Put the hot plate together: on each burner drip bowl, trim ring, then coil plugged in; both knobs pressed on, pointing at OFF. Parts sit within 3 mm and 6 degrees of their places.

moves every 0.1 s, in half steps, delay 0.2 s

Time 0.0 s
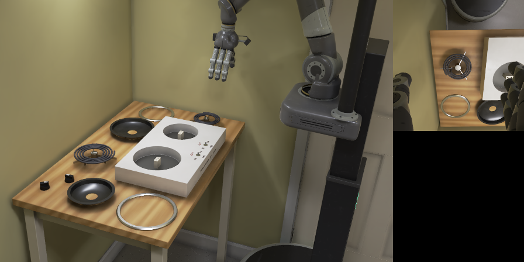C527 R538677757500600500461500408152t500408676i530590678m500590678r470590678e591551696

hold
B500500502
B500500506
B500500511
B500500517
B500500523
B500500529
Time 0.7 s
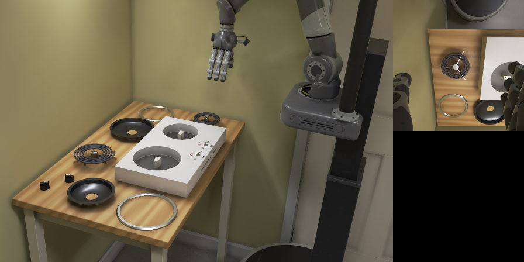C527 R535677754500600500463500407152t500408676i530590678m500590678r470590678e590551695

R499500497 B500500534
B500500539
B500500544
B500500548
B500500552
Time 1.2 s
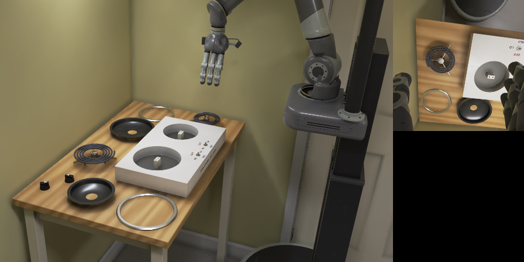C527 R524677739500600500477500403152t500408676i530590678m500590678r470590678e587551688

B500500557
B500500561
B500500565
B500500569
B500500572
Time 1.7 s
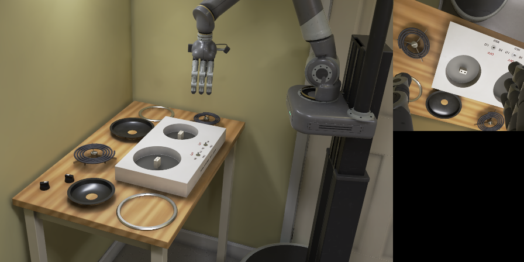C527 R511677712500600500499500400152t500408676i530590678m500590678r470590678e583551677

R501500498 B500500574
B500500576
B500500578
B500500580
B500500582
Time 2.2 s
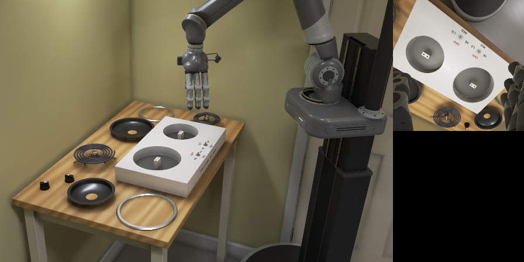C527 R503677674500600500528500404152t500408676i530590678m500590678r470590678e583551662

B500500583
B500500583
B500500583
B500500584
B500500583
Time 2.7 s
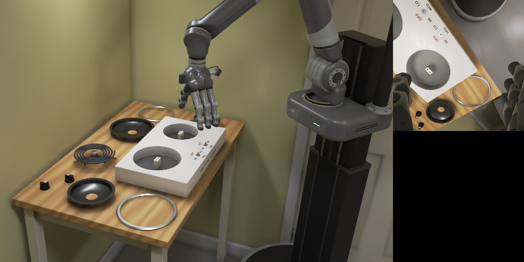C527 R508677632500600500557500418152t500408676i530590678m500590678r470590678e587551645

B500500581
B500500580
B500500579
B500500577
B500500574
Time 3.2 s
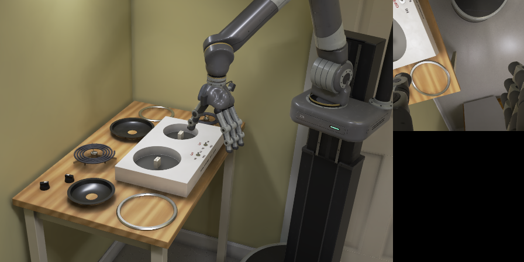C527 R525677594500600500580500440152t500408676i530590678m500590678r470590678e597551632

B500500571
B500500567
B500500564
B500500561
B500500556
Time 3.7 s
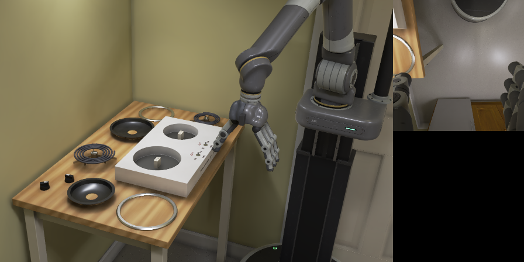C527 R549677567500600500593500464152t500408676i530590678m500590678r470590678e608551623

B500500552
R498500499 B500500547
B500500543
B500500538
R499500502 B500500532
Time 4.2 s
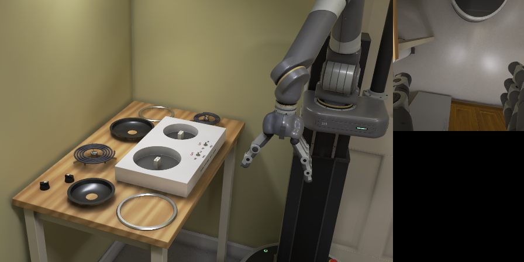C527 R571677552500600500599500483152t500408676i530590678m500590678r470590678e617551618

B500500527
B500500522
B500500516
R497500501 B500500510
B500500505
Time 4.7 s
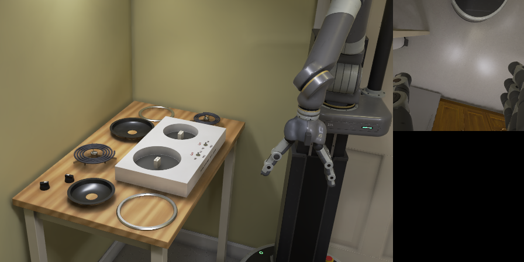C527 R582677546500600500600500493152t500408676i530590678m500590678r470590678e622551617

B501500499
B503500491
B505500483
B507500475
R498500499 B509500467
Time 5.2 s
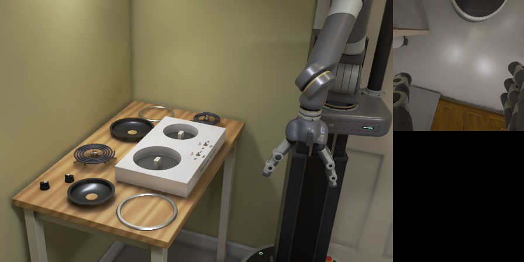C527 R580677546500600500600500491152t500408676i530590678m500590678r470590678e621551616

B512500460
R498500499 B514499454
R498500499 B516499448
B517499443
B519499438
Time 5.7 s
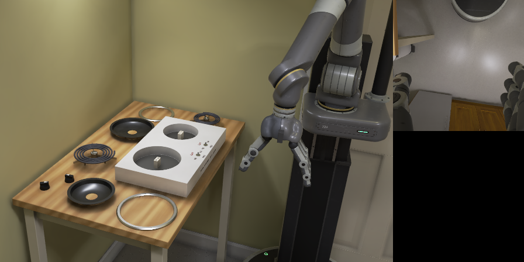C527 R560677550500600500597500475152t500408676i530590678m500590678r470590678e612551612

B521499432
B522499428
B522498425
R499500502 B523498422
B524498422
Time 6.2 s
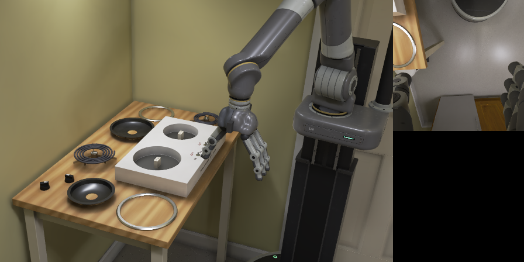C527 R529677563500600500587500450152t500408676i530590678m500590678r470590678e595551609

B525498421
B524498420
B524498420
B524498422
B523498424
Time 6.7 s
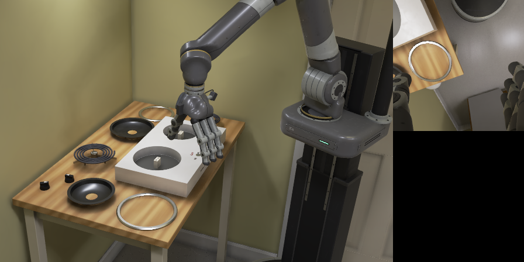C527 R499677588500600500567500426152t500408676i530590678m500590678r470590678e576551610

B522498426
B522498430
B521498434
B519498439
B517499444
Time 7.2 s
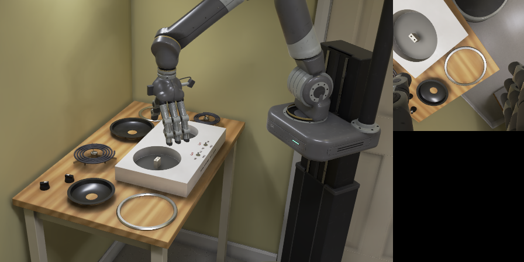C527 R479677617500600500543500410152t500408676i530590678m500590678r470590678e560551617

B515499450
B513499455
B511499461
B509499468
R501498498 B507499476
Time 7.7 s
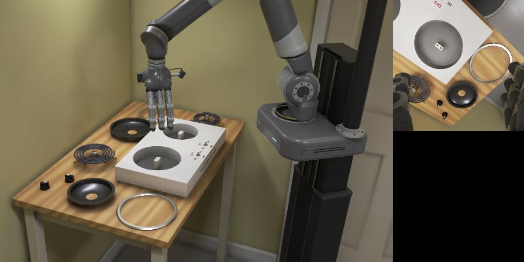C527 R471677639500600500526500403152t500408676i530590678m500590678r470590678e551551624

B505499484
R501500496 B503499491
hold
hold
hold
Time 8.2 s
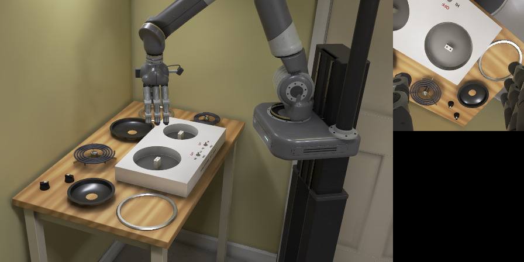C527 R470677645500600500520500402152t500408676i530590678m500590678r470590678e548551626

R500504500 B500500500
R500514500e500514500
R500528500e502530501
R500542500e500540500
R500550500e494544500
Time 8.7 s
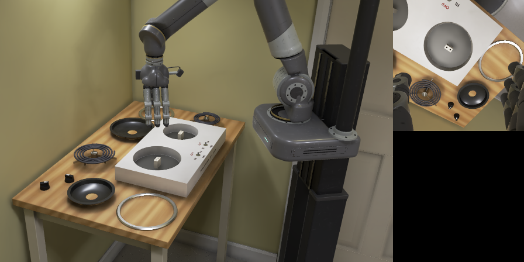C527 R470681645500600500521500402152t500408676i530590678m500590678r470590678e548555626

R500550500e496542501
R500540500e500540500
R500536500e503538499
R500538500e500540500
R500538500e500540500
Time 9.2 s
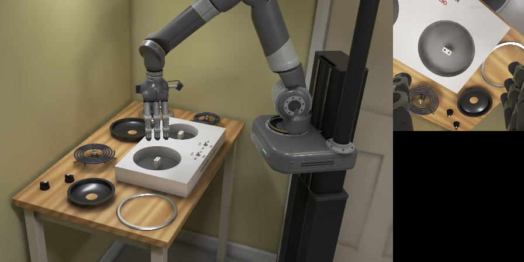C527 R470694645500600500521500402152t500408676i530590678m500590678r470590678e547566626

R500538500e502540501
R500536500e502540501
R500530500e504538499
R500518500e506526500
hold
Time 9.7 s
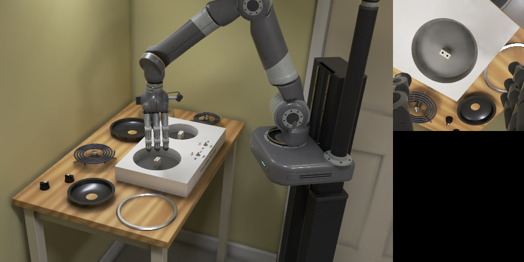C527 R470704645500600500521500402152t500408676i530590678m500590678r470590678e548577626

hold
hold
R500502500
hold
R497502497t500508500i500492500m500492500r500492500
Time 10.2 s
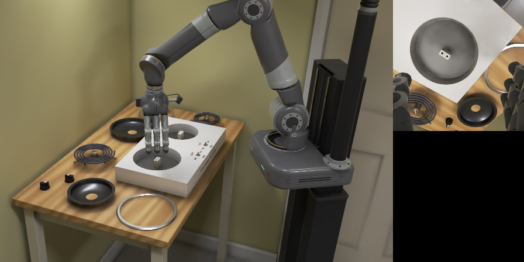C527 R470705645500600500521500402152t500408676i530590678m500590678r470590678e548578626

R490506491t500512500i500488500m500488500r500488500
R482512477502498501500t500511500i500489500m500489500r500489500
R472518464506496502500t500508499i500490499m500490499r500490499
R460524449511494506500t500507499i500489499m500489499r500489499
R449532437515492507500t500507500i500489500m500489500r500489500
R445534430516490507500t500507500i500488500m500488500r500488500
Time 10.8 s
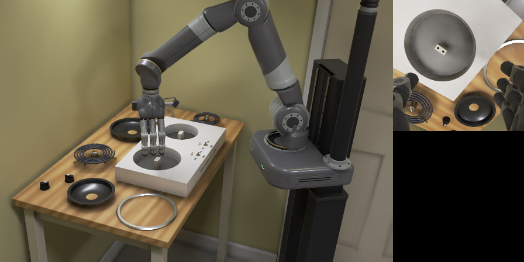C527 R465708639499600503522503403129t500421676i530574678m500574678r470574678e543581623

R444536427516490507500t500507500i500488500m500488500r500488500
R443534429516490507500t500508500i500488500m500488500r500488500
R443534429518490508500t500509499i500488500m500488500r500488500
R443536429518490508500t500510499i500488500m500488500r500488500
R444536427516490507500t500510500i500488500m500488500r500488500
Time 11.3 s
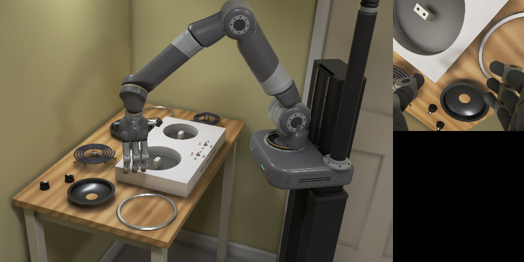C527 R449717620492598518531520407100t500432676i530555678m500555678r470555678e530590608

R443536429516490507500t500511500i500488500m500488500r500488500
R443536429519490506500t500511500i500488500m500488500r500488500e468562422
R450532435517492506500t500511500i500488500m500488500r500488500e473562428
R457528444513494504500t500512500i500488500m500488500r500488500e478554445
R467520460507496504500t500512500i500488500m500488500r500488500
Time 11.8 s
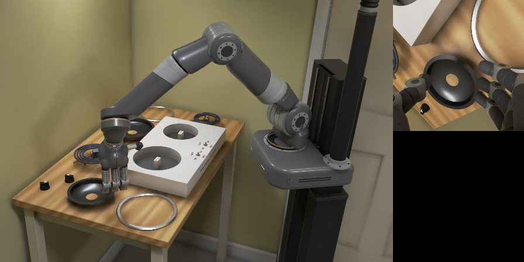C527 R433727600485593534537537415067t500446676i530537678m500537678r470537678e520606589

R478514476t500512500i500495500m500495500r500495500
R489506488500498500500t500512500i500495500m500495500r500495500
R496502494500498500500t500512500i500497500m500497500r500497500
Rt500512500i500497500m500497500r500497500
Rt500503499i500497499m500497499r500497499
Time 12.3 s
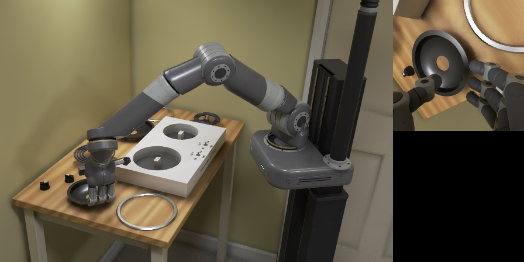C527 R426731592482591538539542418038t500463676i530525678m500525678r470525678e517613584

Rt500512496i500492498m500492498r500492498
Rt500503500i500499500m500499500r500499500
R500504500t500511497i500496499m500496499r500496499
R502512501t500498501i500503501m500503501r500503501
R501526503t500499502i500503501m500503501r500503501
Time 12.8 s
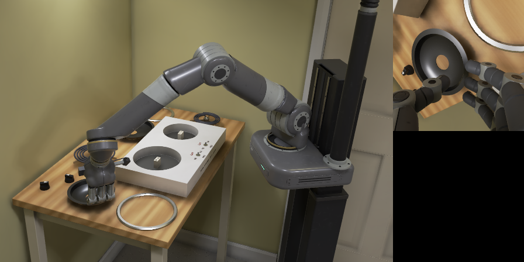C527 R426732592482591538539542418021t500475675i530519677m500519677r470519677e517613583

R499540502t500498502
R500542500
R500532500
R500520500
R500514500
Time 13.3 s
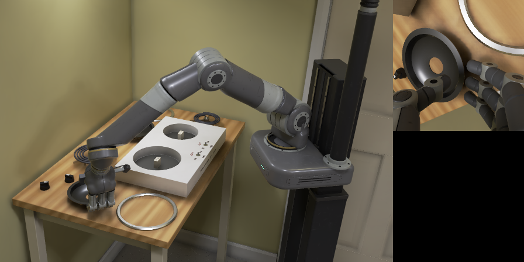C527 R426741592482591538539542418023t500475676i530522678m500522678r470522678e514617582

R500510500
R500504500
hold
hold
R499502502t500505500i500495500m500495500r500495500
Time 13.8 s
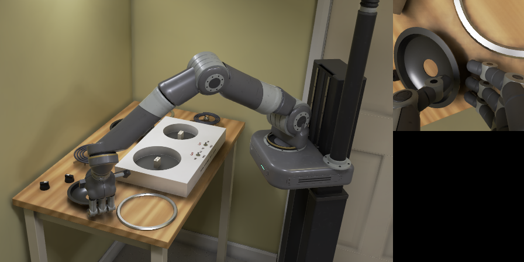C527 R426743592482591538539542418023t500476676i530522678m500522678r470522678e513619582

R498502506
R498502508t500505500i500495500m500495500r500495500
R498502508t500505500i500495500m500495500r500495500
R498502506t500505500i500495500m500495500r500495500
R497502503t500505500i500495500m500495500r500495500
Rt500505500i500495500m500495500r500495500
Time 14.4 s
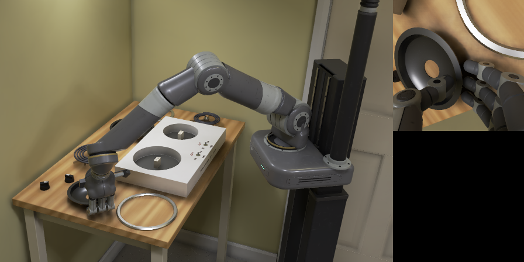C527 R425744594482591538539542418010t500482676i530515678m500515678r470515678e513619583

R499500502t500505500i500495500m500495500r500495500
Rt500501500i500498500m500498500r500498500
Rt500511495i500495497m500493497r500495497
Rt500523487i500489494m500487493r500489494
Rt500531481i500484492m500482491r500484492
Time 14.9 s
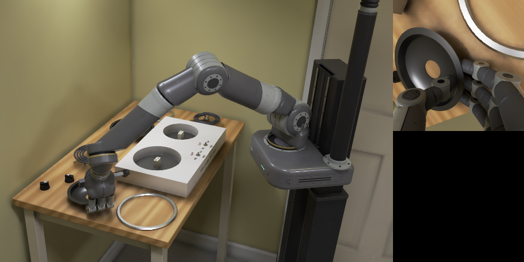C527 R425744594482591538539542418002t500486676i530510678m500511679r470510678e512619583

hold
Ri500487494m500481491
Rt500528484
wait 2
R500494500
R500486500
R502470501
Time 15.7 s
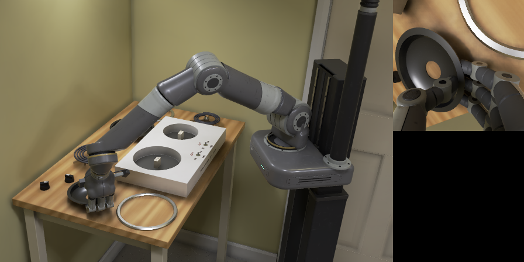C527 R425744594482591538539542418000t500490674i530506676m500510677r470506676e513619583

R504454506500502500500
R510434516500510500500t500527484i500489495m500480491
R515422530500516500500
R524424550498520499500
R535436568498524499500
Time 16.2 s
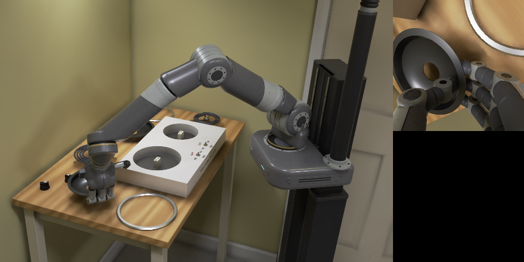C527 R426732596484591538535542416000t500491674i530505676m500511677r470506676e517610586

R541452581499528497500
R547468587499528497500
R549482589498526499500e519470527
R550490592498526499500
R549496594498528499500m500479490r500488495
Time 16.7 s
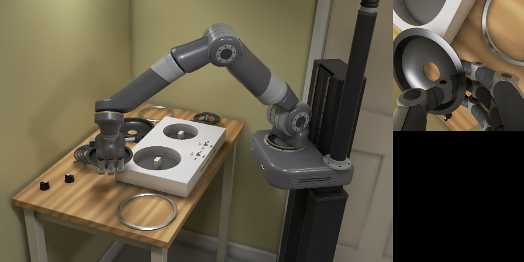C527 R438718617493592539514539409000t500491674i530505676m500511677r470506676e524598596

R547500593498528499500
R547502593498526499500
R549502594498526499500
R550502592498526499500
R550502592498526499500
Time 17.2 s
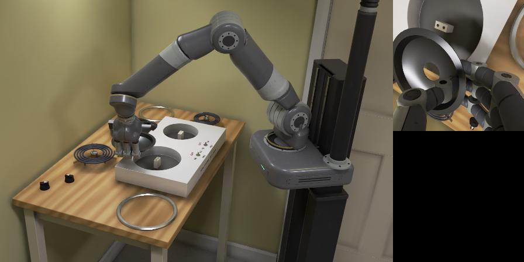C527 R452717643503593537490537408000t500491674i530505676m500511677r470506676e527593606

R549502594498528499500
R549502594498528499500
R550502592498526499500i500490495m500478489
R550500592500526500500
R550502592499526502500e495502534
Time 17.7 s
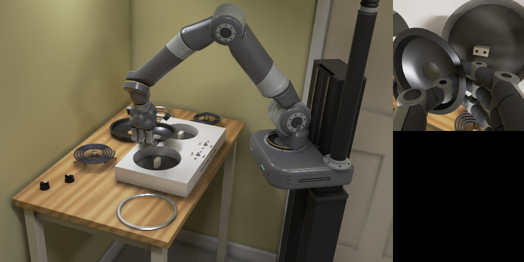C527 R466718669512594532466534412000t500491674i530505676m500511677r470506676e527591617

R548502591497524501500e495504536
R545502582498518499500
R538500569500512500500
R527500547502506501500
R514500528
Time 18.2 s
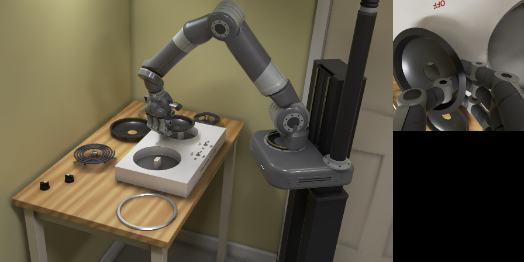C527 R480719693518595527448532421000t500491674i530505676m500511677r470506676e527591627

R506500513
hold
R500498500
hold
R500500500500502500500
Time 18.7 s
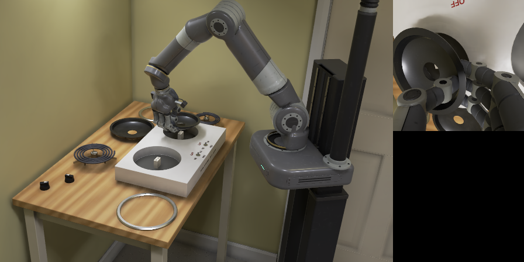C527 R483719699518595527447533422000t500491674i530505676m500511677r470506676e527591629

R500506500495502503500i500491496m500477488
R502514501492500506500
R504522501489498507500
R502530501489498507500
R500528500492500504500
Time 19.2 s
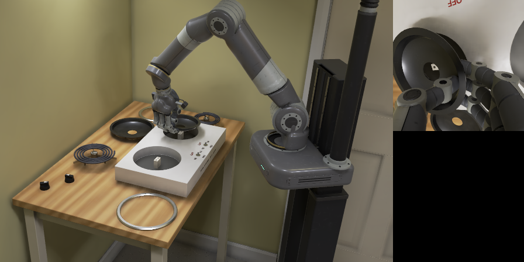C527 R483722699515596522445526420000t500491674i530505676m500511677r470506676e527591633

R500520500
R501514498
R503512499
hold
R500502500499500502500
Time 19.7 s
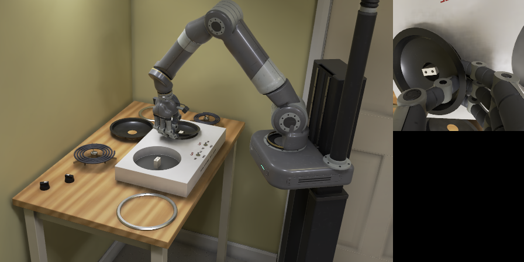C527 R483728699513597519445523420000t500491674i530505676m500511677r470506676e525593636

hold
hold
R499498497t500520489i500493497m500482491r500491496
R497496495t500507497i500498499m500494498r500497499
R496496494t500499500i500501500m500501500r500501500
R494496492t500498500i500502500m500502500r500502500
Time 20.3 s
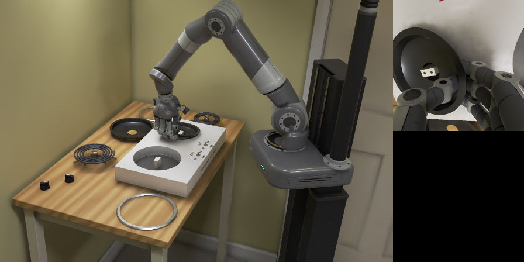C527 R483728699512598518445522420000t500491674i530505676m500511677r470506676e526593636

R494496492t500498500i500503500m500503500r500503500
R496496492t500498499i500504500m500505500r500504500
R497496495t500488500i500515501m500512500r500515501
Rt500486500i500515501r500514501
Ri500512501r500512501
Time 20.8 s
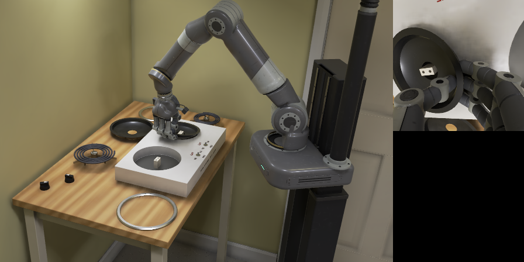C527 R482728698512598518445522420008t500484675i530510676m500515678r470510677e526592635

Rt500495501
Rt500500501
R500494500
R500484500t500501500
R497472501
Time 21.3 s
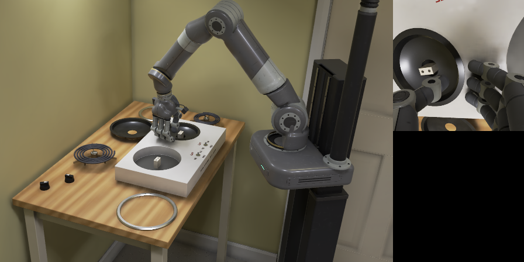C527 R482727697512598518445522419028t500473676i530524677m500524678r470524678e526592635

R491466503503498499500
R474470508504490499500
R455478517504482499500
R433492525506474500500
R416504532511468499500
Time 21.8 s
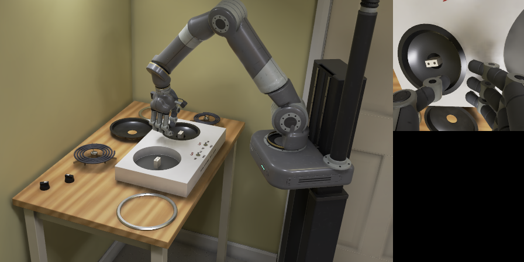C527 R478720699511597521449524417028t500473676i530524677m500524678r470524678e527591634

R407512533513464498500
R405518532513462498500
R407524533514464496500e446554504
R412528532514464496500e449556502
R424534526513468498500
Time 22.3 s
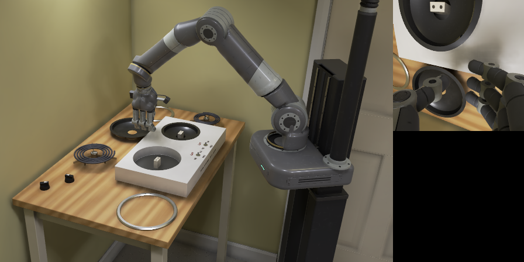C527 R454722708505594533479533408028t500473676i530524677m500524678r470524678e514603637

R441536521511476497500
R464530514507486498500
R484524505504492501500
R495512503
hold
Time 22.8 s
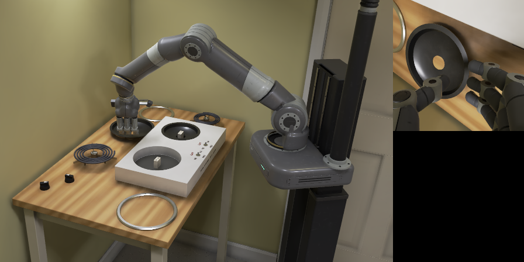C527 R437731714501591542500542409028t500473676i530524677m500524678r470524678e506615638

hold
hold
R503508499t500502499r500499500
R501520498t500507498i500498500m500497500r500497499
R501534498t500502499i500500501m500500501r500499500
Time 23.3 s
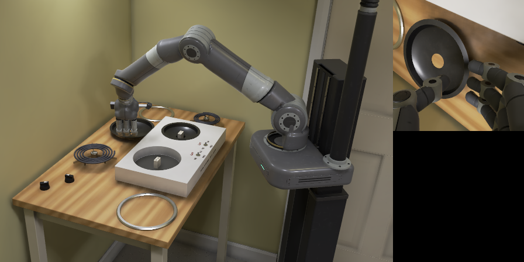C527 R437732714499591543501543410028t500473676i530524677m500524678r470524678e505615638

R500542500t500507498i500497499m500497499r500496499
R500538500t500498501i500501500m500501500r500501500
R500526500t500503500i500498500m500497500r500499500
R500516500t500497502i500500501m500500501r500501501
R502514501
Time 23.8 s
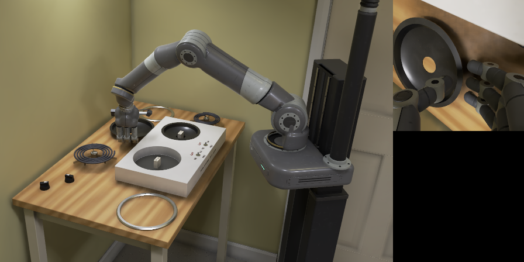C527 R437741714500590543501543410021t500478675i530523677m500523677r470522677e502620639

R500508500t500497501
hold
hold
hold
R501500503t500505500i500495500m500495500r500495500
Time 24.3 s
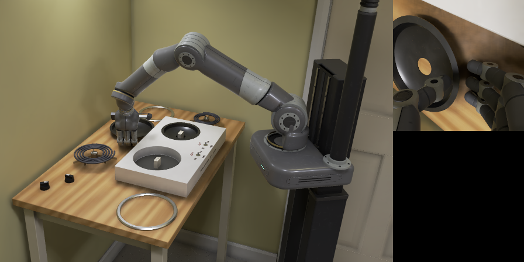C527 R437744714499591543501543409023t500476676i530523678m500522678r470523678e502621639

R500502506
R500502506t500505500i500494500m500494500r500495500
R500502506t500505500i500494500m500494500r500495500
R500502506t500505500i500494500m500494500r500495500
R500502506t500505500i500494500m500494500r500494500
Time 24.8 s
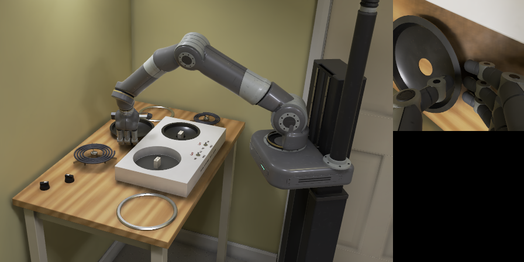C527 R437744715499591542501542409012t500481676i530516678m500516678r470517678e502622640

Rt500505500i500494500m500494500r500494500
Rt500505500i500494500m500494500r500494500
Rt500501500i500499500m500498500r500498500
Rt500512494i500494497m500493496r500495497
Rt500524487i500488494m500486493r500489494
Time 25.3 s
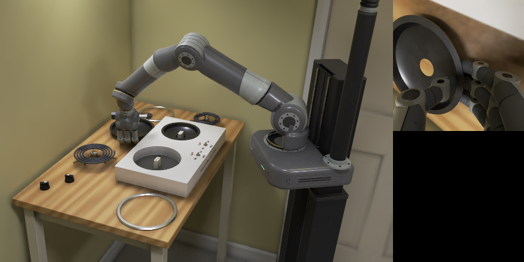C527 R437744716499591543501543409001t500486677i530509679m500510679r470510679e502622641

Rt500532480i500483491m500481490r500484491
Rt500530482i500485493r500486493
Rm500480491r500486494
hold
R500500500
hold
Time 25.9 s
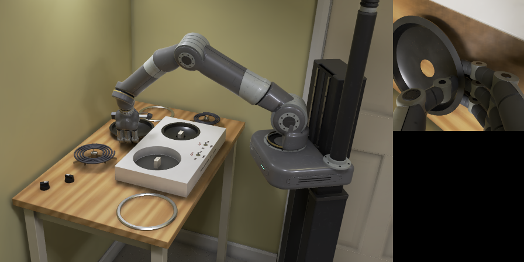C527 R437744716499590543501543410000t500489674i530505677m500509678r470507677e502622641

hold
R500494500
R500486500
R501470498
R504456495
R507440485498502499500
R511430472
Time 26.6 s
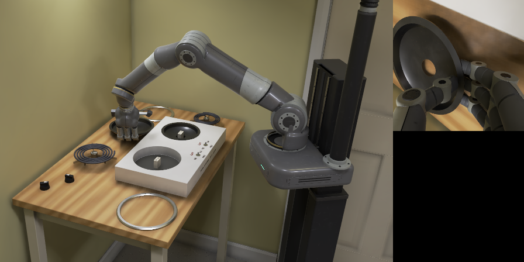C527 R437738716499591542501542409000t500489674i530505676m500509678r470507677e504618640

R518434451498502499500
R526446433498504499500
R532462422t500529483i500488494m500479490e531456445
R535476412499502497500e529460442
R537486407498504499500e532464447
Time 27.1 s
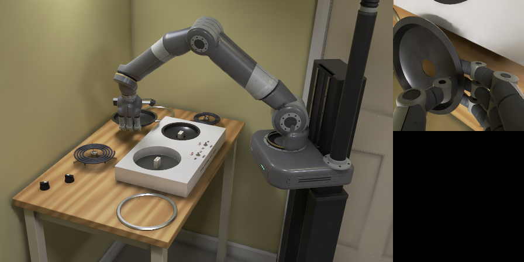C527 R443723701500591540499540409000t500489674i530505676m500509678r470507677e513604631

R537490407498504499500e533468450
R539492407497504497500e534470452
R537490407
R537492407498504499500
R537492407498504499500
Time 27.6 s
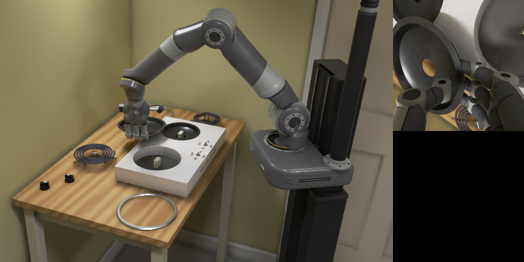C527 R454720675501592538496538408000t500489674i530505676m500509678r470507677e523594617

R537490407496504499500
R536490409
R536492409498502499500
R535494411498504499500
R532498422
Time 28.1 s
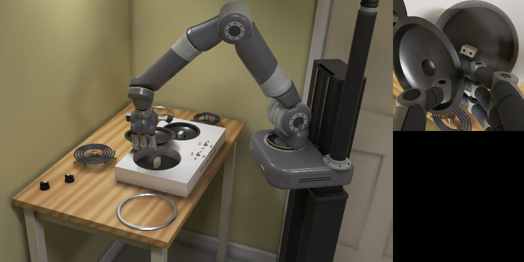C527 R464717649502593536494536407000t500489674i530505676m500509678r470507677e534587608

R527504437499502497500
R516508459
R507510477
R503506490
hold
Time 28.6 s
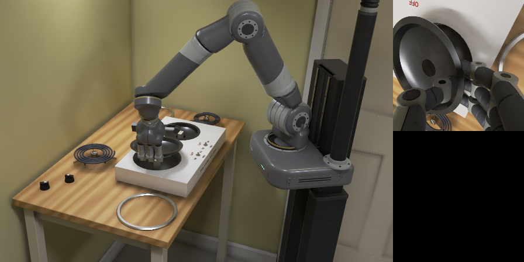C527 R470719634503594535492535407000t500489674i530505676m500509678r470507677e539586603

hold
Ri500489495
R500502500
R501508498
R501516498502500501500
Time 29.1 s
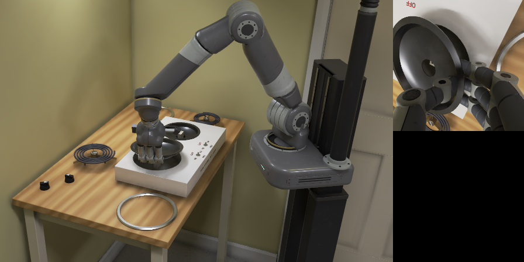C527 R470719633503594535492535407000t500489674i530505677m500509678r470507677e539586603

R501524498504500501500
R501530498e482516479
R500526500m500478489e485516482
R500518500
R502514501
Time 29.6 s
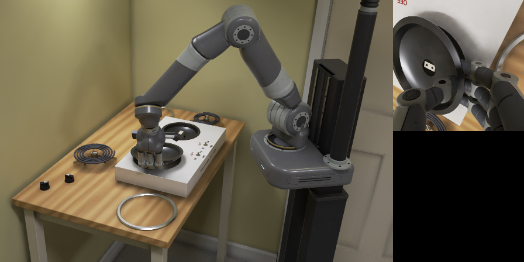C527 R470726633503593536492536407000t500489674i530505677m500509678r470507677e535589599

R500510500
R500506500
hold
hold
hold
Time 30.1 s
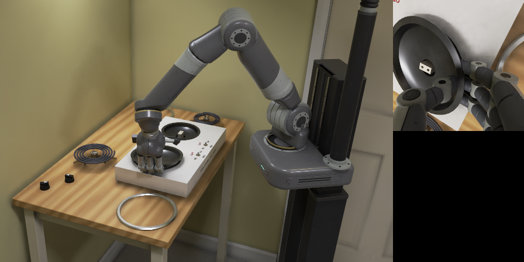C527 R470728633503593536492536407000t500489674i530505677m500509678r470507677e533590599

R501498498t500515493i500494498m500488495r500493497
R499496496t500501500i500499500m500499500r500499500
R500496494t500499500i500501500m500501500r500501500
R501496492t500498500i500503500m500503500r500503500
R499496491t500498499i500504500m500504500r500504500
R499496491t500493499i500512500m500509500r500510500
Rt500487499i500516500m500512500r500515500
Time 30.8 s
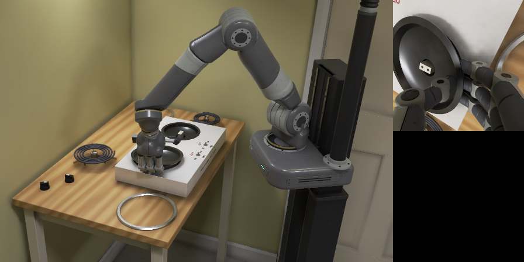C527 R470727632503593536492536407003t500485676i530508677m500511678r470509677e534590598

Rt500486500
Rt500493501i500508501m500507500r500507501
Rt500499501
R500500500
R500496500m500503501
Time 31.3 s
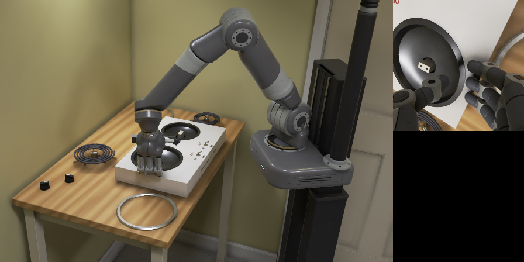C527 R470727631503593536492536407028t500472675i530523677m500523677r470523677e534590598

R500488500i500502501r500501501
R500478500i500501500m500500501r500501500
R500474500m500499500
R502476501
R500480500
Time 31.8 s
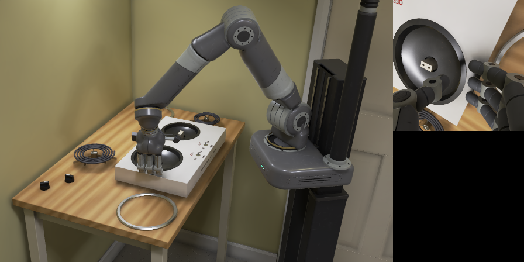C527 R470723631503593536492536407029t500473676i530525678m500526679r470525678e537588599

R499488502
hold
hold
hold
hold
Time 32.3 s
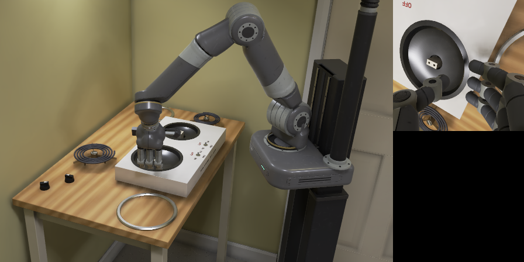C527 R470720631503593536492536407029t500473676i530525678m500525678r470525678e539587600

Rt500491504i500513503m500509503r500513503
Rt500469507i500539506m500530506r500546504
Rt500448504i500571495m500551503r500575493
Rt500445496i500573483m500553496r500579478
Rt500461493i500557476m500536493r500555475
Rt500478493r500523486
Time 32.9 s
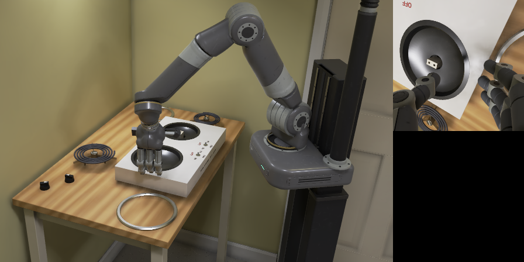C527 R470720631503593536492536407104t500437683i530579681m500564684r470584680e538587600

Ri500516488r500510492
hold
R499500497t500502499m500496500
R494498492499496497500t500511500m500488500
R490496486497492497500t500512500m500488500
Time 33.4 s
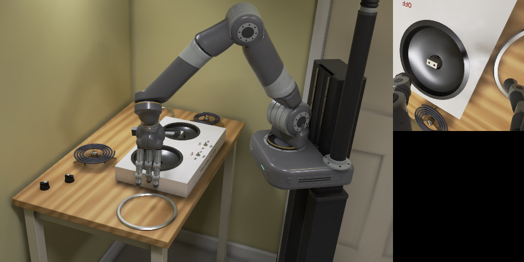C527 R470720631503593536492536407152t500408676i530624658m500590678r470624658e538587600

R483496482491482495500t500511500m500489500
R479494474484470491500t500508500m500489500
R472492470478460489500t500507500m500489500
R467492464474452489500t500506500m500489500
R464494461473448491500t500507499m500489500
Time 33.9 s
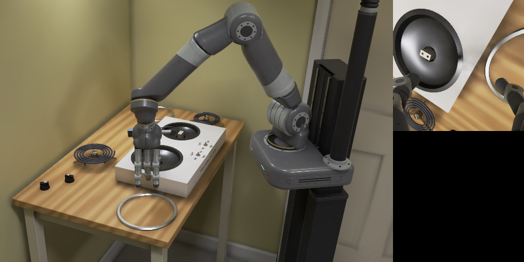C527 R466719626503596528512528405124t500424677i530625657m500571678r470624657e537586605

R464500461473448493500t500507499m500488500
R469516465473450498500t500508499m500488500
R474532470477454501500t500508500m500488500
R478554476485472499500t500509500m500488494
R482570479494490500500t500510500m500488489
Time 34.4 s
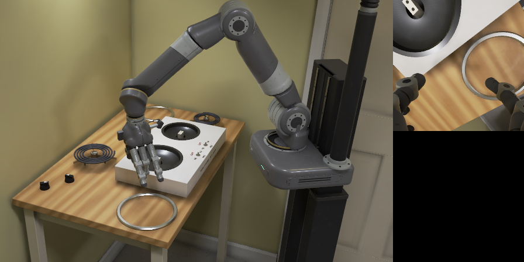C527 R456720615501600505558504418096t500434676i530625657m500553678r470624657e530589616

R490574486t500510500m500487483
R496564494t500510500m500489488e465530491
R500546500t500509498m500490493e477522493
R500528500t500511491m500490498e488512498
R500512500t500512487m500487500e496504501
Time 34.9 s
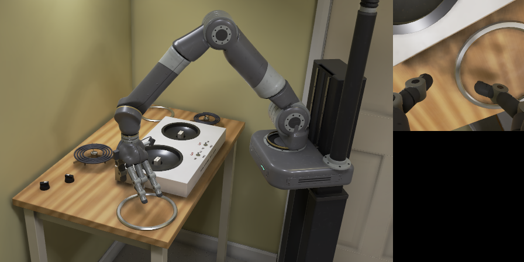C527 R453738611501600501565500424062t500447676i530625657m500532661r470624657e519598615

Rt500512485m500495500
Rt500511489m500495500
Rt500509494
Rt500507499m500497500
Rt500505501
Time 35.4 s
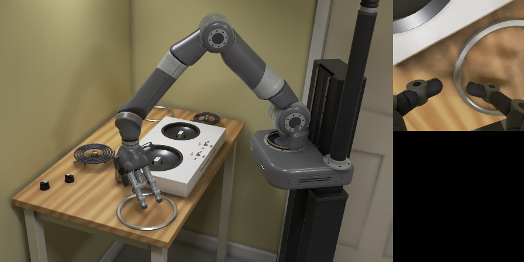C527 R453741611500600501564500424032t500466658i530625657m500521660r470624657e519598615

Rt500506501
Rt500506500
Rt500506500
Rt500505500
R500502500t500501499i500499500m500497499
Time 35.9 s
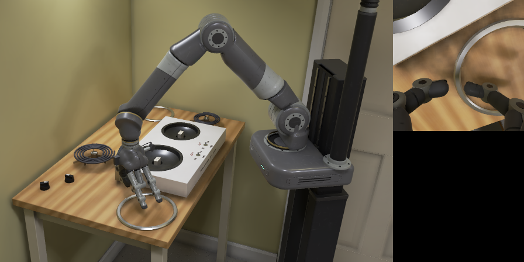C527 R453741611500600501564500424021t500475658i530625657m500519660r470624657e519598615

R500506500t500503498i500496503m500493497r500495504
R499510502t500501499i500501500m500498499r500500499
R499514502t500502500m500503501
R500526500t500501501r500503497
R500534500m500503501r500501499
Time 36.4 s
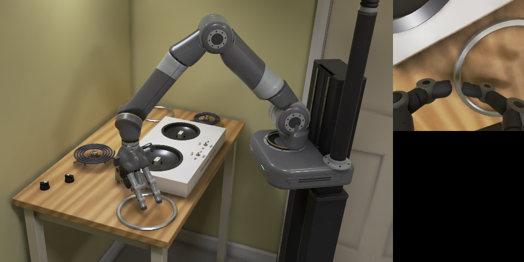C527 R453742611500600501564500424013t500478657i530623658m500515659r470622659e518599615

R500532500r500500501
R500522500r500500501
R502514501r500501500
R502512501
R500508500
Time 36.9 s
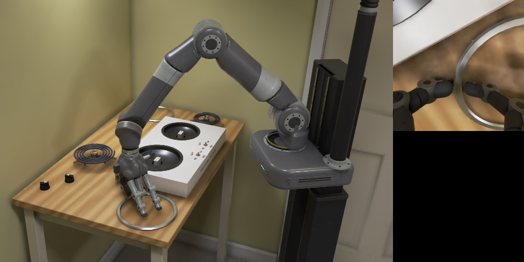C527 R453750611500600501564500423016t500479658i530624657m500518660r470625657e514603615

hold
hold
R501502498498498499500t500505500m500495500r500501499
hold
R500502500500500500500m500495500
Rt500499500m500499500
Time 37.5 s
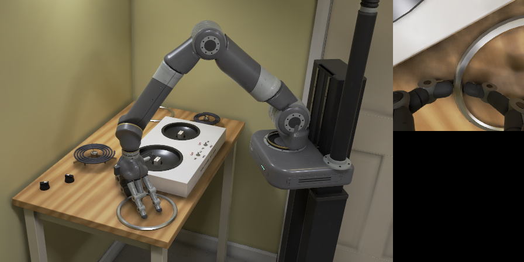C527 R453751611500600500565500424012t500481658i530624657m500516660r470624658e513604615

Rt500501499i500498502m500495498r500499500
Rt500504497i500493506m500491495r500496503
Rt500507496m500489494r500493506
Ri500492506r500492506
Rt500508496i500492506m500489494r500492506
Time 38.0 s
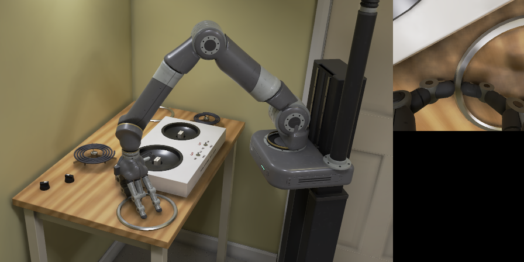C527 R453751611500600500565500424008t500482657i530621660m500514659r470619662e513604615

Ri500492506m500489495r500491507
R499502504i500492506
Ri500492505
Ri500492505r500492506
hold
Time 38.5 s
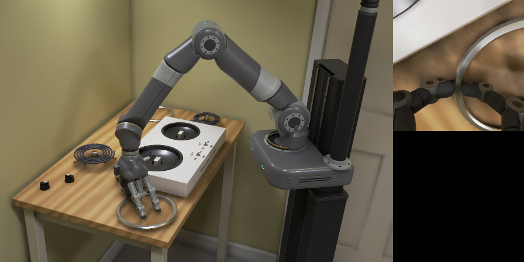C527 R453751610501600499565498424007t500483658i530616664m500513659r470616664e513604616

Ri500492505
R499500504
R499494504
R499482504i500492505
R499464502503502503500i500492505
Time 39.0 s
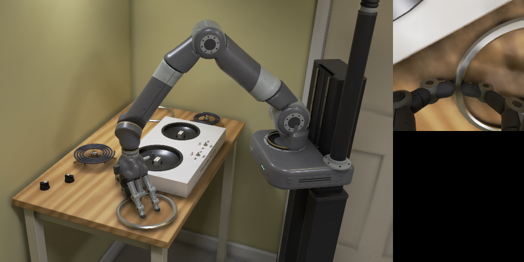C527 R453750611501600499565498424007t500483658i530610668m500513659r470612668e514603616

R503444505502510501500i500492505r500498501e533466490
R506424515502524501500i500491504e543458491
R511424525500532500500i500492504e546458500
R519438540500534500500
R526456555501536498500
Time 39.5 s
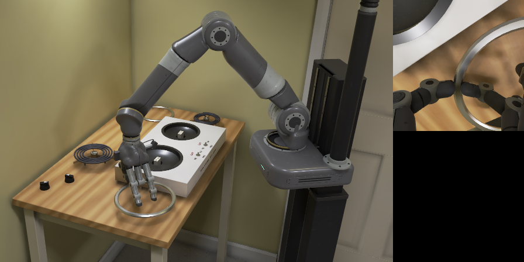C527 R454734614500600500552500415007t500483658i530597675m500513659r470604673e523594615

R532474569501538498500
R537486581500540500500
R540490589500542500500
R542490590501544498500
R544492590501544498500
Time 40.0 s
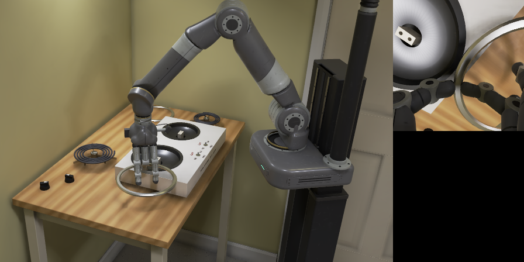C527 R463726634499600500516500401007t500483658i530595676m500513659r470603673e532587621

R542492591500544500500
R542490591500544500500
R542490590501544498500
R542490590501544498500
R539496582501538498500e505500518
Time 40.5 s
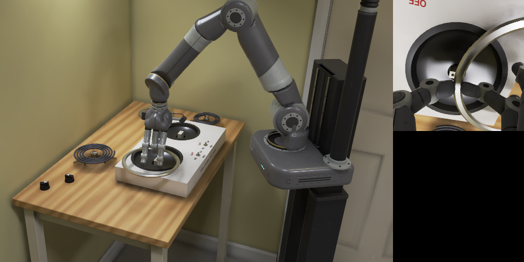C527 R476724659500600500473500404007t500483658i530595676m500513659r470603673e537584628

R532500569500528500500e499502515
R524506550500518500500
R515512530
R506510513500502500500
R501504503
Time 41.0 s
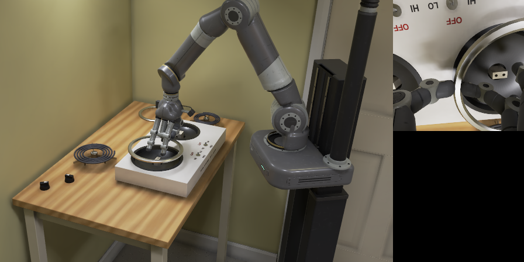C527 R484725676500600500451500413007t500483658i530595676m500513659r470603673e537584633

hold
hold
hold
R500510500501500498500
R503522499501500496500
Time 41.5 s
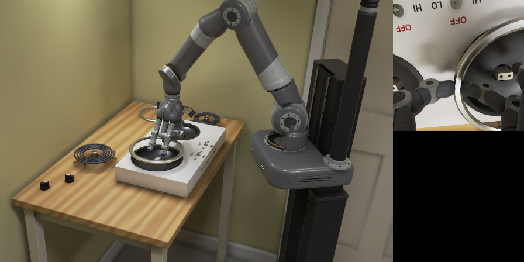C527 R484725677500600500451500413007t500483658i530595676m500513659r470603673e537585633

R503528499501500496500
R503526499
R500518500
R500512500
R500508500
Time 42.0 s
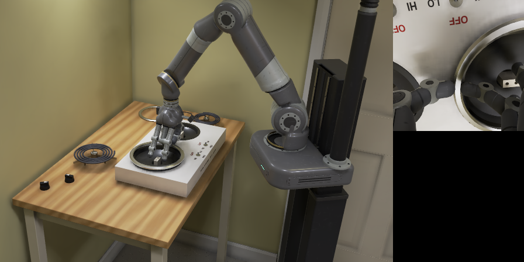C527 R484732676503600500450502413007t500483658i530595676m500513659r470603673e532588634

R500506500t500509495m500490496
hold
hold
Rt500506496m500492496r500504498
Rt500502499m500497499r500501499
Rt500499500m500501500r500499500
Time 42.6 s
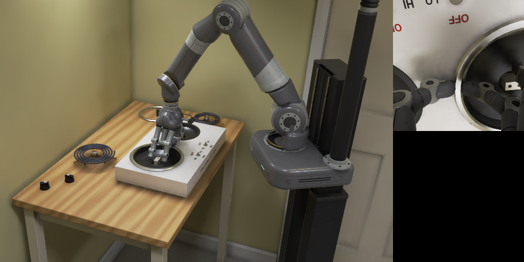C527 R484733676502600501451502413007t500483658i530595676m500514660r470603673e531588634

Rt500498500m500502500r500499501
R502502501t500496500m500503500r500496502
hold
R500500500501500498500t500498500i500504498m500503500r500503498
Rr500506497
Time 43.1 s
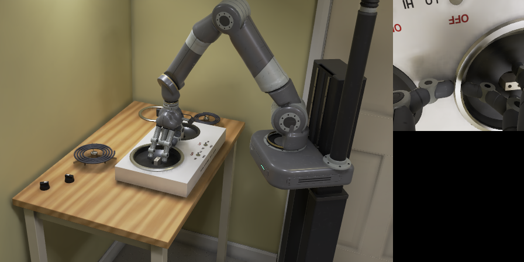C527 R484733676502600500451502413013t500480658i530595676m500516659r470600675e531588635

hold
Ri500514492r500511493
Ri500517490
Rt500501500i500516490r500514489
Ri500513491
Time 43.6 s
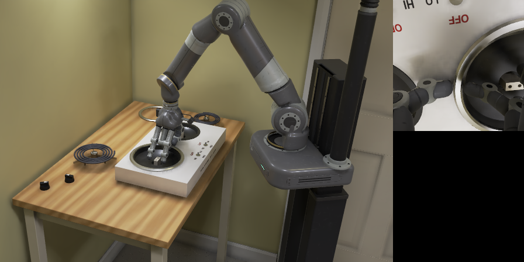C527 R484733676503600501451502413016t500479658i530609669m500518660r470611668e531589634

Ri500510492
R500494500i500507494r500508493
R500486500r500505496
R501474504r500505496
R500464513500502500500i500501499r500503497
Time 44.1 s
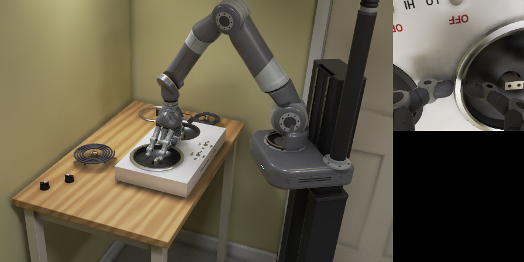C527 R484732676503600501451502413015t500480658i530623658m500518660r470622660e532588634

R496468532500512500500
R493478553500522500500r500502498
R490486575500536500500r500504496
R490492589501548503500r500504496
R491498594501554503500
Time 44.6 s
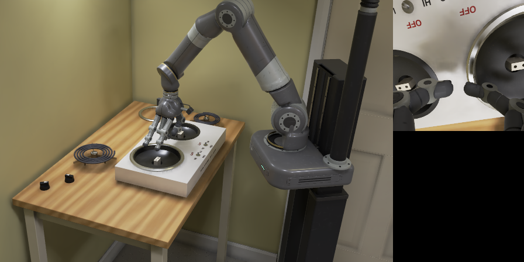C527 R483724688503600500436502423015t500480658i530624657m500518660r470622660e532588637

R490502596502554501500e459536529
R490504596502554501500r500503497e457540530
R489506593501554503500e461542536
R490506596501554503500r500503497
R491506594502554501500r500505496
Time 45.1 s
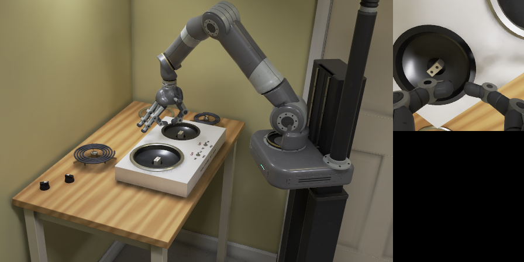C527 R480725715502600500406502466015t500480658i530624657m500518660r470621660e522598646

R491508594502554501500
R491508594501554503500r500503497
R490508596503554503500
R490510596503554503500
R489514591501554503500
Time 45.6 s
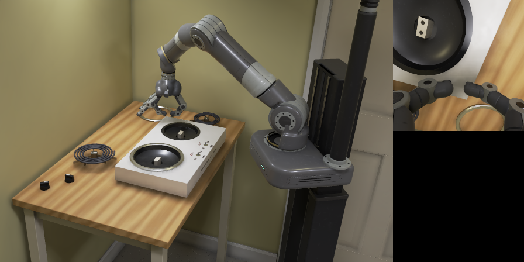C527 R477727741501600500402501519015t500480658i530624657m500518660r470625657e513614661

R491516592501554503500
R491522594501554503500
R490528589501552503500e503592568
R493538573501542503500
R493542554501528503500
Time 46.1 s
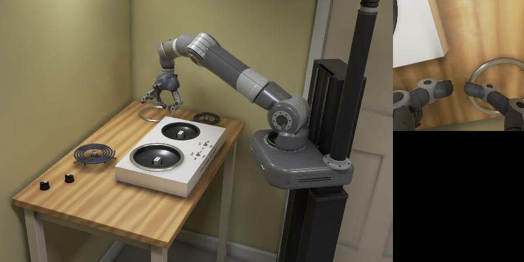C527 R475732767501600499425501566015t500480658i530624657m500518660r470625657e512637680

R496536532502514501500
R499526515502506501500
R499512504
hold
hold
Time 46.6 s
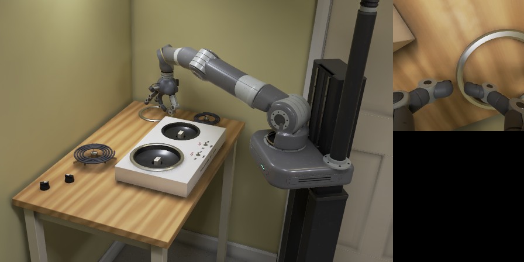C527 R474741775501600500436501577015t500480658i530624657m500518660r470625657e515650688

hold
hold
R499508502
R497518501
R499530502
R499536502
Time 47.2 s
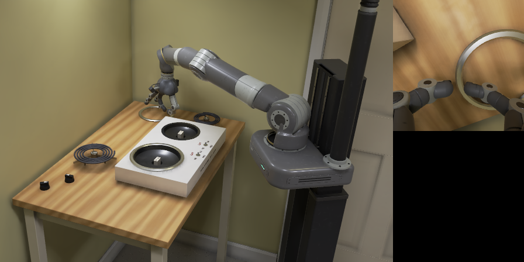C527 R474742775500600500435500576015t500480658i530624657m500518660r470625657e515651689

R500532500
R498522499
R498514499
R500512500
R500508500
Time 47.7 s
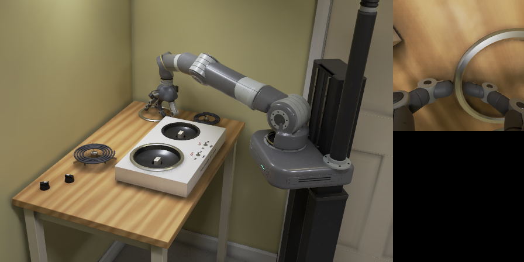C527 R474750776501600500435500576015t500480658i530624657m500518660r470625657e515656690

hold
hold
Rt500505500m500496500
hold
Rm500496500
Rt500499500m500500501
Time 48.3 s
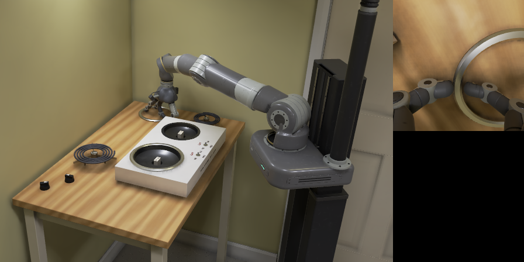C527 R474751776500600500435500576011t500482658i530624657m500517660r470625657e515656690

Rt500500499i500498502m500497498r500498502
Rt500503498i500494505m500493497r500493506
Rt500504498i500493506m500492496r500493506
Rt500504498i500492506r500492506
Rt500506497i500492506m500492496r500492506
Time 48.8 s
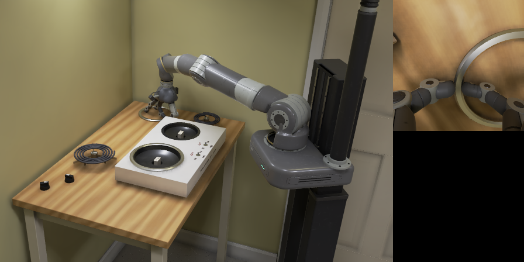C527 R473751776500600500435500576008t500483657i530621660m500514659r470621660e515656690

R501502498500500500500i500492506r500492506
Ri500492506m500492497r500492506
Ri500492505r500492506
Ri500492505r500492505
Ri500492505r500492505
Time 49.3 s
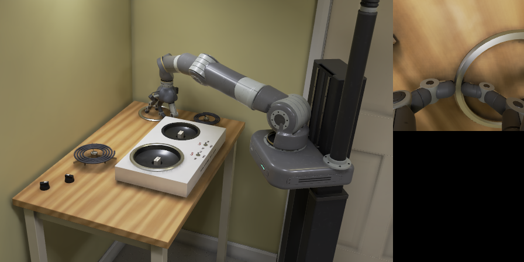C527 R473750776499600501435498576008t500483658i530615665m500514659r470615665e514655689

Ri500492505r500492505
R503502497
R503494497i500492505r500492505
R505482497497498497500
R505464497497496497500i500492505r500492505
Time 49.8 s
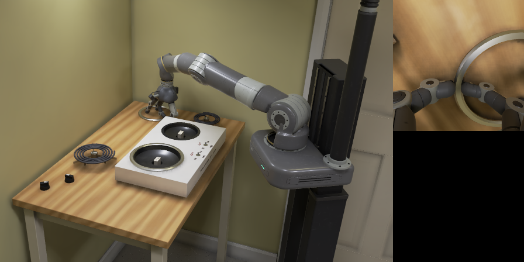C527 R473750776499600501435498576008t500483658i530610668m500514660r470610668e514654689

R506446494498486499500i500492504r500492505
R512432483498470499500i500492504r500492504
R523428469499458497500i500493504r500493503
R532438454501452498500e495410450
R541454440500448500500i500496502r500497502e498404441
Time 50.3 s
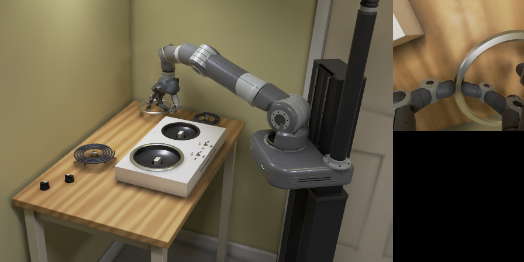C527 R476735772500600500421500561008t500483658i530598674m500514660r470598675e514640684

R548470429500446500500
R554482425499444497500
R554490423499444497500
R553492422499444497500
R553494421499444497500
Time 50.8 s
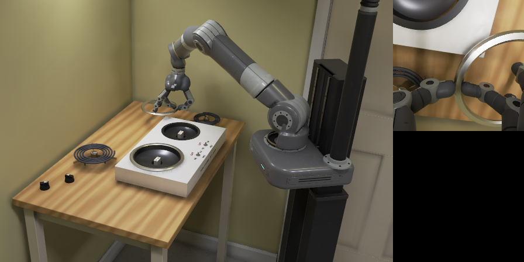C527 R490727753499600501401499513008t500483658i530594676m500514660r470595677e518614669

R554494423499446497500
R554494423498446499500
R551496428498450499500e545448466
R546496437501460498500
R533496452501474498500
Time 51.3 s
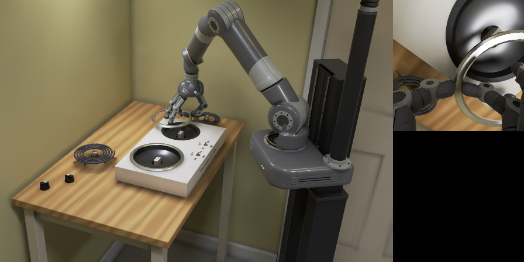C527 R504726732499600500408499461008t500483658i530594676m500514660r470595677e531595658

R523498468498488499500
R514500483498496499500
R504500493
hold
hold
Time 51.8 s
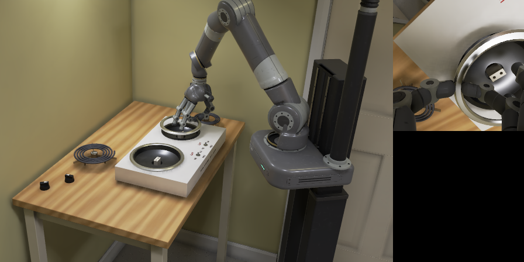C527 R510725723500600501414500449008t500483658i530594676m500514660r470595677e536590654

R499500502498500499500
hold
hold
R501506498
R503514499499500502500
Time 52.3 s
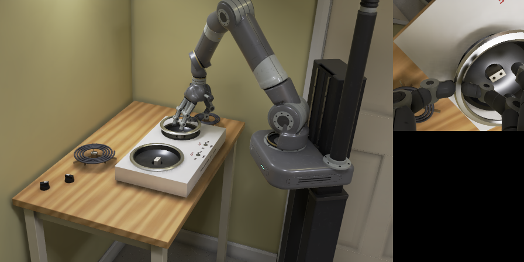C527 R510725724500600500414500449008t500483658i530594676m500514660r470595677e536590655

R502518501
R502518501497500501500
R502516501
R502516501499500502500
R500514500499500502500
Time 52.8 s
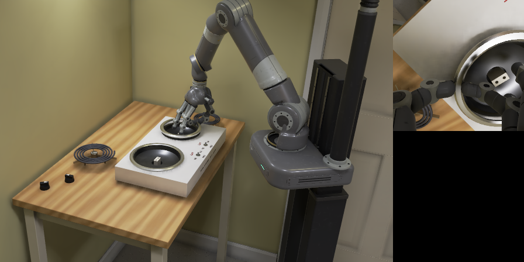C527 R510730724499600498414499449008t500483658i530594676m500514660r470595677e535592657

R501512498
R500508500
R500506500
hold
hold
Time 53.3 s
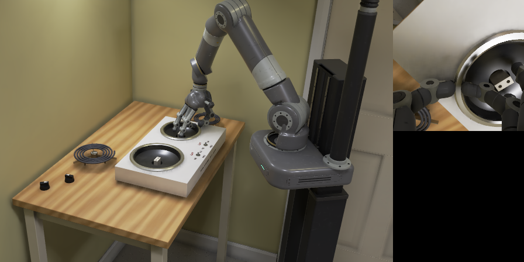C527 R510733723499600498414498449008t500483658i530594676m500514660r470595677e534594659

Rt500503498m500496498
Rt500500501m500499500
Rt500498500m500501500
Rt500497500m500503500
hold
Rt500498500
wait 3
Ri500514493r500515492
Ri500517491r500521488
Ri500517490r500520487
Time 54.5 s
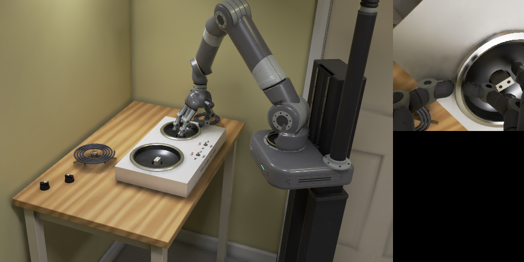C527 R510733723498600498414498449014t500480658i530595676m500517660r470595676e534594659

Ri500516489r500515489
R500496500i500513490
R500490500i500510492r500507494
R500480500
R500468500
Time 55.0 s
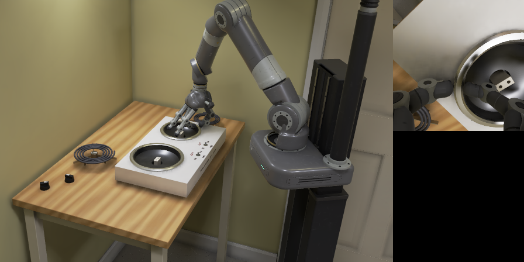C527 R510733723498600498414498449014t500480658i530620660m500517660r470622660e534593659

R500464500
R501470498
R500482500
hold
R500498500
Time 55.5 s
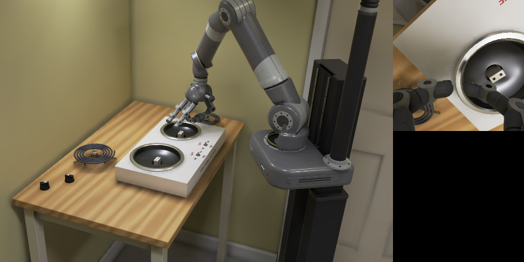C527 R510725723498600498414498449014t500480658i530624657m500517660r470624657e538590656

hold
hold
Rt500497503i500499501m500504503
Rt500482514i500491507m500519514
Rt500459522i500479515m500544521
Rt500442516i500472518m500558515
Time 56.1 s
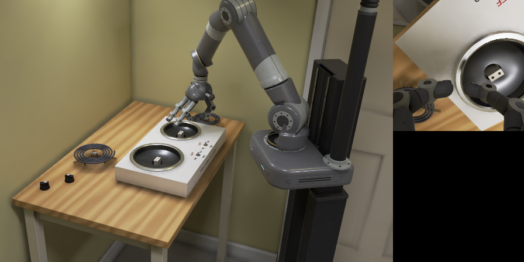C527 R510724723498600498414498449018t500478660i530623658m500520662r470624657e538590656

Rt500445504i500476513m500551503
Rt500465497i500485507
Rt500482496m500513497
Rm500505499
hold
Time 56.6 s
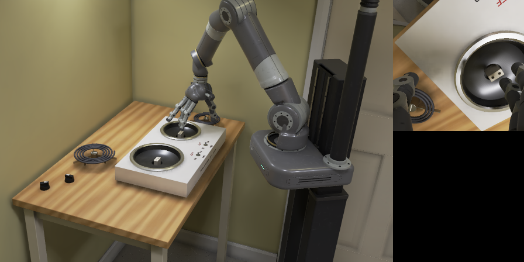C527 R510724723498600498414498449152t500412677i530592677m500587679r470624657e538590656

R501496504t500507499i500491500m500491500
R505492510t500511499i500487500m500488500
R513490523500504500500t500510499i500488500m500489499
R522490543500508500500t500509499i500489499m500490499
R530494564500512500500t500508500i500488500m500489500e492518531
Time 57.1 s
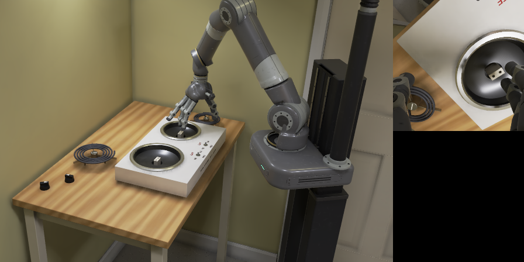C527 R511723725498600498414498450139t500417676i530580678m500580679r470624657e538590656

R537498579500516500500t500507500i500488500m500488500
R541502587501518498500t500507500i500487500m500488500
R544504590503518499500t500507500i500488500m500488500
R542506590503518499500t500508500i500488500m500488500
R543508588503518499500t500509499i500488500m500488500
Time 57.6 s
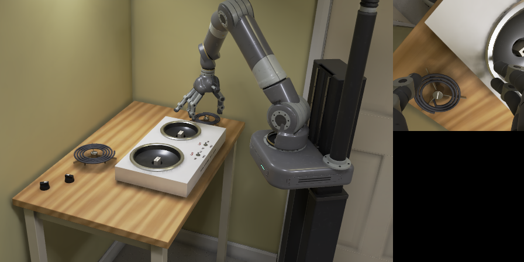C527 R521722745499600498407499462111t500428676i530561678m500562678r470624657e537597669

R541512581503518499500t500510499i500488500m500488500
R534512570502514501500t500510500i500488500m500488500
R524512550502508501500t500511500i500488500m500488500
R515514530502504501500t500511500i500488500m500488500
R506510513t500510500i500489500m500488500
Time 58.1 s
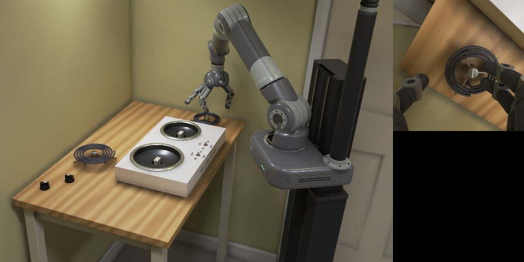C527 R532725767500600499403500477080t500440676i530543678m500544678r470624657e538607683

R503504505t500512500i500495500m500495500
R500500500t500512500i500496500m500495500
Rt500512500
Rt500512500
Rt500501500i500498500m500498500
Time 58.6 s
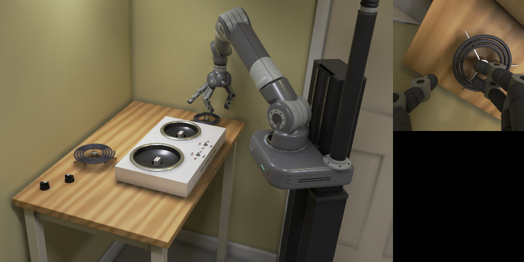C527 R533727770500600500402500478052t500457676i530531678m500532678r470624657e538609685

Rt500503499i500496499m500496499r500497503
Rt500501500i500499500m500499500r500500499
R498504499t500505499i500498499m500498499r500499501
R497514501t500504500i500502500m500502500r500501499
R497526501500498500500t500502500i500499500m500499500
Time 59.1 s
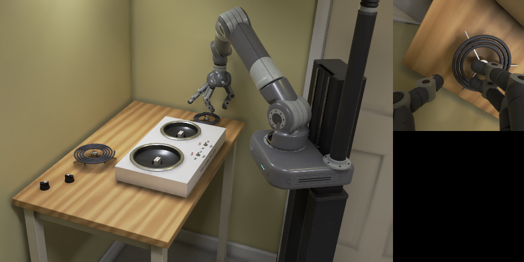C527 R533727770500600500402500478041t500464676i530528678m500528678r470622659e538609685

R499540502500494500500t500504499i500497500m500497500r500499500e488522511
R501540503t500501500i500500501m500501500r500502498e487524513
R499532502i500503501m500503501r500505496e495516509
R500520500t500500501r500505496e498510506
R500514500i500502500r500504496e499506504
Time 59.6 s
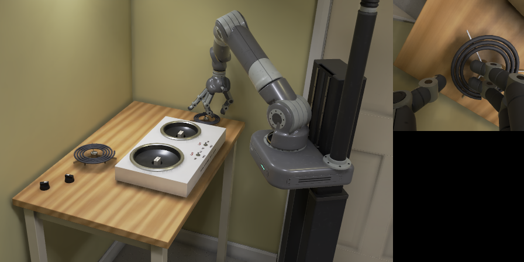C527 R533736771500600500403500476037t500468675i530527678m500528677r470620662e536614688

R500510500r500501499
Rr500502498
hold
hold
R500504500501500498500t500505500i500495500m500495500r500502498
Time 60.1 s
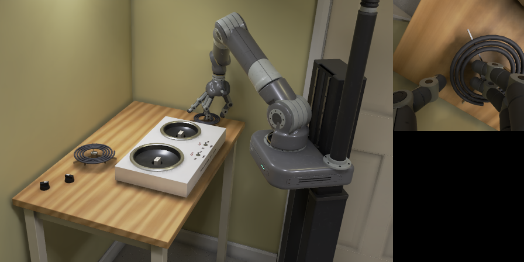C527 R533738771499600500403499476039t500467676i530529678m500530678r470623659e536615689

hold
Rt500505500i500499500m500499500
Rt500505500i500502500m500501500
Rt500506498i500496499m500495499r500502498
Rt500517493i500484495m500483495r500499500
Rt500528487i500474491m500473490r500496503
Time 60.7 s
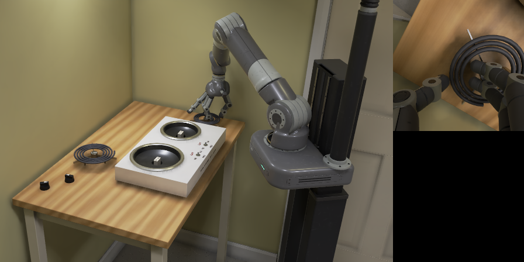C527 R533739771500600500403500475031t500473676i530528678m500528678r470622660e536615689

Rt500532485i500473490m500471489r500494505
Ri500474490r500495504
R501502498r500496503
Rr500496503
hold
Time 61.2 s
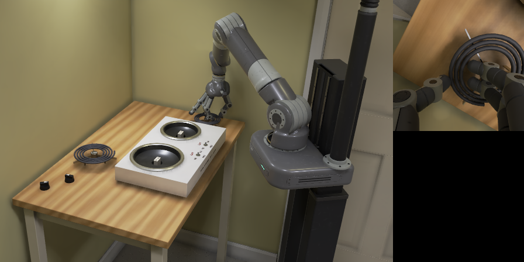C527 R533739771500600500403500476027t500475675i530523677m500525678r470612667e536615689

hold
hold
Rm500471489r500498501
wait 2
Rr500512491
Rr500514489
Rr500514489
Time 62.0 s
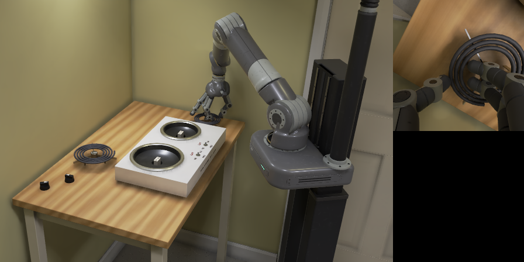C527 R533739771500600500403500476027t500475675i530523677m500525678r470610669e536615688

Rr500510491
hold
hold
hold
hold
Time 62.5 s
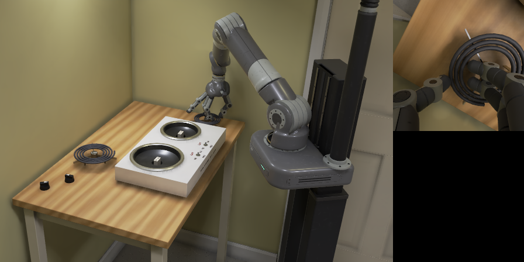C527 R533739771500600500403500475027t500475675i530523677m500525678r470626655e536615688

hold
R500494500
R500484500
R499466497500502500500
R495448490500506500500
R488434473500512500500
R479430453500520500500
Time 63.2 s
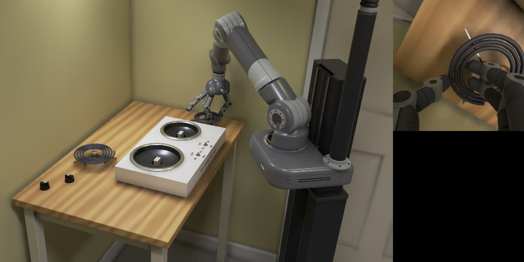C527 R532734770500600500403500477027t500475675i530523677m500526678r470626655e536611685

R471436434500524500500
R464450417498526499500
R458464409498526499500
R455476405498526499500e486464422
R456484402498528499500e487470422
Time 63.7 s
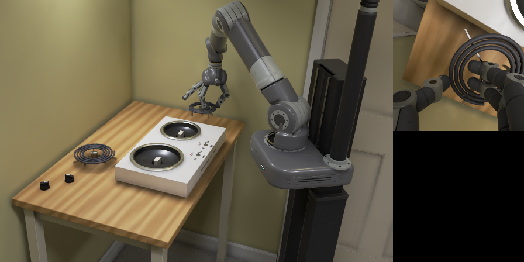C527 R525718753500600501400500497027t500475675i530523677m500525678r470626655e535597666

R456490402498528499500e495472425
R458494402497526501500e498476428
R458498404497524501500e499480432
R462506416498522499500
R470512431500516500500
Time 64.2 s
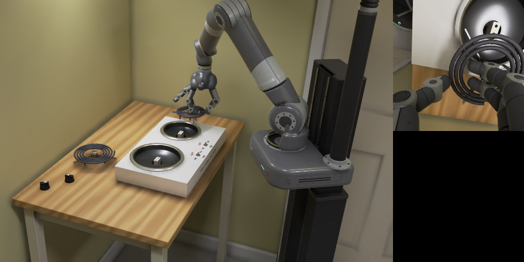C527 R513715726500600501403500523027t500475675i530523677m500526678r470626655e533589645

R482518458500508500500
R492518480
R496510492497500501500
R499502497
hold
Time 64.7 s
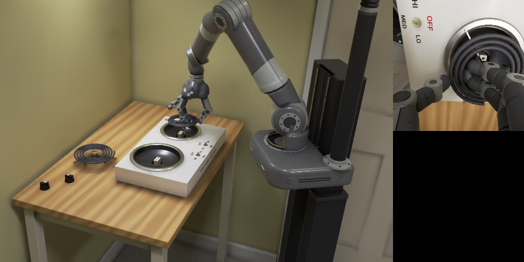C527 R507719713501600501406500533027t500475675i530523677m500526678r470626655e531589639

hold
R497506501499504502500
R497512501501506504500
R497514501503506505500
R498514499
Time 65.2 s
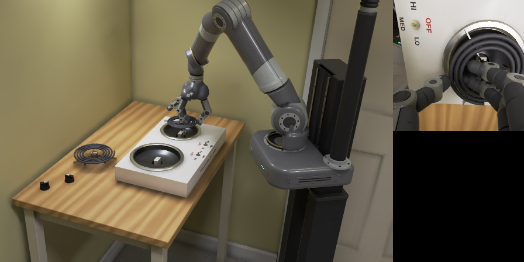C527 R506720713499600500406499535027t500475675i530523677m500526678r470626655e531589639

R496512499501502503500
R498510499
R500508500
R500508500
R500510500
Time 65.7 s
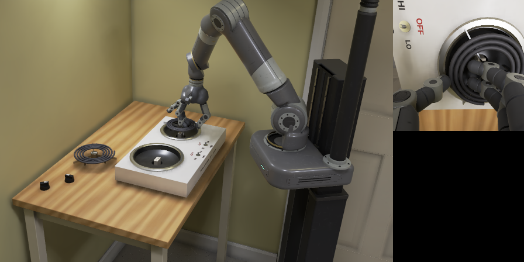C527 R506724713497600501407497538027t500475675i530523677m500526678r470626655e530590640

R503510499
R501506498
R500500500
hold
R500500500
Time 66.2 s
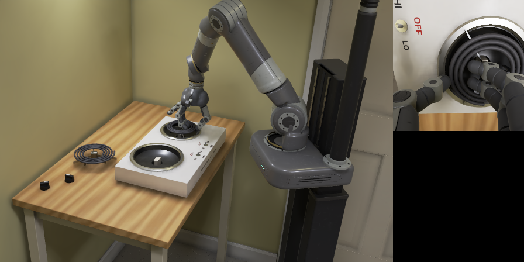C527 R506726713497600501407497538027t500475675i530523677m500526678r470626655e529591641

hold
R500506500501500498500
R500512500499500496500
R500516500499500496500
R500522500499502496500
R498526499500502494500
R498530499500500494500
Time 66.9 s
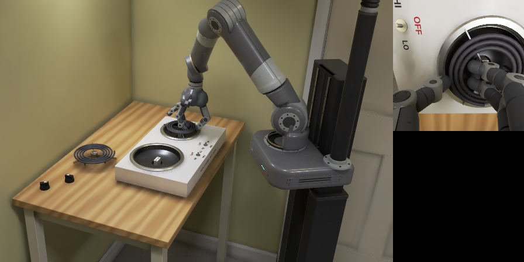C527 R506726713499600501407499538027t500475675i530523677m500525678r470626655e527592641

R500532500500500494500
hold
hold
R501520498499500496500
R501510498500500500500
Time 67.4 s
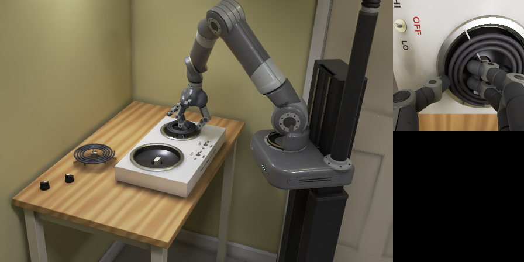C527 R505727713500600501407499538027t500474675i530522676m500525677r470626655e527593641

R501500498501500503500
R501492498501500503500
R501492498
hold
hold
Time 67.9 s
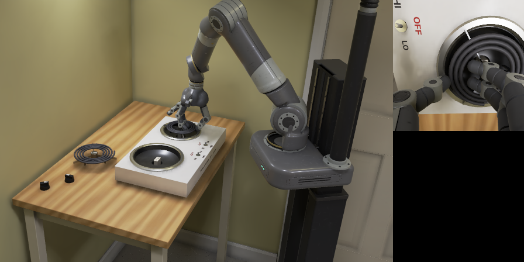C527 R506726713498600501407497538027t500475675i530523677m500525678r470626655e529591641

R500496500t500516494i500487495m500485495
Rt500499500i500499500m500499500
Rt500499500i500501500m500501500
Rt500498500i500502500m500502500
Rt500498500i500503500m500503500
hold
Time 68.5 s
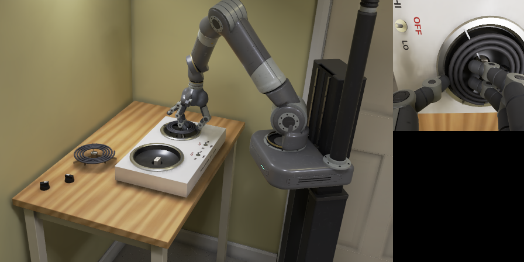C527 R506726713498600501407497538032t500472675i530525678m500527678r470626655e529591641

hold
Rm500502500
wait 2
R500494500t500492500i500508500m500509499r500499501
R500486500t500490500i500511500m500513499
R497476497t500491500m500508499
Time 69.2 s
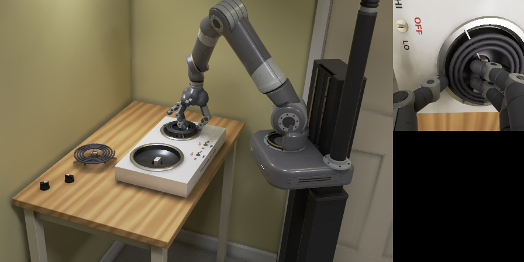C527 R506725713498600501407497538039t500469675i530529678m500532678r470626655e529591641

R490466497t500494500i500507500m500504500r500499501
R473468493500494500500m500499500
R450478486500486500500m500499501e492502480
R427488478501476498500
R413494472501466498500
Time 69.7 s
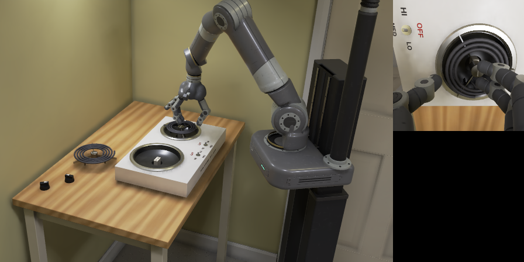C527 R500717711497600501406497533056t500460675i530539678m500539678r470625656e531589637

R407500470501462498500
R406504472500460500500
R404508471500462500500
R404508471500462500500
R404510471500460500500e461534496
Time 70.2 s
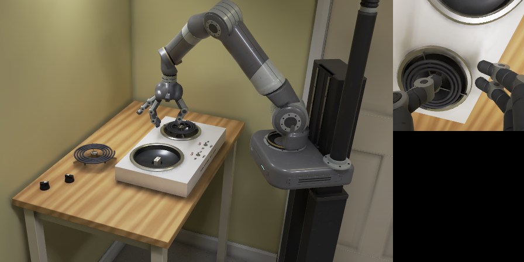C527 R474718703499600501400499498056t500460675i530539678m500539678r470625656e523595636

R406510472500462500500
R407512470500462500500
R406512472499462502500
R404512471499460502500
R404512471500460500500
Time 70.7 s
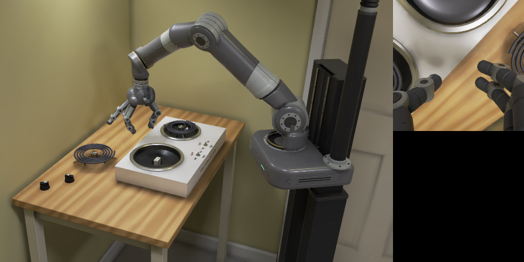C527 R447721695500600500408500461056t500460675i530539678m500539678r470625657e512606636

R406512472500462500500
R410514473499464502500
R420516474499470502500
R435516479499480502500
R456514488501490503500
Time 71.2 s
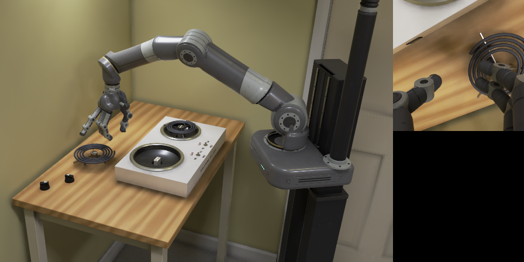C527 R422724687501600500428501431056t500460675i530539678m500539678r470625657e501622640

R475512492
R489506496499500502500e493514496
R498502499
hold
hold
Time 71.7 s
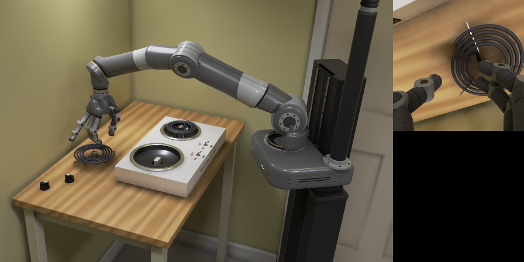C527 R415727685500600500431500428056t500460675i530539678m500539678r470625657e498629641

hold
R500510500
R499520502
R499534502
R499542502
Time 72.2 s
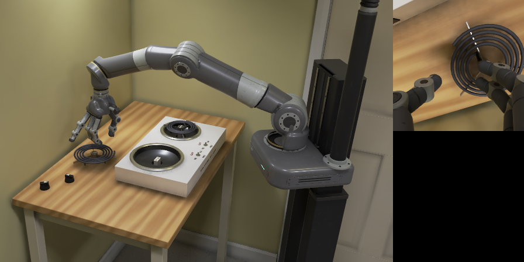C527 R415729686500600500431500428056t500460675i530539678m500539678r470625657e498630641

R502538501
R500526500
R500518500
R500514500
hold
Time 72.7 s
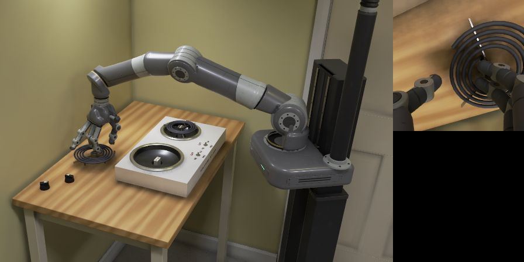C527 R415738686500600500431500428056t500460675i530539678m500539678r470625657e496634642

hold
Rt500504500i500496500m500495500
R500504500
R500504500t500504500i500496500m500495500
Rt500504500i500501500m500501500
Rt500500501i500500501m500499500
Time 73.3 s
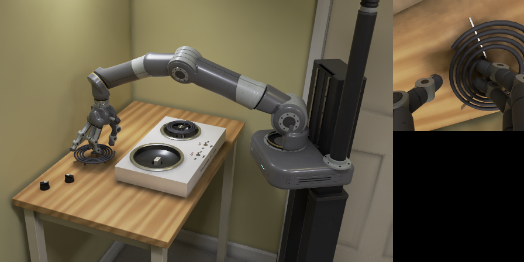C527 R415739686500600500431500428050t500462675i530536678m500535678r470625657e496635642

Rt500512497i500490498m500489497r500496504
Rt500525492i500479495m500478494r500494505
Rt500534487i500473492m500472491r500493506
Rr500492506
Rt500534487i500475492m500471491r500492506
Rr500492506
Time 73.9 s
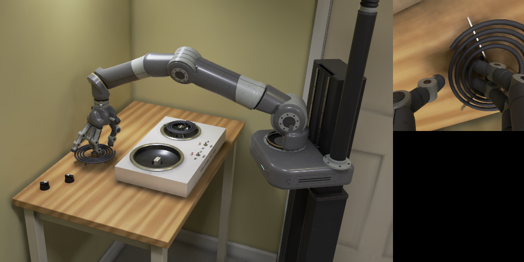C527 R415739686500600500431500428045t500466675i530532677m500533677r470619662e496635642

Rr500492505
R501502498r500492505
Rr500492505
Rr500492505
hold
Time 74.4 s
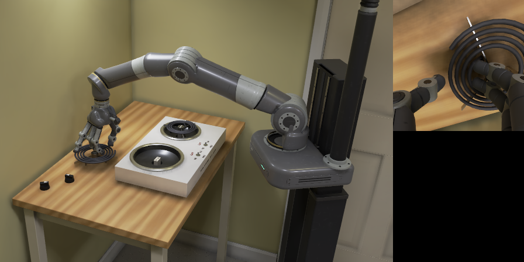C527 R415739686500600500431499428044t500466675i530531677m500533677r470610668e496634642

Rr500492505
hold
hold
R499504502r500514490
Rr500518486
Rr500518486
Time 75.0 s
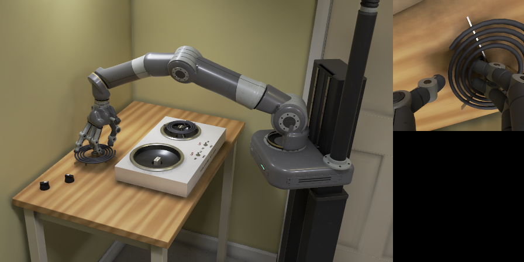C527 R415739686499600500431499428044t500466675i530532677m500533678r470610668e496634642

Rr500511490
Rr500504496
Rr500499500
Rr500498502
hold
hold
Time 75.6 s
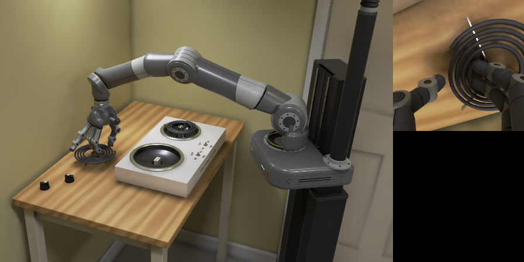C527 R415739686500600500431500428044t500466675i530532677m500533678r470626655e496635642

R500494500
R500484500
R503470499500498500500
R506454496500492500500
R519438494500480500500
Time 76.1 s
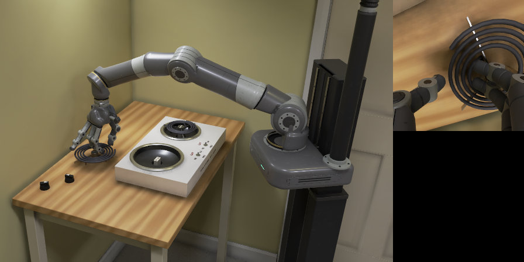C527 R415736686500600500431500427044t500466675i530532677m500533678r470626656e497633642

R533430490500468500500
R552434483500462500500
R568446478500460500500
R580458473498458499500e555416478
R587470472499456497500e561422482
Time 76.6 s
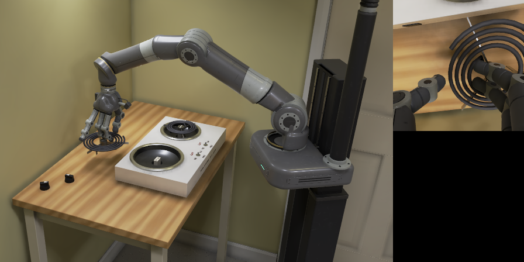C527 R426720682499600501456500410044t500466675i530532677m500533678r470626656e507613638

R591480471499456497500e564428489
R594486470499456497500
R594492470499456497500
R589498472499458497500
R575506476499466497500
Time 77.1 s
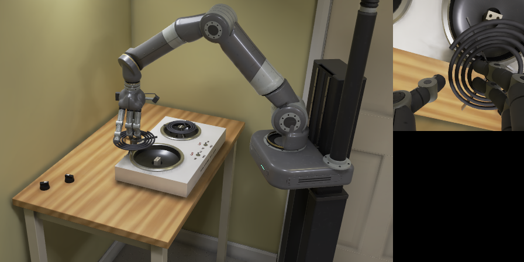C527 R451714673499600501498501400044t500466675i530532677m500533678r470626656e526592634

R559514481499476497500
R537518489499488497500
R518518495498496499500
hold
hold
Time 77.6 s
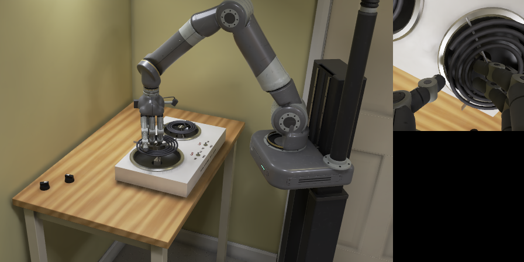C527 R465718669499600500518501402044t500466675i530532677m500534678r470626656e534587634

hold
hold
R500506500498502499500
R502514501496502499500
R502516501496504501500
R502514501496504501500
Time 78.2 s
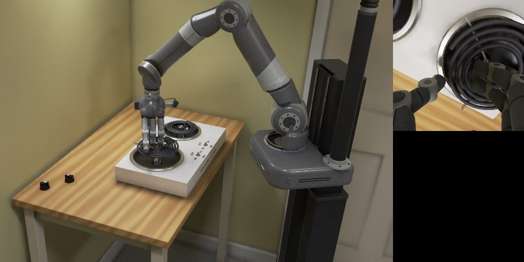C527 R465720669500600500517500401044t500466675i530532677m500534678r470626656e533587635

R502512501
R500508500
R500508500
R502510501
R500510500
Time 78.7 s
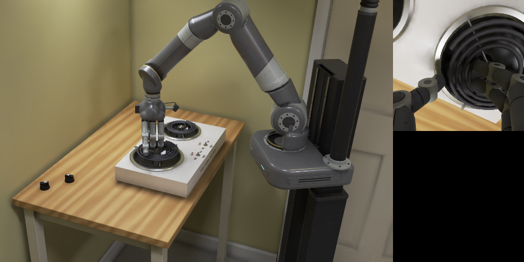C527 R466723669499600498515498401044t500466675i530532677m500534678r470626656e531589636

R501510498
hold
hold
R500500500
hold
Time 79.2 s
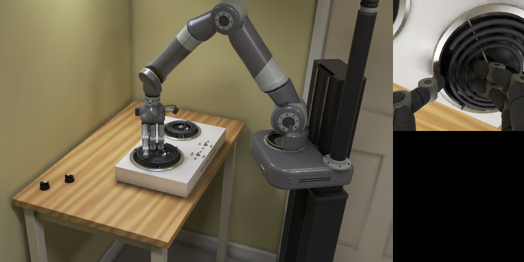C527 R466726669499600498515498401044t500466675i530532677m500534678r470626656e530590636

hold
R500506500502500501500
R501512498503500503500
R501516498503500503500
R501522498504500501500
R501528498506500502500
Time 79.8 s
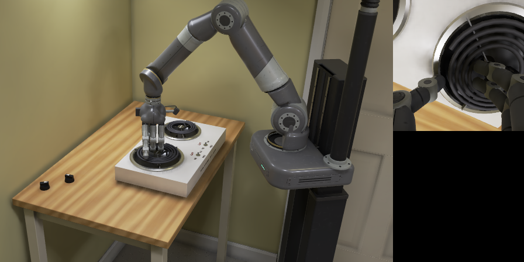C527 R466726669498600499515500401044t500466675i530531677m500533677r470626656e530589636

R501530498506500502500r500499501
R501532498506500502500
hold
hold
R500522500502500501500
R500510500498500499500
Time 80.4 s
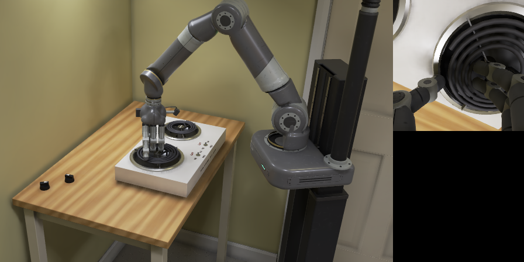C527 R466727669498600501515501401044t500466675i530531676m500533677r470625656e530589635

R500500500496500499500
R500494500496500499500
R501492498
hold
hold
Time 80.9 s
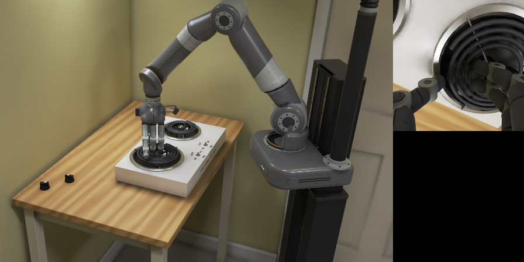C527 R466726669499600497515497401044t500466675i530532677m500534678r470625656e530590637

R500496500t500518495i500487497m500485496
Rt500501500i500499500m500499500
Rt500498500i500501500m500501500
Rt500497500i500502500m500502500
Rt500497500i500503500m500503500
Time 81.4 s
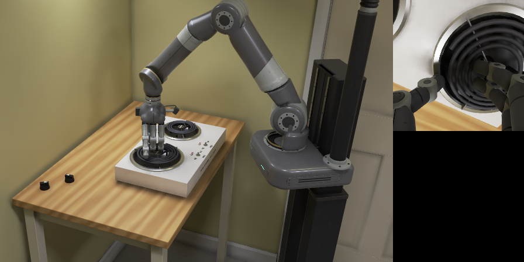C527 R466726669499600498515498401048t500464675i530533678m500535678r470625656e530589637

hold
hold
Rm500502500
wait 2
R501496498
R501488498m500502500
R500480500i500501500
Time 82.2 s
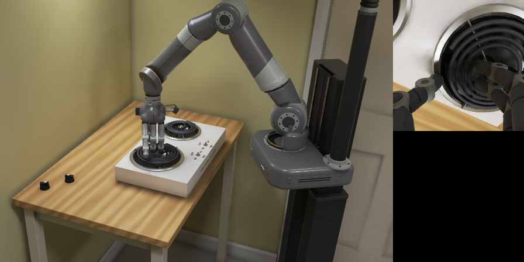C527 R466725669499600497515498401053t500461675i530536678m500538678r470625656e531589637

R500474500t500499500i500502500m500500499e508492488
R500474500m500499500e508492488
R498480499t500498500e508494494
R500490500i500501500e504498499
hold
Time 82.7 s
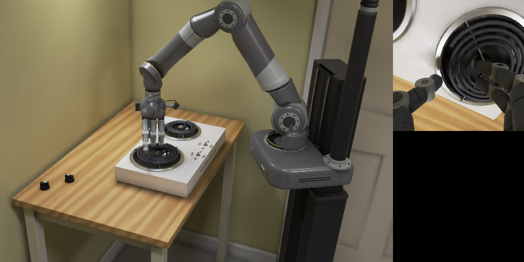C527 R466719669499600497515498401055t500461675i530538678m500538678r470625657e533587635

R500500500
hold
Rt500499501i500501500m500501500
Rt500492503i500514503m500508502
Rt500475505i500536503m500525504
Rt500460503i500558495m500540502
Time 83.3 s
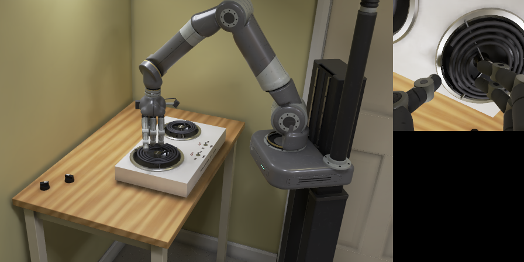C527 R466719669499600497515498401060t500457676i530542679m500540679r470625657e534587635

Rt500458498i500567479m500542498
Rt500470496i500548477m500528496
Rt500483495i500525484
Ri500511491
Rt500497498i500505496
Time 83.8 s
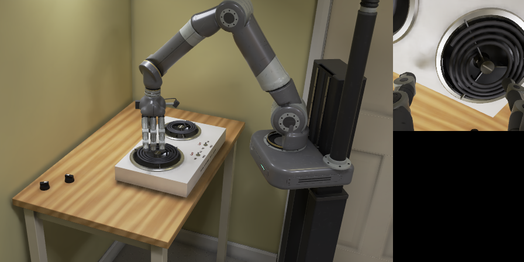C527 R466719669499600497515498401152t500410677i530620661m500589679r470625657e534587635

R498498499t500503499m500496499
R491496495t500511500m500488500
R480494489t500512500
R459498478501500503500t500510499m500489499
R439504468501500504500t500508499m500490499
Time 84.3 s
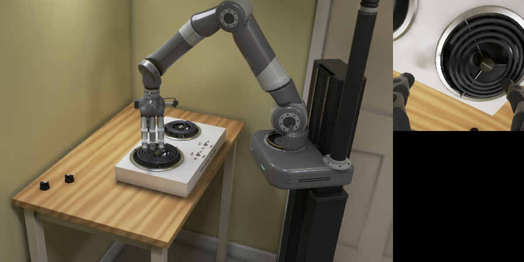C527 R463718668499600497515498401139t500418676i530625657m500579679r470625657e533587634

R423510460500500506500t500507500m500489500
R412514454501500509500t500506500m500488500
R408518453503498511500t500507500m500488500
R407520451502498513500t500507500m500488500
R406520453500500513500t500508500m500488500
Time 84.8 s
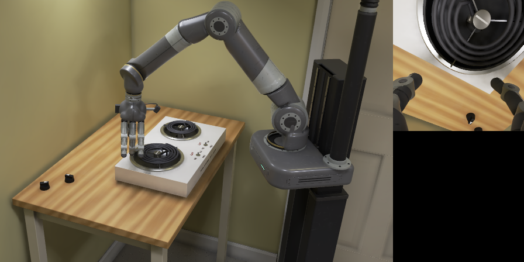C527 R441721657493600499516500401110t500428676i530625657m500562678r470625657e522595631

R408520453500500513500t500509500m500488500e457542478
R408520453502498513500t500509500m500488495
R407520451502498513500t500509500m500488489
R406522453502498513500t500510499m500487483
R406522453502498513500t500510499m500489487
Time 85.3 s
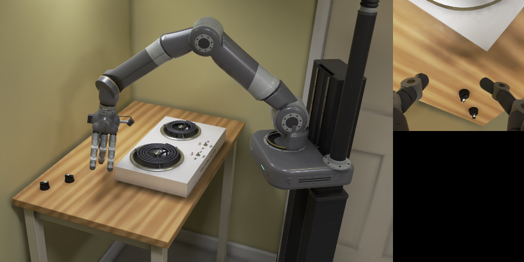C527 R415727643483598500516502401079t500440676i530625657m500542673r470625657e510607625

R408522453500500513500t500510499m500490493
R408520453500500513500t500512491m500490498
R405520455502498513500t500512487m500489500
R407522455502498513500t500512484m500495500
R417520458501500511500t500511489m500496500
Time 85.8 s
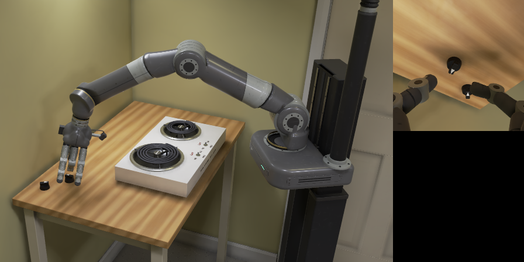C527 R389733630473596501517505402044t500457669i530625657m500524660r470625657e498627620

R430516464501500509500t500509495
R449510477t500507499m500498500
R468506488501498504500t500505500
R484502497t500506501
Rt500506500
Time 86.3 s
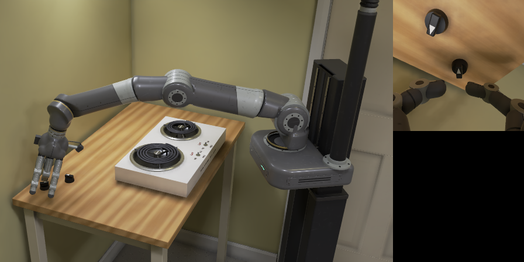C527 R372737622468595501517507402027t500471658i530625657m500521660r470625657e491649618

R500500500499500502500t500505500
Rt500501499m500497499r500499501
Rt500503498i500496504m500492497r500496503
Rt500501500i500499500m500501500r500499500
R501506503500502500500i500501499r500501499
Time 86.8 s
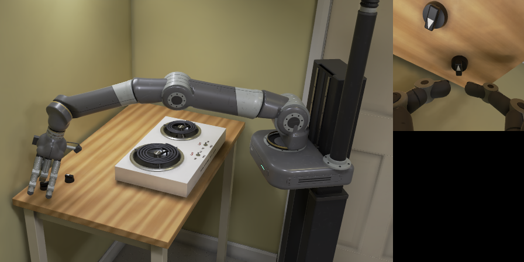C527 R372737622467594501517507402018t500476657i530624657m500517659r470624658e491649618

R501514503
R502526501500504500500
R502532501500506500500
R502528501500504500500
R500518500
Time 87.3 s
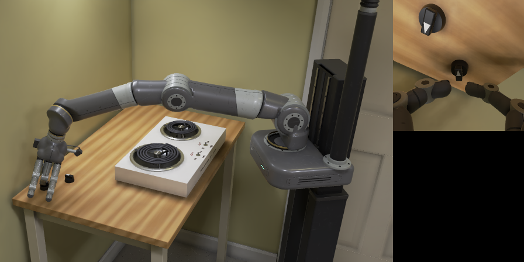C527 R372742622467594502514507401020t500477658i530625656m500520660r470625657e490651618

R500514500
R500512500
hold
hold
hold
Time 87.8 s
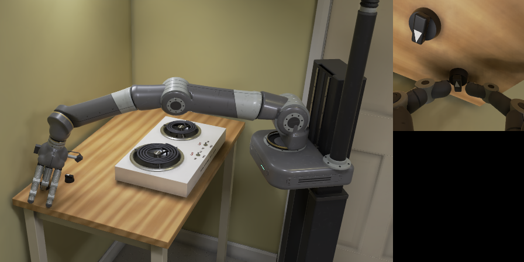C527 R372746622467594502513507401020t500477658i530625656m500520660r470625657e490653618

R500500500
Rt500505500m500496500
Rm500495500
Rt500505500m500495500
Rt500504500m500495500
Rt500503500m500495500
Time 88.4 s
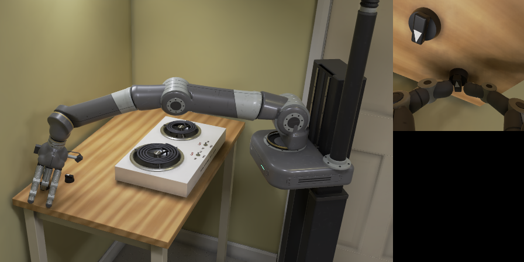C527 R372746622467594502513507401012t500481658i530625656m500516660r470625657e490653618

Rt500503500m500495500
Rt500499500m500499500
Rt500502498i500497502m500496497r500498502
Ri500495504r500495504
Rt500503499i500495505m500495498
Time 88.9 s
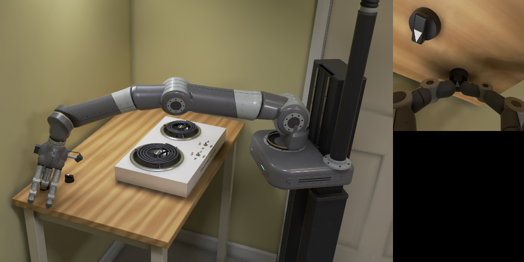C527 R372746622467594502513507401006t500483658i530624657m500512660r470625657e490653618

Rt500503499i500496503r500496503
Ri500496503m500495498r500497503
Rt500504498i500496503m500494497r500496503
Rt500505498i500497502m500493497r500496503
R500494500
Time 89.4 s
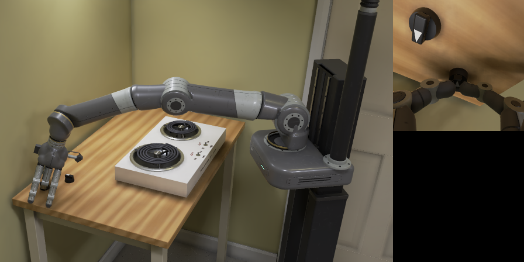C527 R372746622467594502513507401005t500483658i530617663m500512660r470618663e490653618

R502486501t500506497i500497502m500492496r500498502
R511474504500502500500i500497502m500490495r500497502
R525464508500508500500e514438482
R546458513500522500500t500507496i500498502m500489494r500499500
R564460517500536500500t500508496i500498502m500488494r500498501
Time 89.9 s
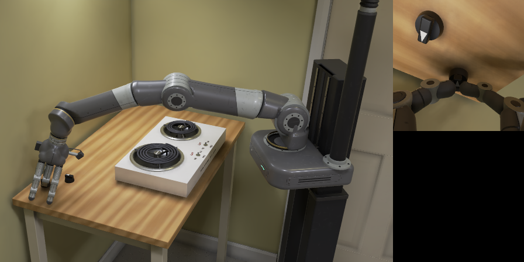C527 R375740623467594503510507401005t500484658i530613666m500512660r470613667e492645616

R574466520500548500500i500497502m500487493
R577470521499556497500t500509495i500497502m500486492r500497502
R577474521499562497500
R577476523501562498500t500510494i500498501m500485491r500497502
R577478523501562498500
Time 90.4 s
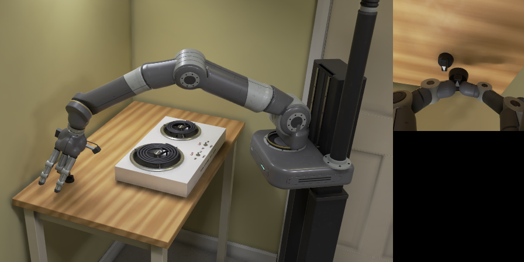C527 R395731629471594516464505407004t500484658i530610668m500511660r470610668e502622603

R577480521501564498500t500511494i500498501m500484490r500497502e531482443
R577482521501564498500t500511493i500498501m500483489e531488445
R575482520500562500500e527490454
R577482523501562498500t500512493i500497502m500481489r500498501
R577482523501562498500
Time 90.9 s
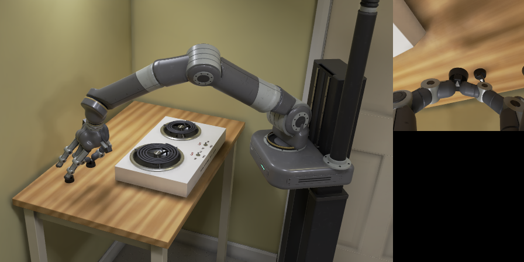C527 R417726635484594529418503443004t500484658i530607670m500512660r470607670e512615589

R575482522501562498500t500513492i500497502m500480487r500497502
R577482523501562498500
R576482525501562498500t500514491i500498501m500479486r500497502
R576482525501564498500i500498501m500478485r500497501e514500477
R576482525501562498500t500515491i500497501r500497501
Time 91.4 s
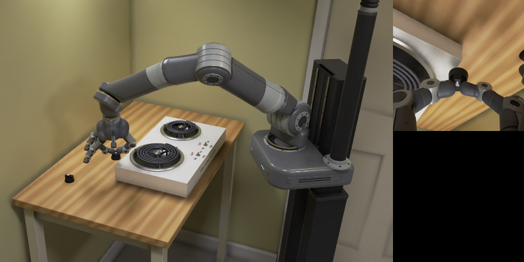C527 R439720642503595532400503500004t500484658i530604672m500511661r470604672e518612583

R576482525503562499500t500515490i500497502m500477484r500498501
R576480525503562499500
R576480525501562498500t500516490i500498501m500476483r500498501
R576482525500562500500e505498497
R575482527500562500500t500517489i500497501m500474482r500497501
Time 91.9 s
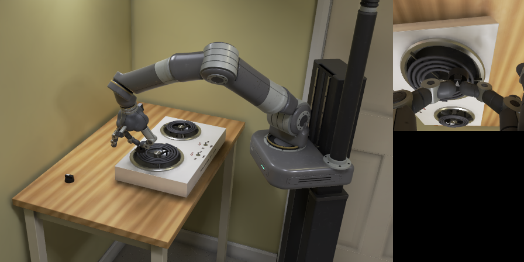C527 R461715648520595525418502557004t500484659i530600674m500511661r470600674e522610580

R576482525501562498500
R578482525501562498500t500518488i500498501m500473480r500498501
R577484527501562498500
R579486528501562498500i500498501r500498501e494502504
R579492528501562498500e492504504
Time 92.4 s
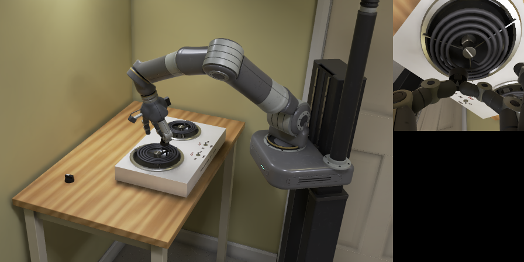C527 R483710655530595510464501593004t500484659i530597675m500512661r470597675e524607581

R580498526503562499500
R577508527501558496500
R574520526501552498500
R558534521501540498500
R542546514501526498500
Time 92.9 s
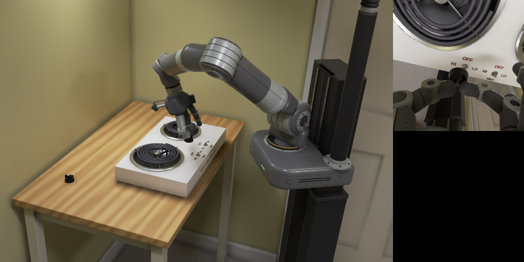C527 R505712662531595493521501598004t500484659i530596676m500512661r470596676e521608584

R523542507501514498500
R510530503t500516489i500498501m500475482r500498501
R504514501
Rt500513492i500496502m500480487r500496502
Rt500509494i500495502m500485491r500495502
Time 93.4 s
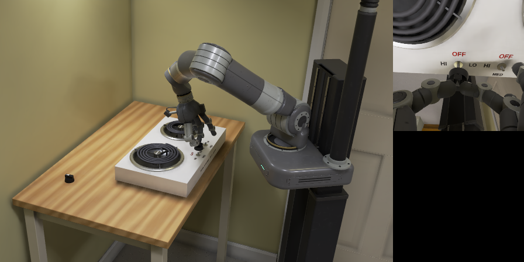C527 R512721664531594489534500594004t500484659i530595676m500512661r470594676e515613586

Ri500498501m500486492r500498501
Ri500507497r500508497
Ri500517492r500517492
Ri500516491r500516491
Ri500516490r500516490
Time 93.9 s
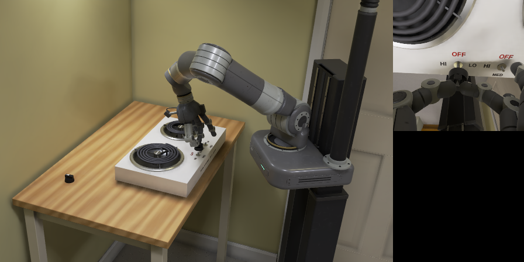C527 R511721664531594489534500594004t500484659i530599674m500512661r470600674e515613586

Ri500515489r500515489
Ri500515489r500515489
Ri500511491r500512491
Ri500507494
hold
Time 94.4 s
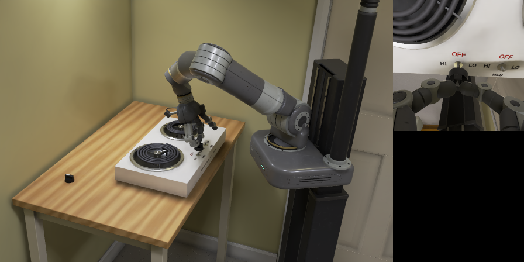C527 R511721664531594489533500594004t500484659i530623659m500512661r470624658e515613586

hold
R500506500497502501500
R500512500493504502500
R499514502491504501500
R499512502493502502500
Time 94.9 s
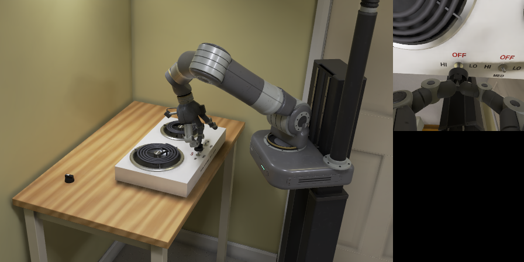C527 R511722664530594486535503594004t500484659i530626656m500512661r470625657e514613588

R500510500
R500510500
R500510500
R500510500
R502512501
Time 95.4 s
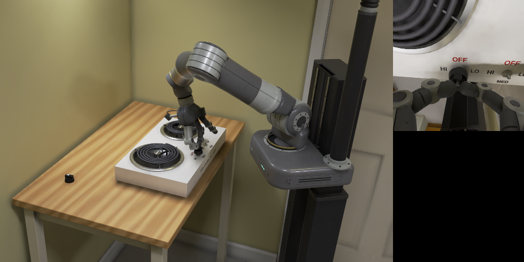C527 R511725664529594483536506593004t500484659i530626656m500512661r470625657e512614591

R500512500e491512501
R500506500e494510498
R500502500499500502500
hold
hold
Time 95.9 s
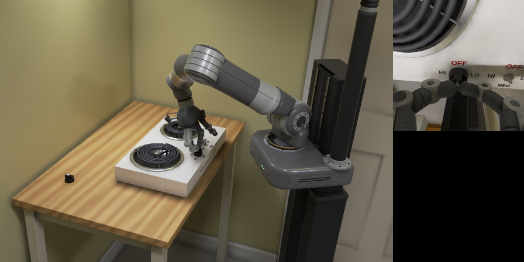C527 R511727664529594483536506593004t500484658i530626656m500512661r470625657e511616591

R500508500
R500512500
R500516500r500502498
R501520498
R499522497
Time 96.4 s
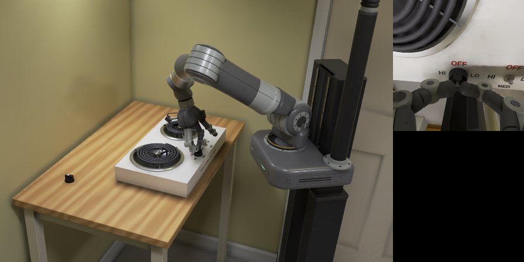C527 R511728664529594483536506593005t500483658i530626656m500512660r470625657e510616591

R498526499r500502498
hold
hold
R498514499
R498506499
R498498499
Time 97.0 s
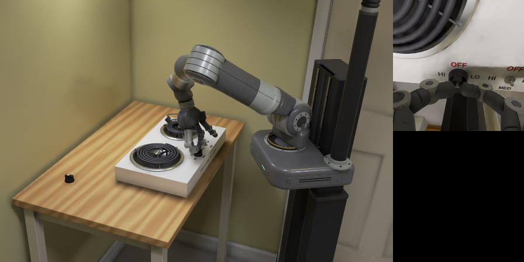C527 R511728664528594483536506593006t500483656i530626656m500512658r470625657e510616591

R498492499
R500492500
hold
Rm500485491
hold
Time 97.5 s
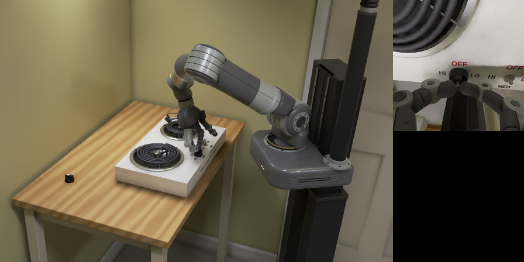C527 R511727664529594483536506593004t500484658i530626656m500512661r470625657e511615591

Rt500507496m500489494
Rt500502499m500496498r500501499
R501498498t500499500m500501500r500501500
Rt500498500m500502500
Rt500496500m500504500
Rt500495500m500505500r500501499
Rt500495499i500500501m500507499
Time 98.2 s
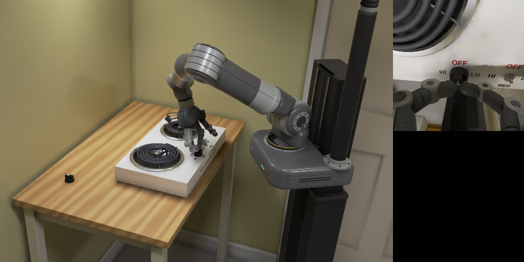C527 R511727664529594483536506593008t500483658i530626656m500514661r470624658e511615591

hold
Rt500498500
Ri500498501
hold
Ri500502498r500502498
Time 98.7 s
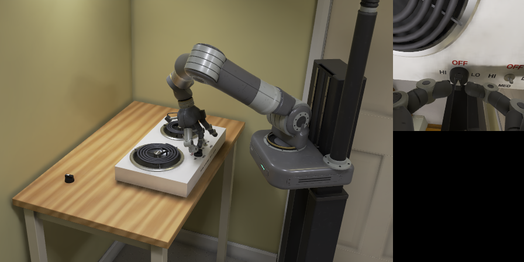C527 R511727664529594483536506593019t500478658i530624658m500520660r470623659e511615591

Ri500503497
Ri500503497
Ri500505496r500503497
R500498500i500503497
R500494500
R498488499i500504496
R492478499i500503497
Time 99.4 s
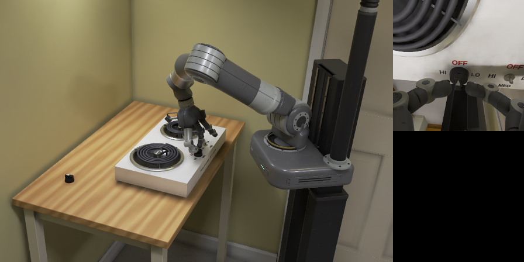C527 R511727664529594483536506593020t500477658i530621660m500520660r470622659e511615591

R482472496
R463478490
R442488485501500503500i500503497e499508489
R420496482502498507500i500503497e495516484
R404498477503498511500i500506494e495518484
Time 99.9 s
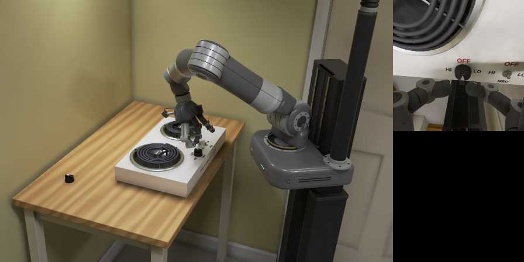C527 R505721662528594483536506593020t500477658i530619662m500520660r470622659e513613589

R399500474505498512500i500507494
R397502473504496514500
R397504475504496514500i500505496
R398504477504498514500i500503497
R399506475504498514500i500501499e486530491
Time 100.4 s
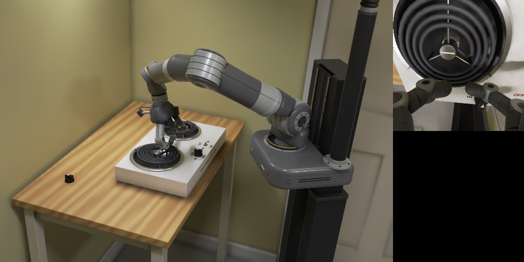C527 R478721656519597487532506594020t500477658i530623659m500520660r470622659e511619585

R399506475504498514500e484536491
R397504475506496515500e484534493
R396504477506496515500e484532497
R398506477505498516500e480536502
R398506477503498516500e482538505
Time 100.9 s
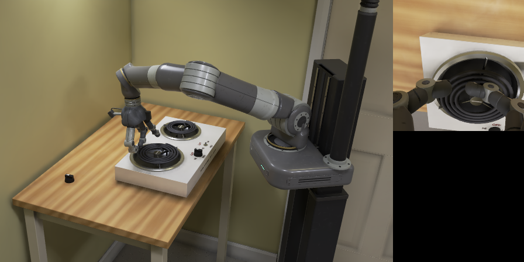C527 R449722649509599492528505596020t500477658i530625657m500520660r470622659e506628584

R397504475504498514500
R396506477506498515500
R398510477506496515500
R399514475506496515500
R398520477505498516500e476552522
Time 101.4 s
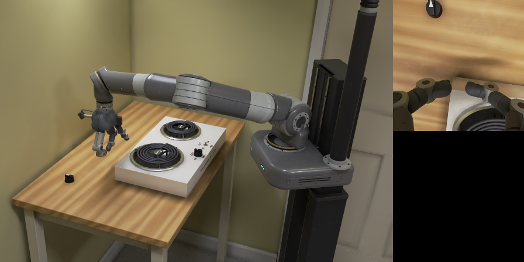C527 R420724642497600497525503597020t500477658i530625657m500520660r470622659e500640588

R404528479505498516500e475556525
R420536482505498512500e477552532
R439540488501498509500e481546534
R464536495
R484526499501500504500
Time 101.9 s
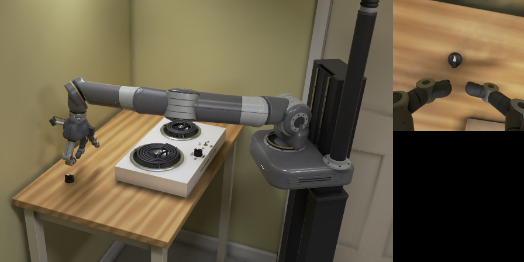C527 R394731636488599502523501597020t500477658i530625657m500520660r470622659e493655598

R495514503
hold
hold
hold
R502506501
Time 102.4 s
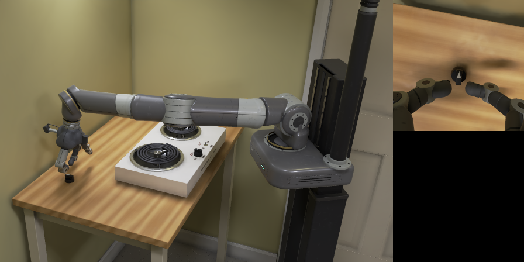C527 R391736636486599502522501597020t500477658i530625657m500520660r470622659e492657599

R502516501500502500500
R501528503500506500500
R501534503500506500500
R501528503
R500518500
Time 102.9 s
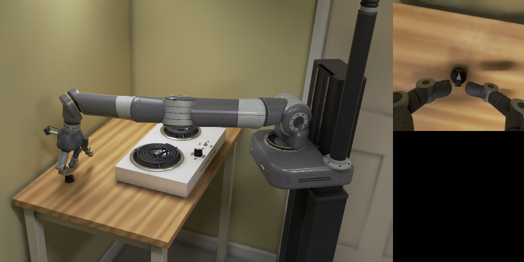C527 R391741636486599502525501597020t500477658i530625657m500520660r470622659e492660599

R500514500
R500512500
R500506500
hold
hold
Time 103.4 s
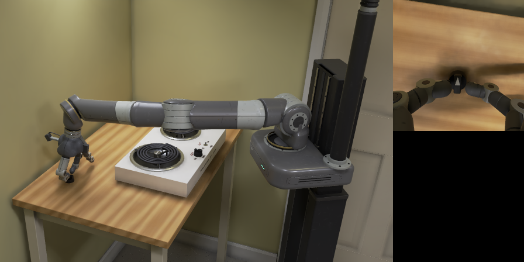C527 R391746636486599502525501597020t500477658i530625657m500520660r470622659e492662599

Rt500505500m500495500r500502498
hold
Rt500505500m500495500
Rt500504500m500495500
Rt500503500m500495500
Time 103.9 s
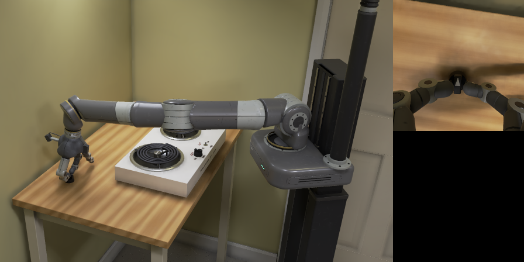C527 R391746636486599502525501597011t500482658i530625657m500516660r470621660e492662599

Rt500504500m500495500
Rt500500499m500499499
Rt500502498i500498502m500495497r500502498
Rt500503497i500497503m500493496r500501499
Rt500503498r500500499
Rt500504498i500497502r500500499
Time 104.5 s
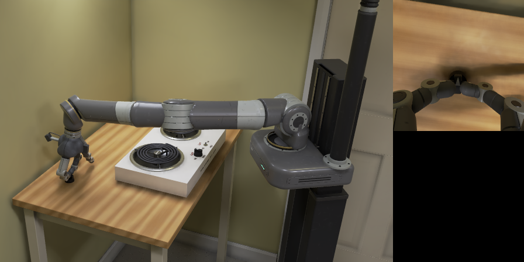C527 R391745636486599502525501597005t500484658i530623658m500512660r470620661e492662599

Ri500498502m500493497r500501499
Rt500505498i500498502r500502498
R500498500t500505497i500496503m500492496r500503498
R500494500t500506497i500498502m500491496
R502480501
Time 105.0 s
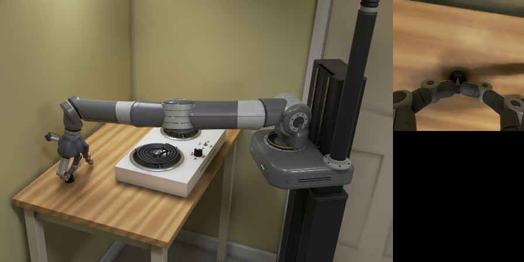C527 R391745636486599502525501597005t500484658i530619662m500512660r470615665e492661599

R504462501t500507496i500502498m500489494r500501499
R510446503500502500500
R520430509t500508495i500501499m500488493e513458479
R539424515e519448468
R556428520t500509495i500503498m500486492r500502498e525440462
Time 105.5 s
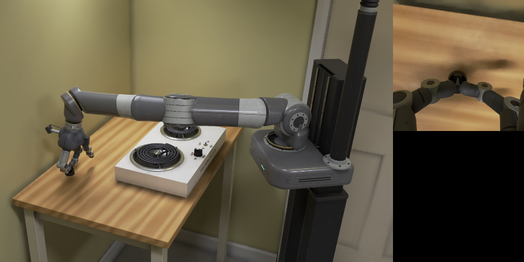C527 R394733637485599502526502597004t500484658i530613667m500512660r470614666e494654596

R571442527501502498500e530438459
R584458534t500510494i500502498m500485491r500502498e534442459
R591470536501502498500e536446461
R595480537501502498500t500511494m500483490r500503497e534452467
R596490535501502498500i500502498r500504497e531456474
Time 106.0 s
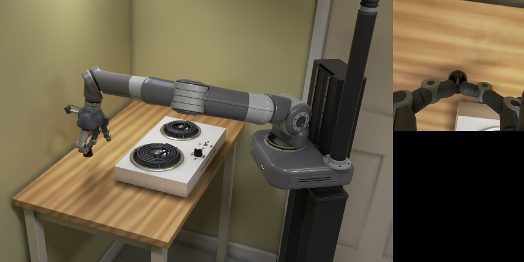C527 R414719645485599503527502596004t500484658i530612667m500512660r470610669e503637584

R595498537t500512493i500503498m500482489r500504497e530462478
R597498538501502496500
R597500538m500481488
R597500538501502498500t500513492i500501499m500480487r500503498
R596500540501504498500e523470495
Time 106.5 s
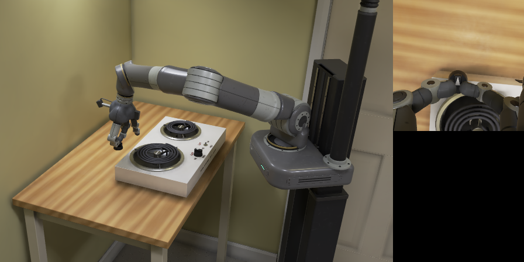C527 R441717655485599503529502596004t500484658i530613667m500512661r470610669e512625578

R595500537t500514491m500479486r500502498e520474498
R595502537i500497502m500478486
R595500539501502498500t500515491i500496503m500477485r500499500
R595500537t500515490i500495503m500477484r500495503
R596500535503502499500i500497502m500476484r500492505
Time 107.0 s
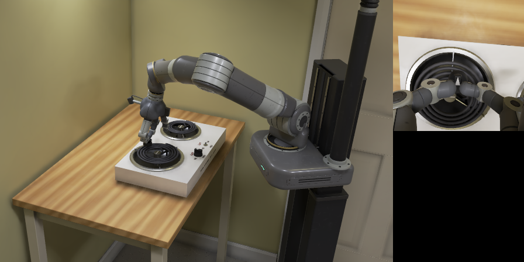C527 R468718665485599503531502595004t500484659i530610669m500512661r470611668e518615579

R595500537503502497500e510476514
R595502537501502496500t500516489i500497501m500475482r500494503e506476521
R595502539e507472530
R597502538501502498500t500517488i500497502m500474481r500496502e508472534
R595502537i500494503m500473481r500495502e507472538
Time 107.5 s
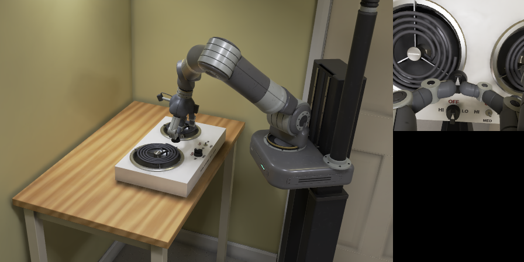C527 R495718675486599504532501595004t500484659i530604672m500512661r470601673e522606585

R588506535501502498500
R577508529t500518488i500497502m500473480r500496502
R556510520i500496501
R534510513
R516508507
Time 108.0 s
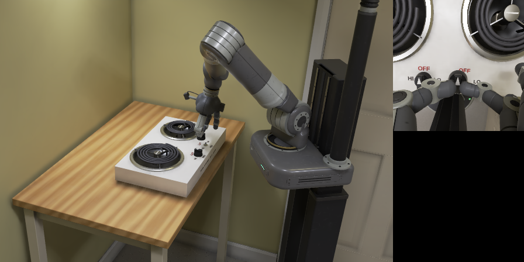C527 R517720684486599504533501594004t500484659i530599675m500512661r470596676e523599597

Ri500499501r500499500
hold
hold
Ri500515492r500514493
Ri500516491r500516491
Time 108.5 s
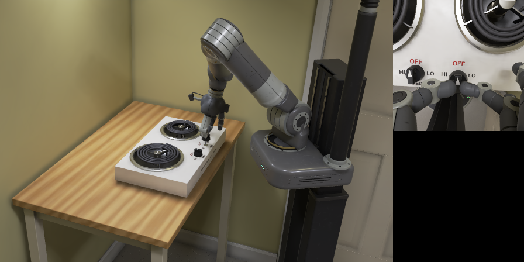C527 R519721685486599505533500594004t500484659i530595676m500512661r470595676e523599599

Ri500516490r500516491
Ri500515489r500515489
Ri500515488r500514489
Ri500512490r500511491
hold
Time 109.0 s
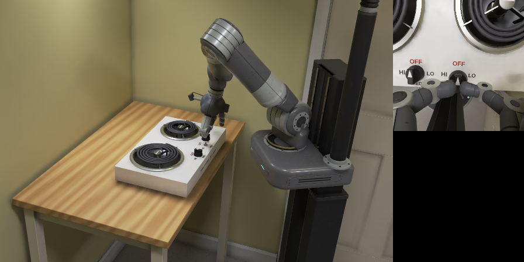C527 R519721685486599505534500594004t500484659i530620661m500512661r470618662e523599599

hold
hold
R500506500497500501500
R500510500496500501500
R499512502496500501500
R499512502496500501500
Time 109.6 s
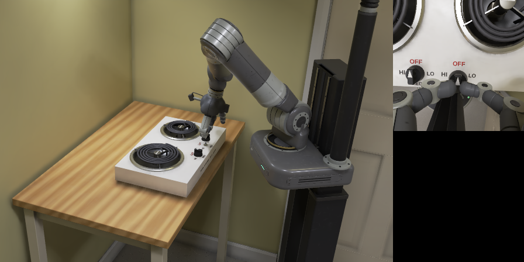C527 R519722685486599504534501594004t500484659i530626655m500512661r470624657e522599601

R500510500
R500510500
R503510499
R502510501
R500510500
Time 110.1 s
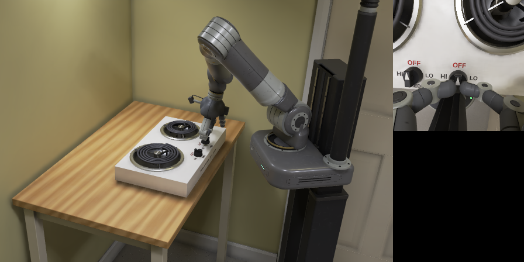C527 R519725685486599501534504594004t500484659i530626655m500512661r470624657e520599604

R500512500
hold
hold
hold
R498506499
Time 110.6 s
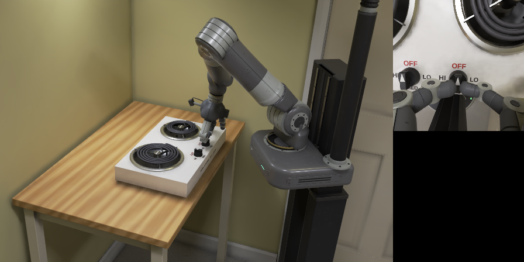C527 R519727685486599501534504594004t500484659i530626655m500512661r470624657e519600605

R498512499
R500516500
R500520500r500502499
R498522499
R498526499t500514492
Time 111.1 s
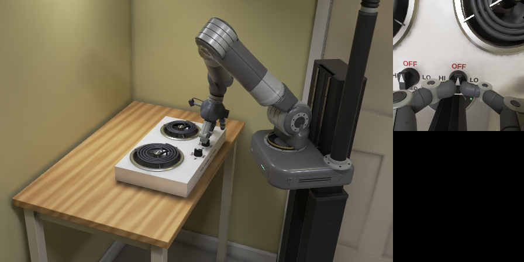C527 R519728685485599501534504594005t500484658i530626655m500512660r470625657e519600606

Rm500476485
R499524497
hold
hold
R499514497
R501506498
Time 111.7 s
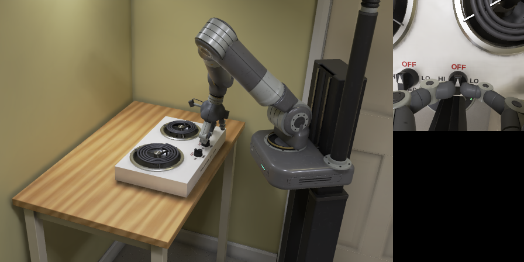C527 R519728685485599501534504594006t500483656i530626655m500512658r470626655e518600606

R501498498
R501492498
R498492499
hold
hold
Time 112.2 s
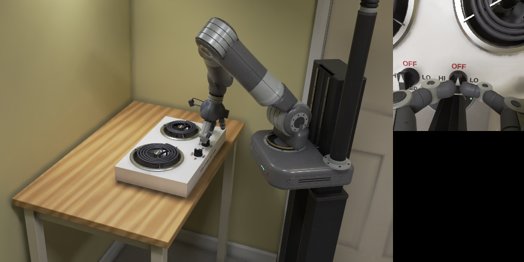C527 R519727685486599501534504594004t500484659i530626655m500512660r470626655e519600605

Rt500511493m500481488
R498496499t500504498m500493497
Rt500499500m500501500
Rt500497500m500502500
Rt500496500m500504500
Rt500495500m500505500
Rt500494499i500499501m500507499r500499501
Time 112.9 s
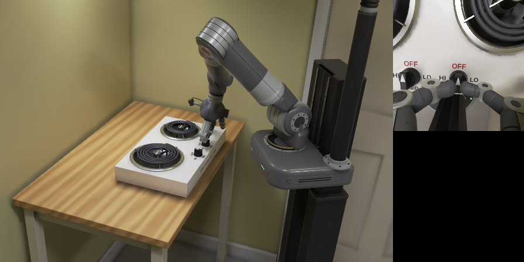C527 R519727685486599501534504594006t500483659i530626655m500513661r470626655e519600605

Rt500496499m500505499
hold
Ri500499501r500499501
hold
hold
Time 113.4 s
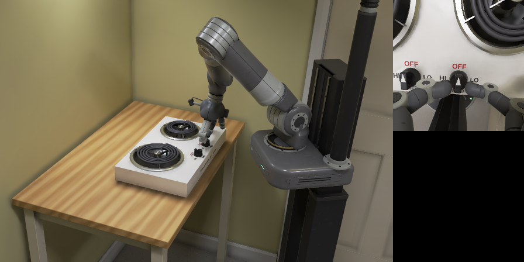C527 R519727685486599501534504594020t500477658i530625657m500520660r470625657e519600605

hold
R500494500t500492500m500508500
R500488500t500485502m500517503
R500480500t500483509m500523516
R502470501t500475518m500524517e513492487
R500452500t500470515m500526511e522486478
R500436500498500499500t500469509m500525504e534480473
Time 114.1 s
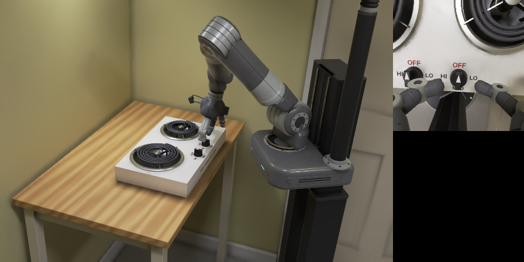C527 R519722685486599501534504594063t500459667i530625657m500545674r470625657e522598603

R501424498t500470503m500527501e540480469
R500418500t500473500m500527500e538482466
R500426500t500479498m500521499
R500442500t500486498
R499460502
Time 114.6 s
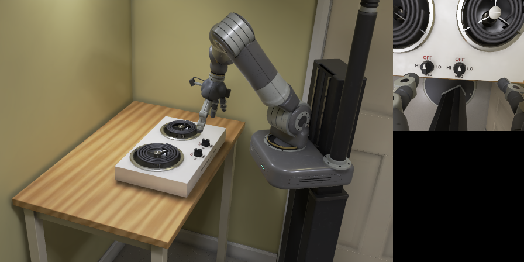C527 R519702685486599501534504594149t500414677i530625657m500586678r470625657e532593594

R500476500t500497500
R500488500
hold
hold
hold
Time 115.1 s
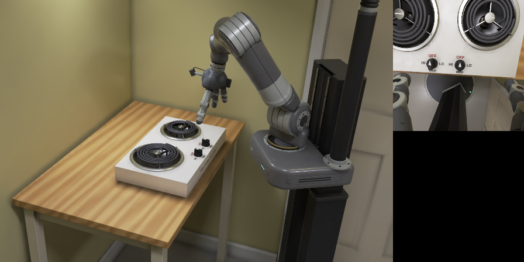C527 R519695685486599501534504594152t500407676i530625657m500590678r470625657e534592592

hold
hold
hold
hold
hold
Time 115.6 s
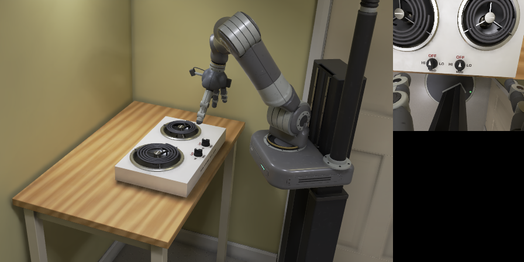C527 R519696685486599501534504594152t500407676i530625657m500590678r470625657e534592592

hold
hold
hold
hold
hold
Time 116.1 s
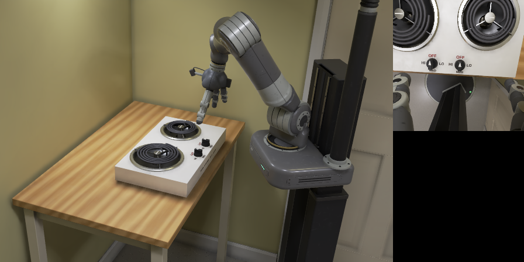C527 R519696685486599500534504594152t500407676i530625657m500590678r470625657e534592592

done
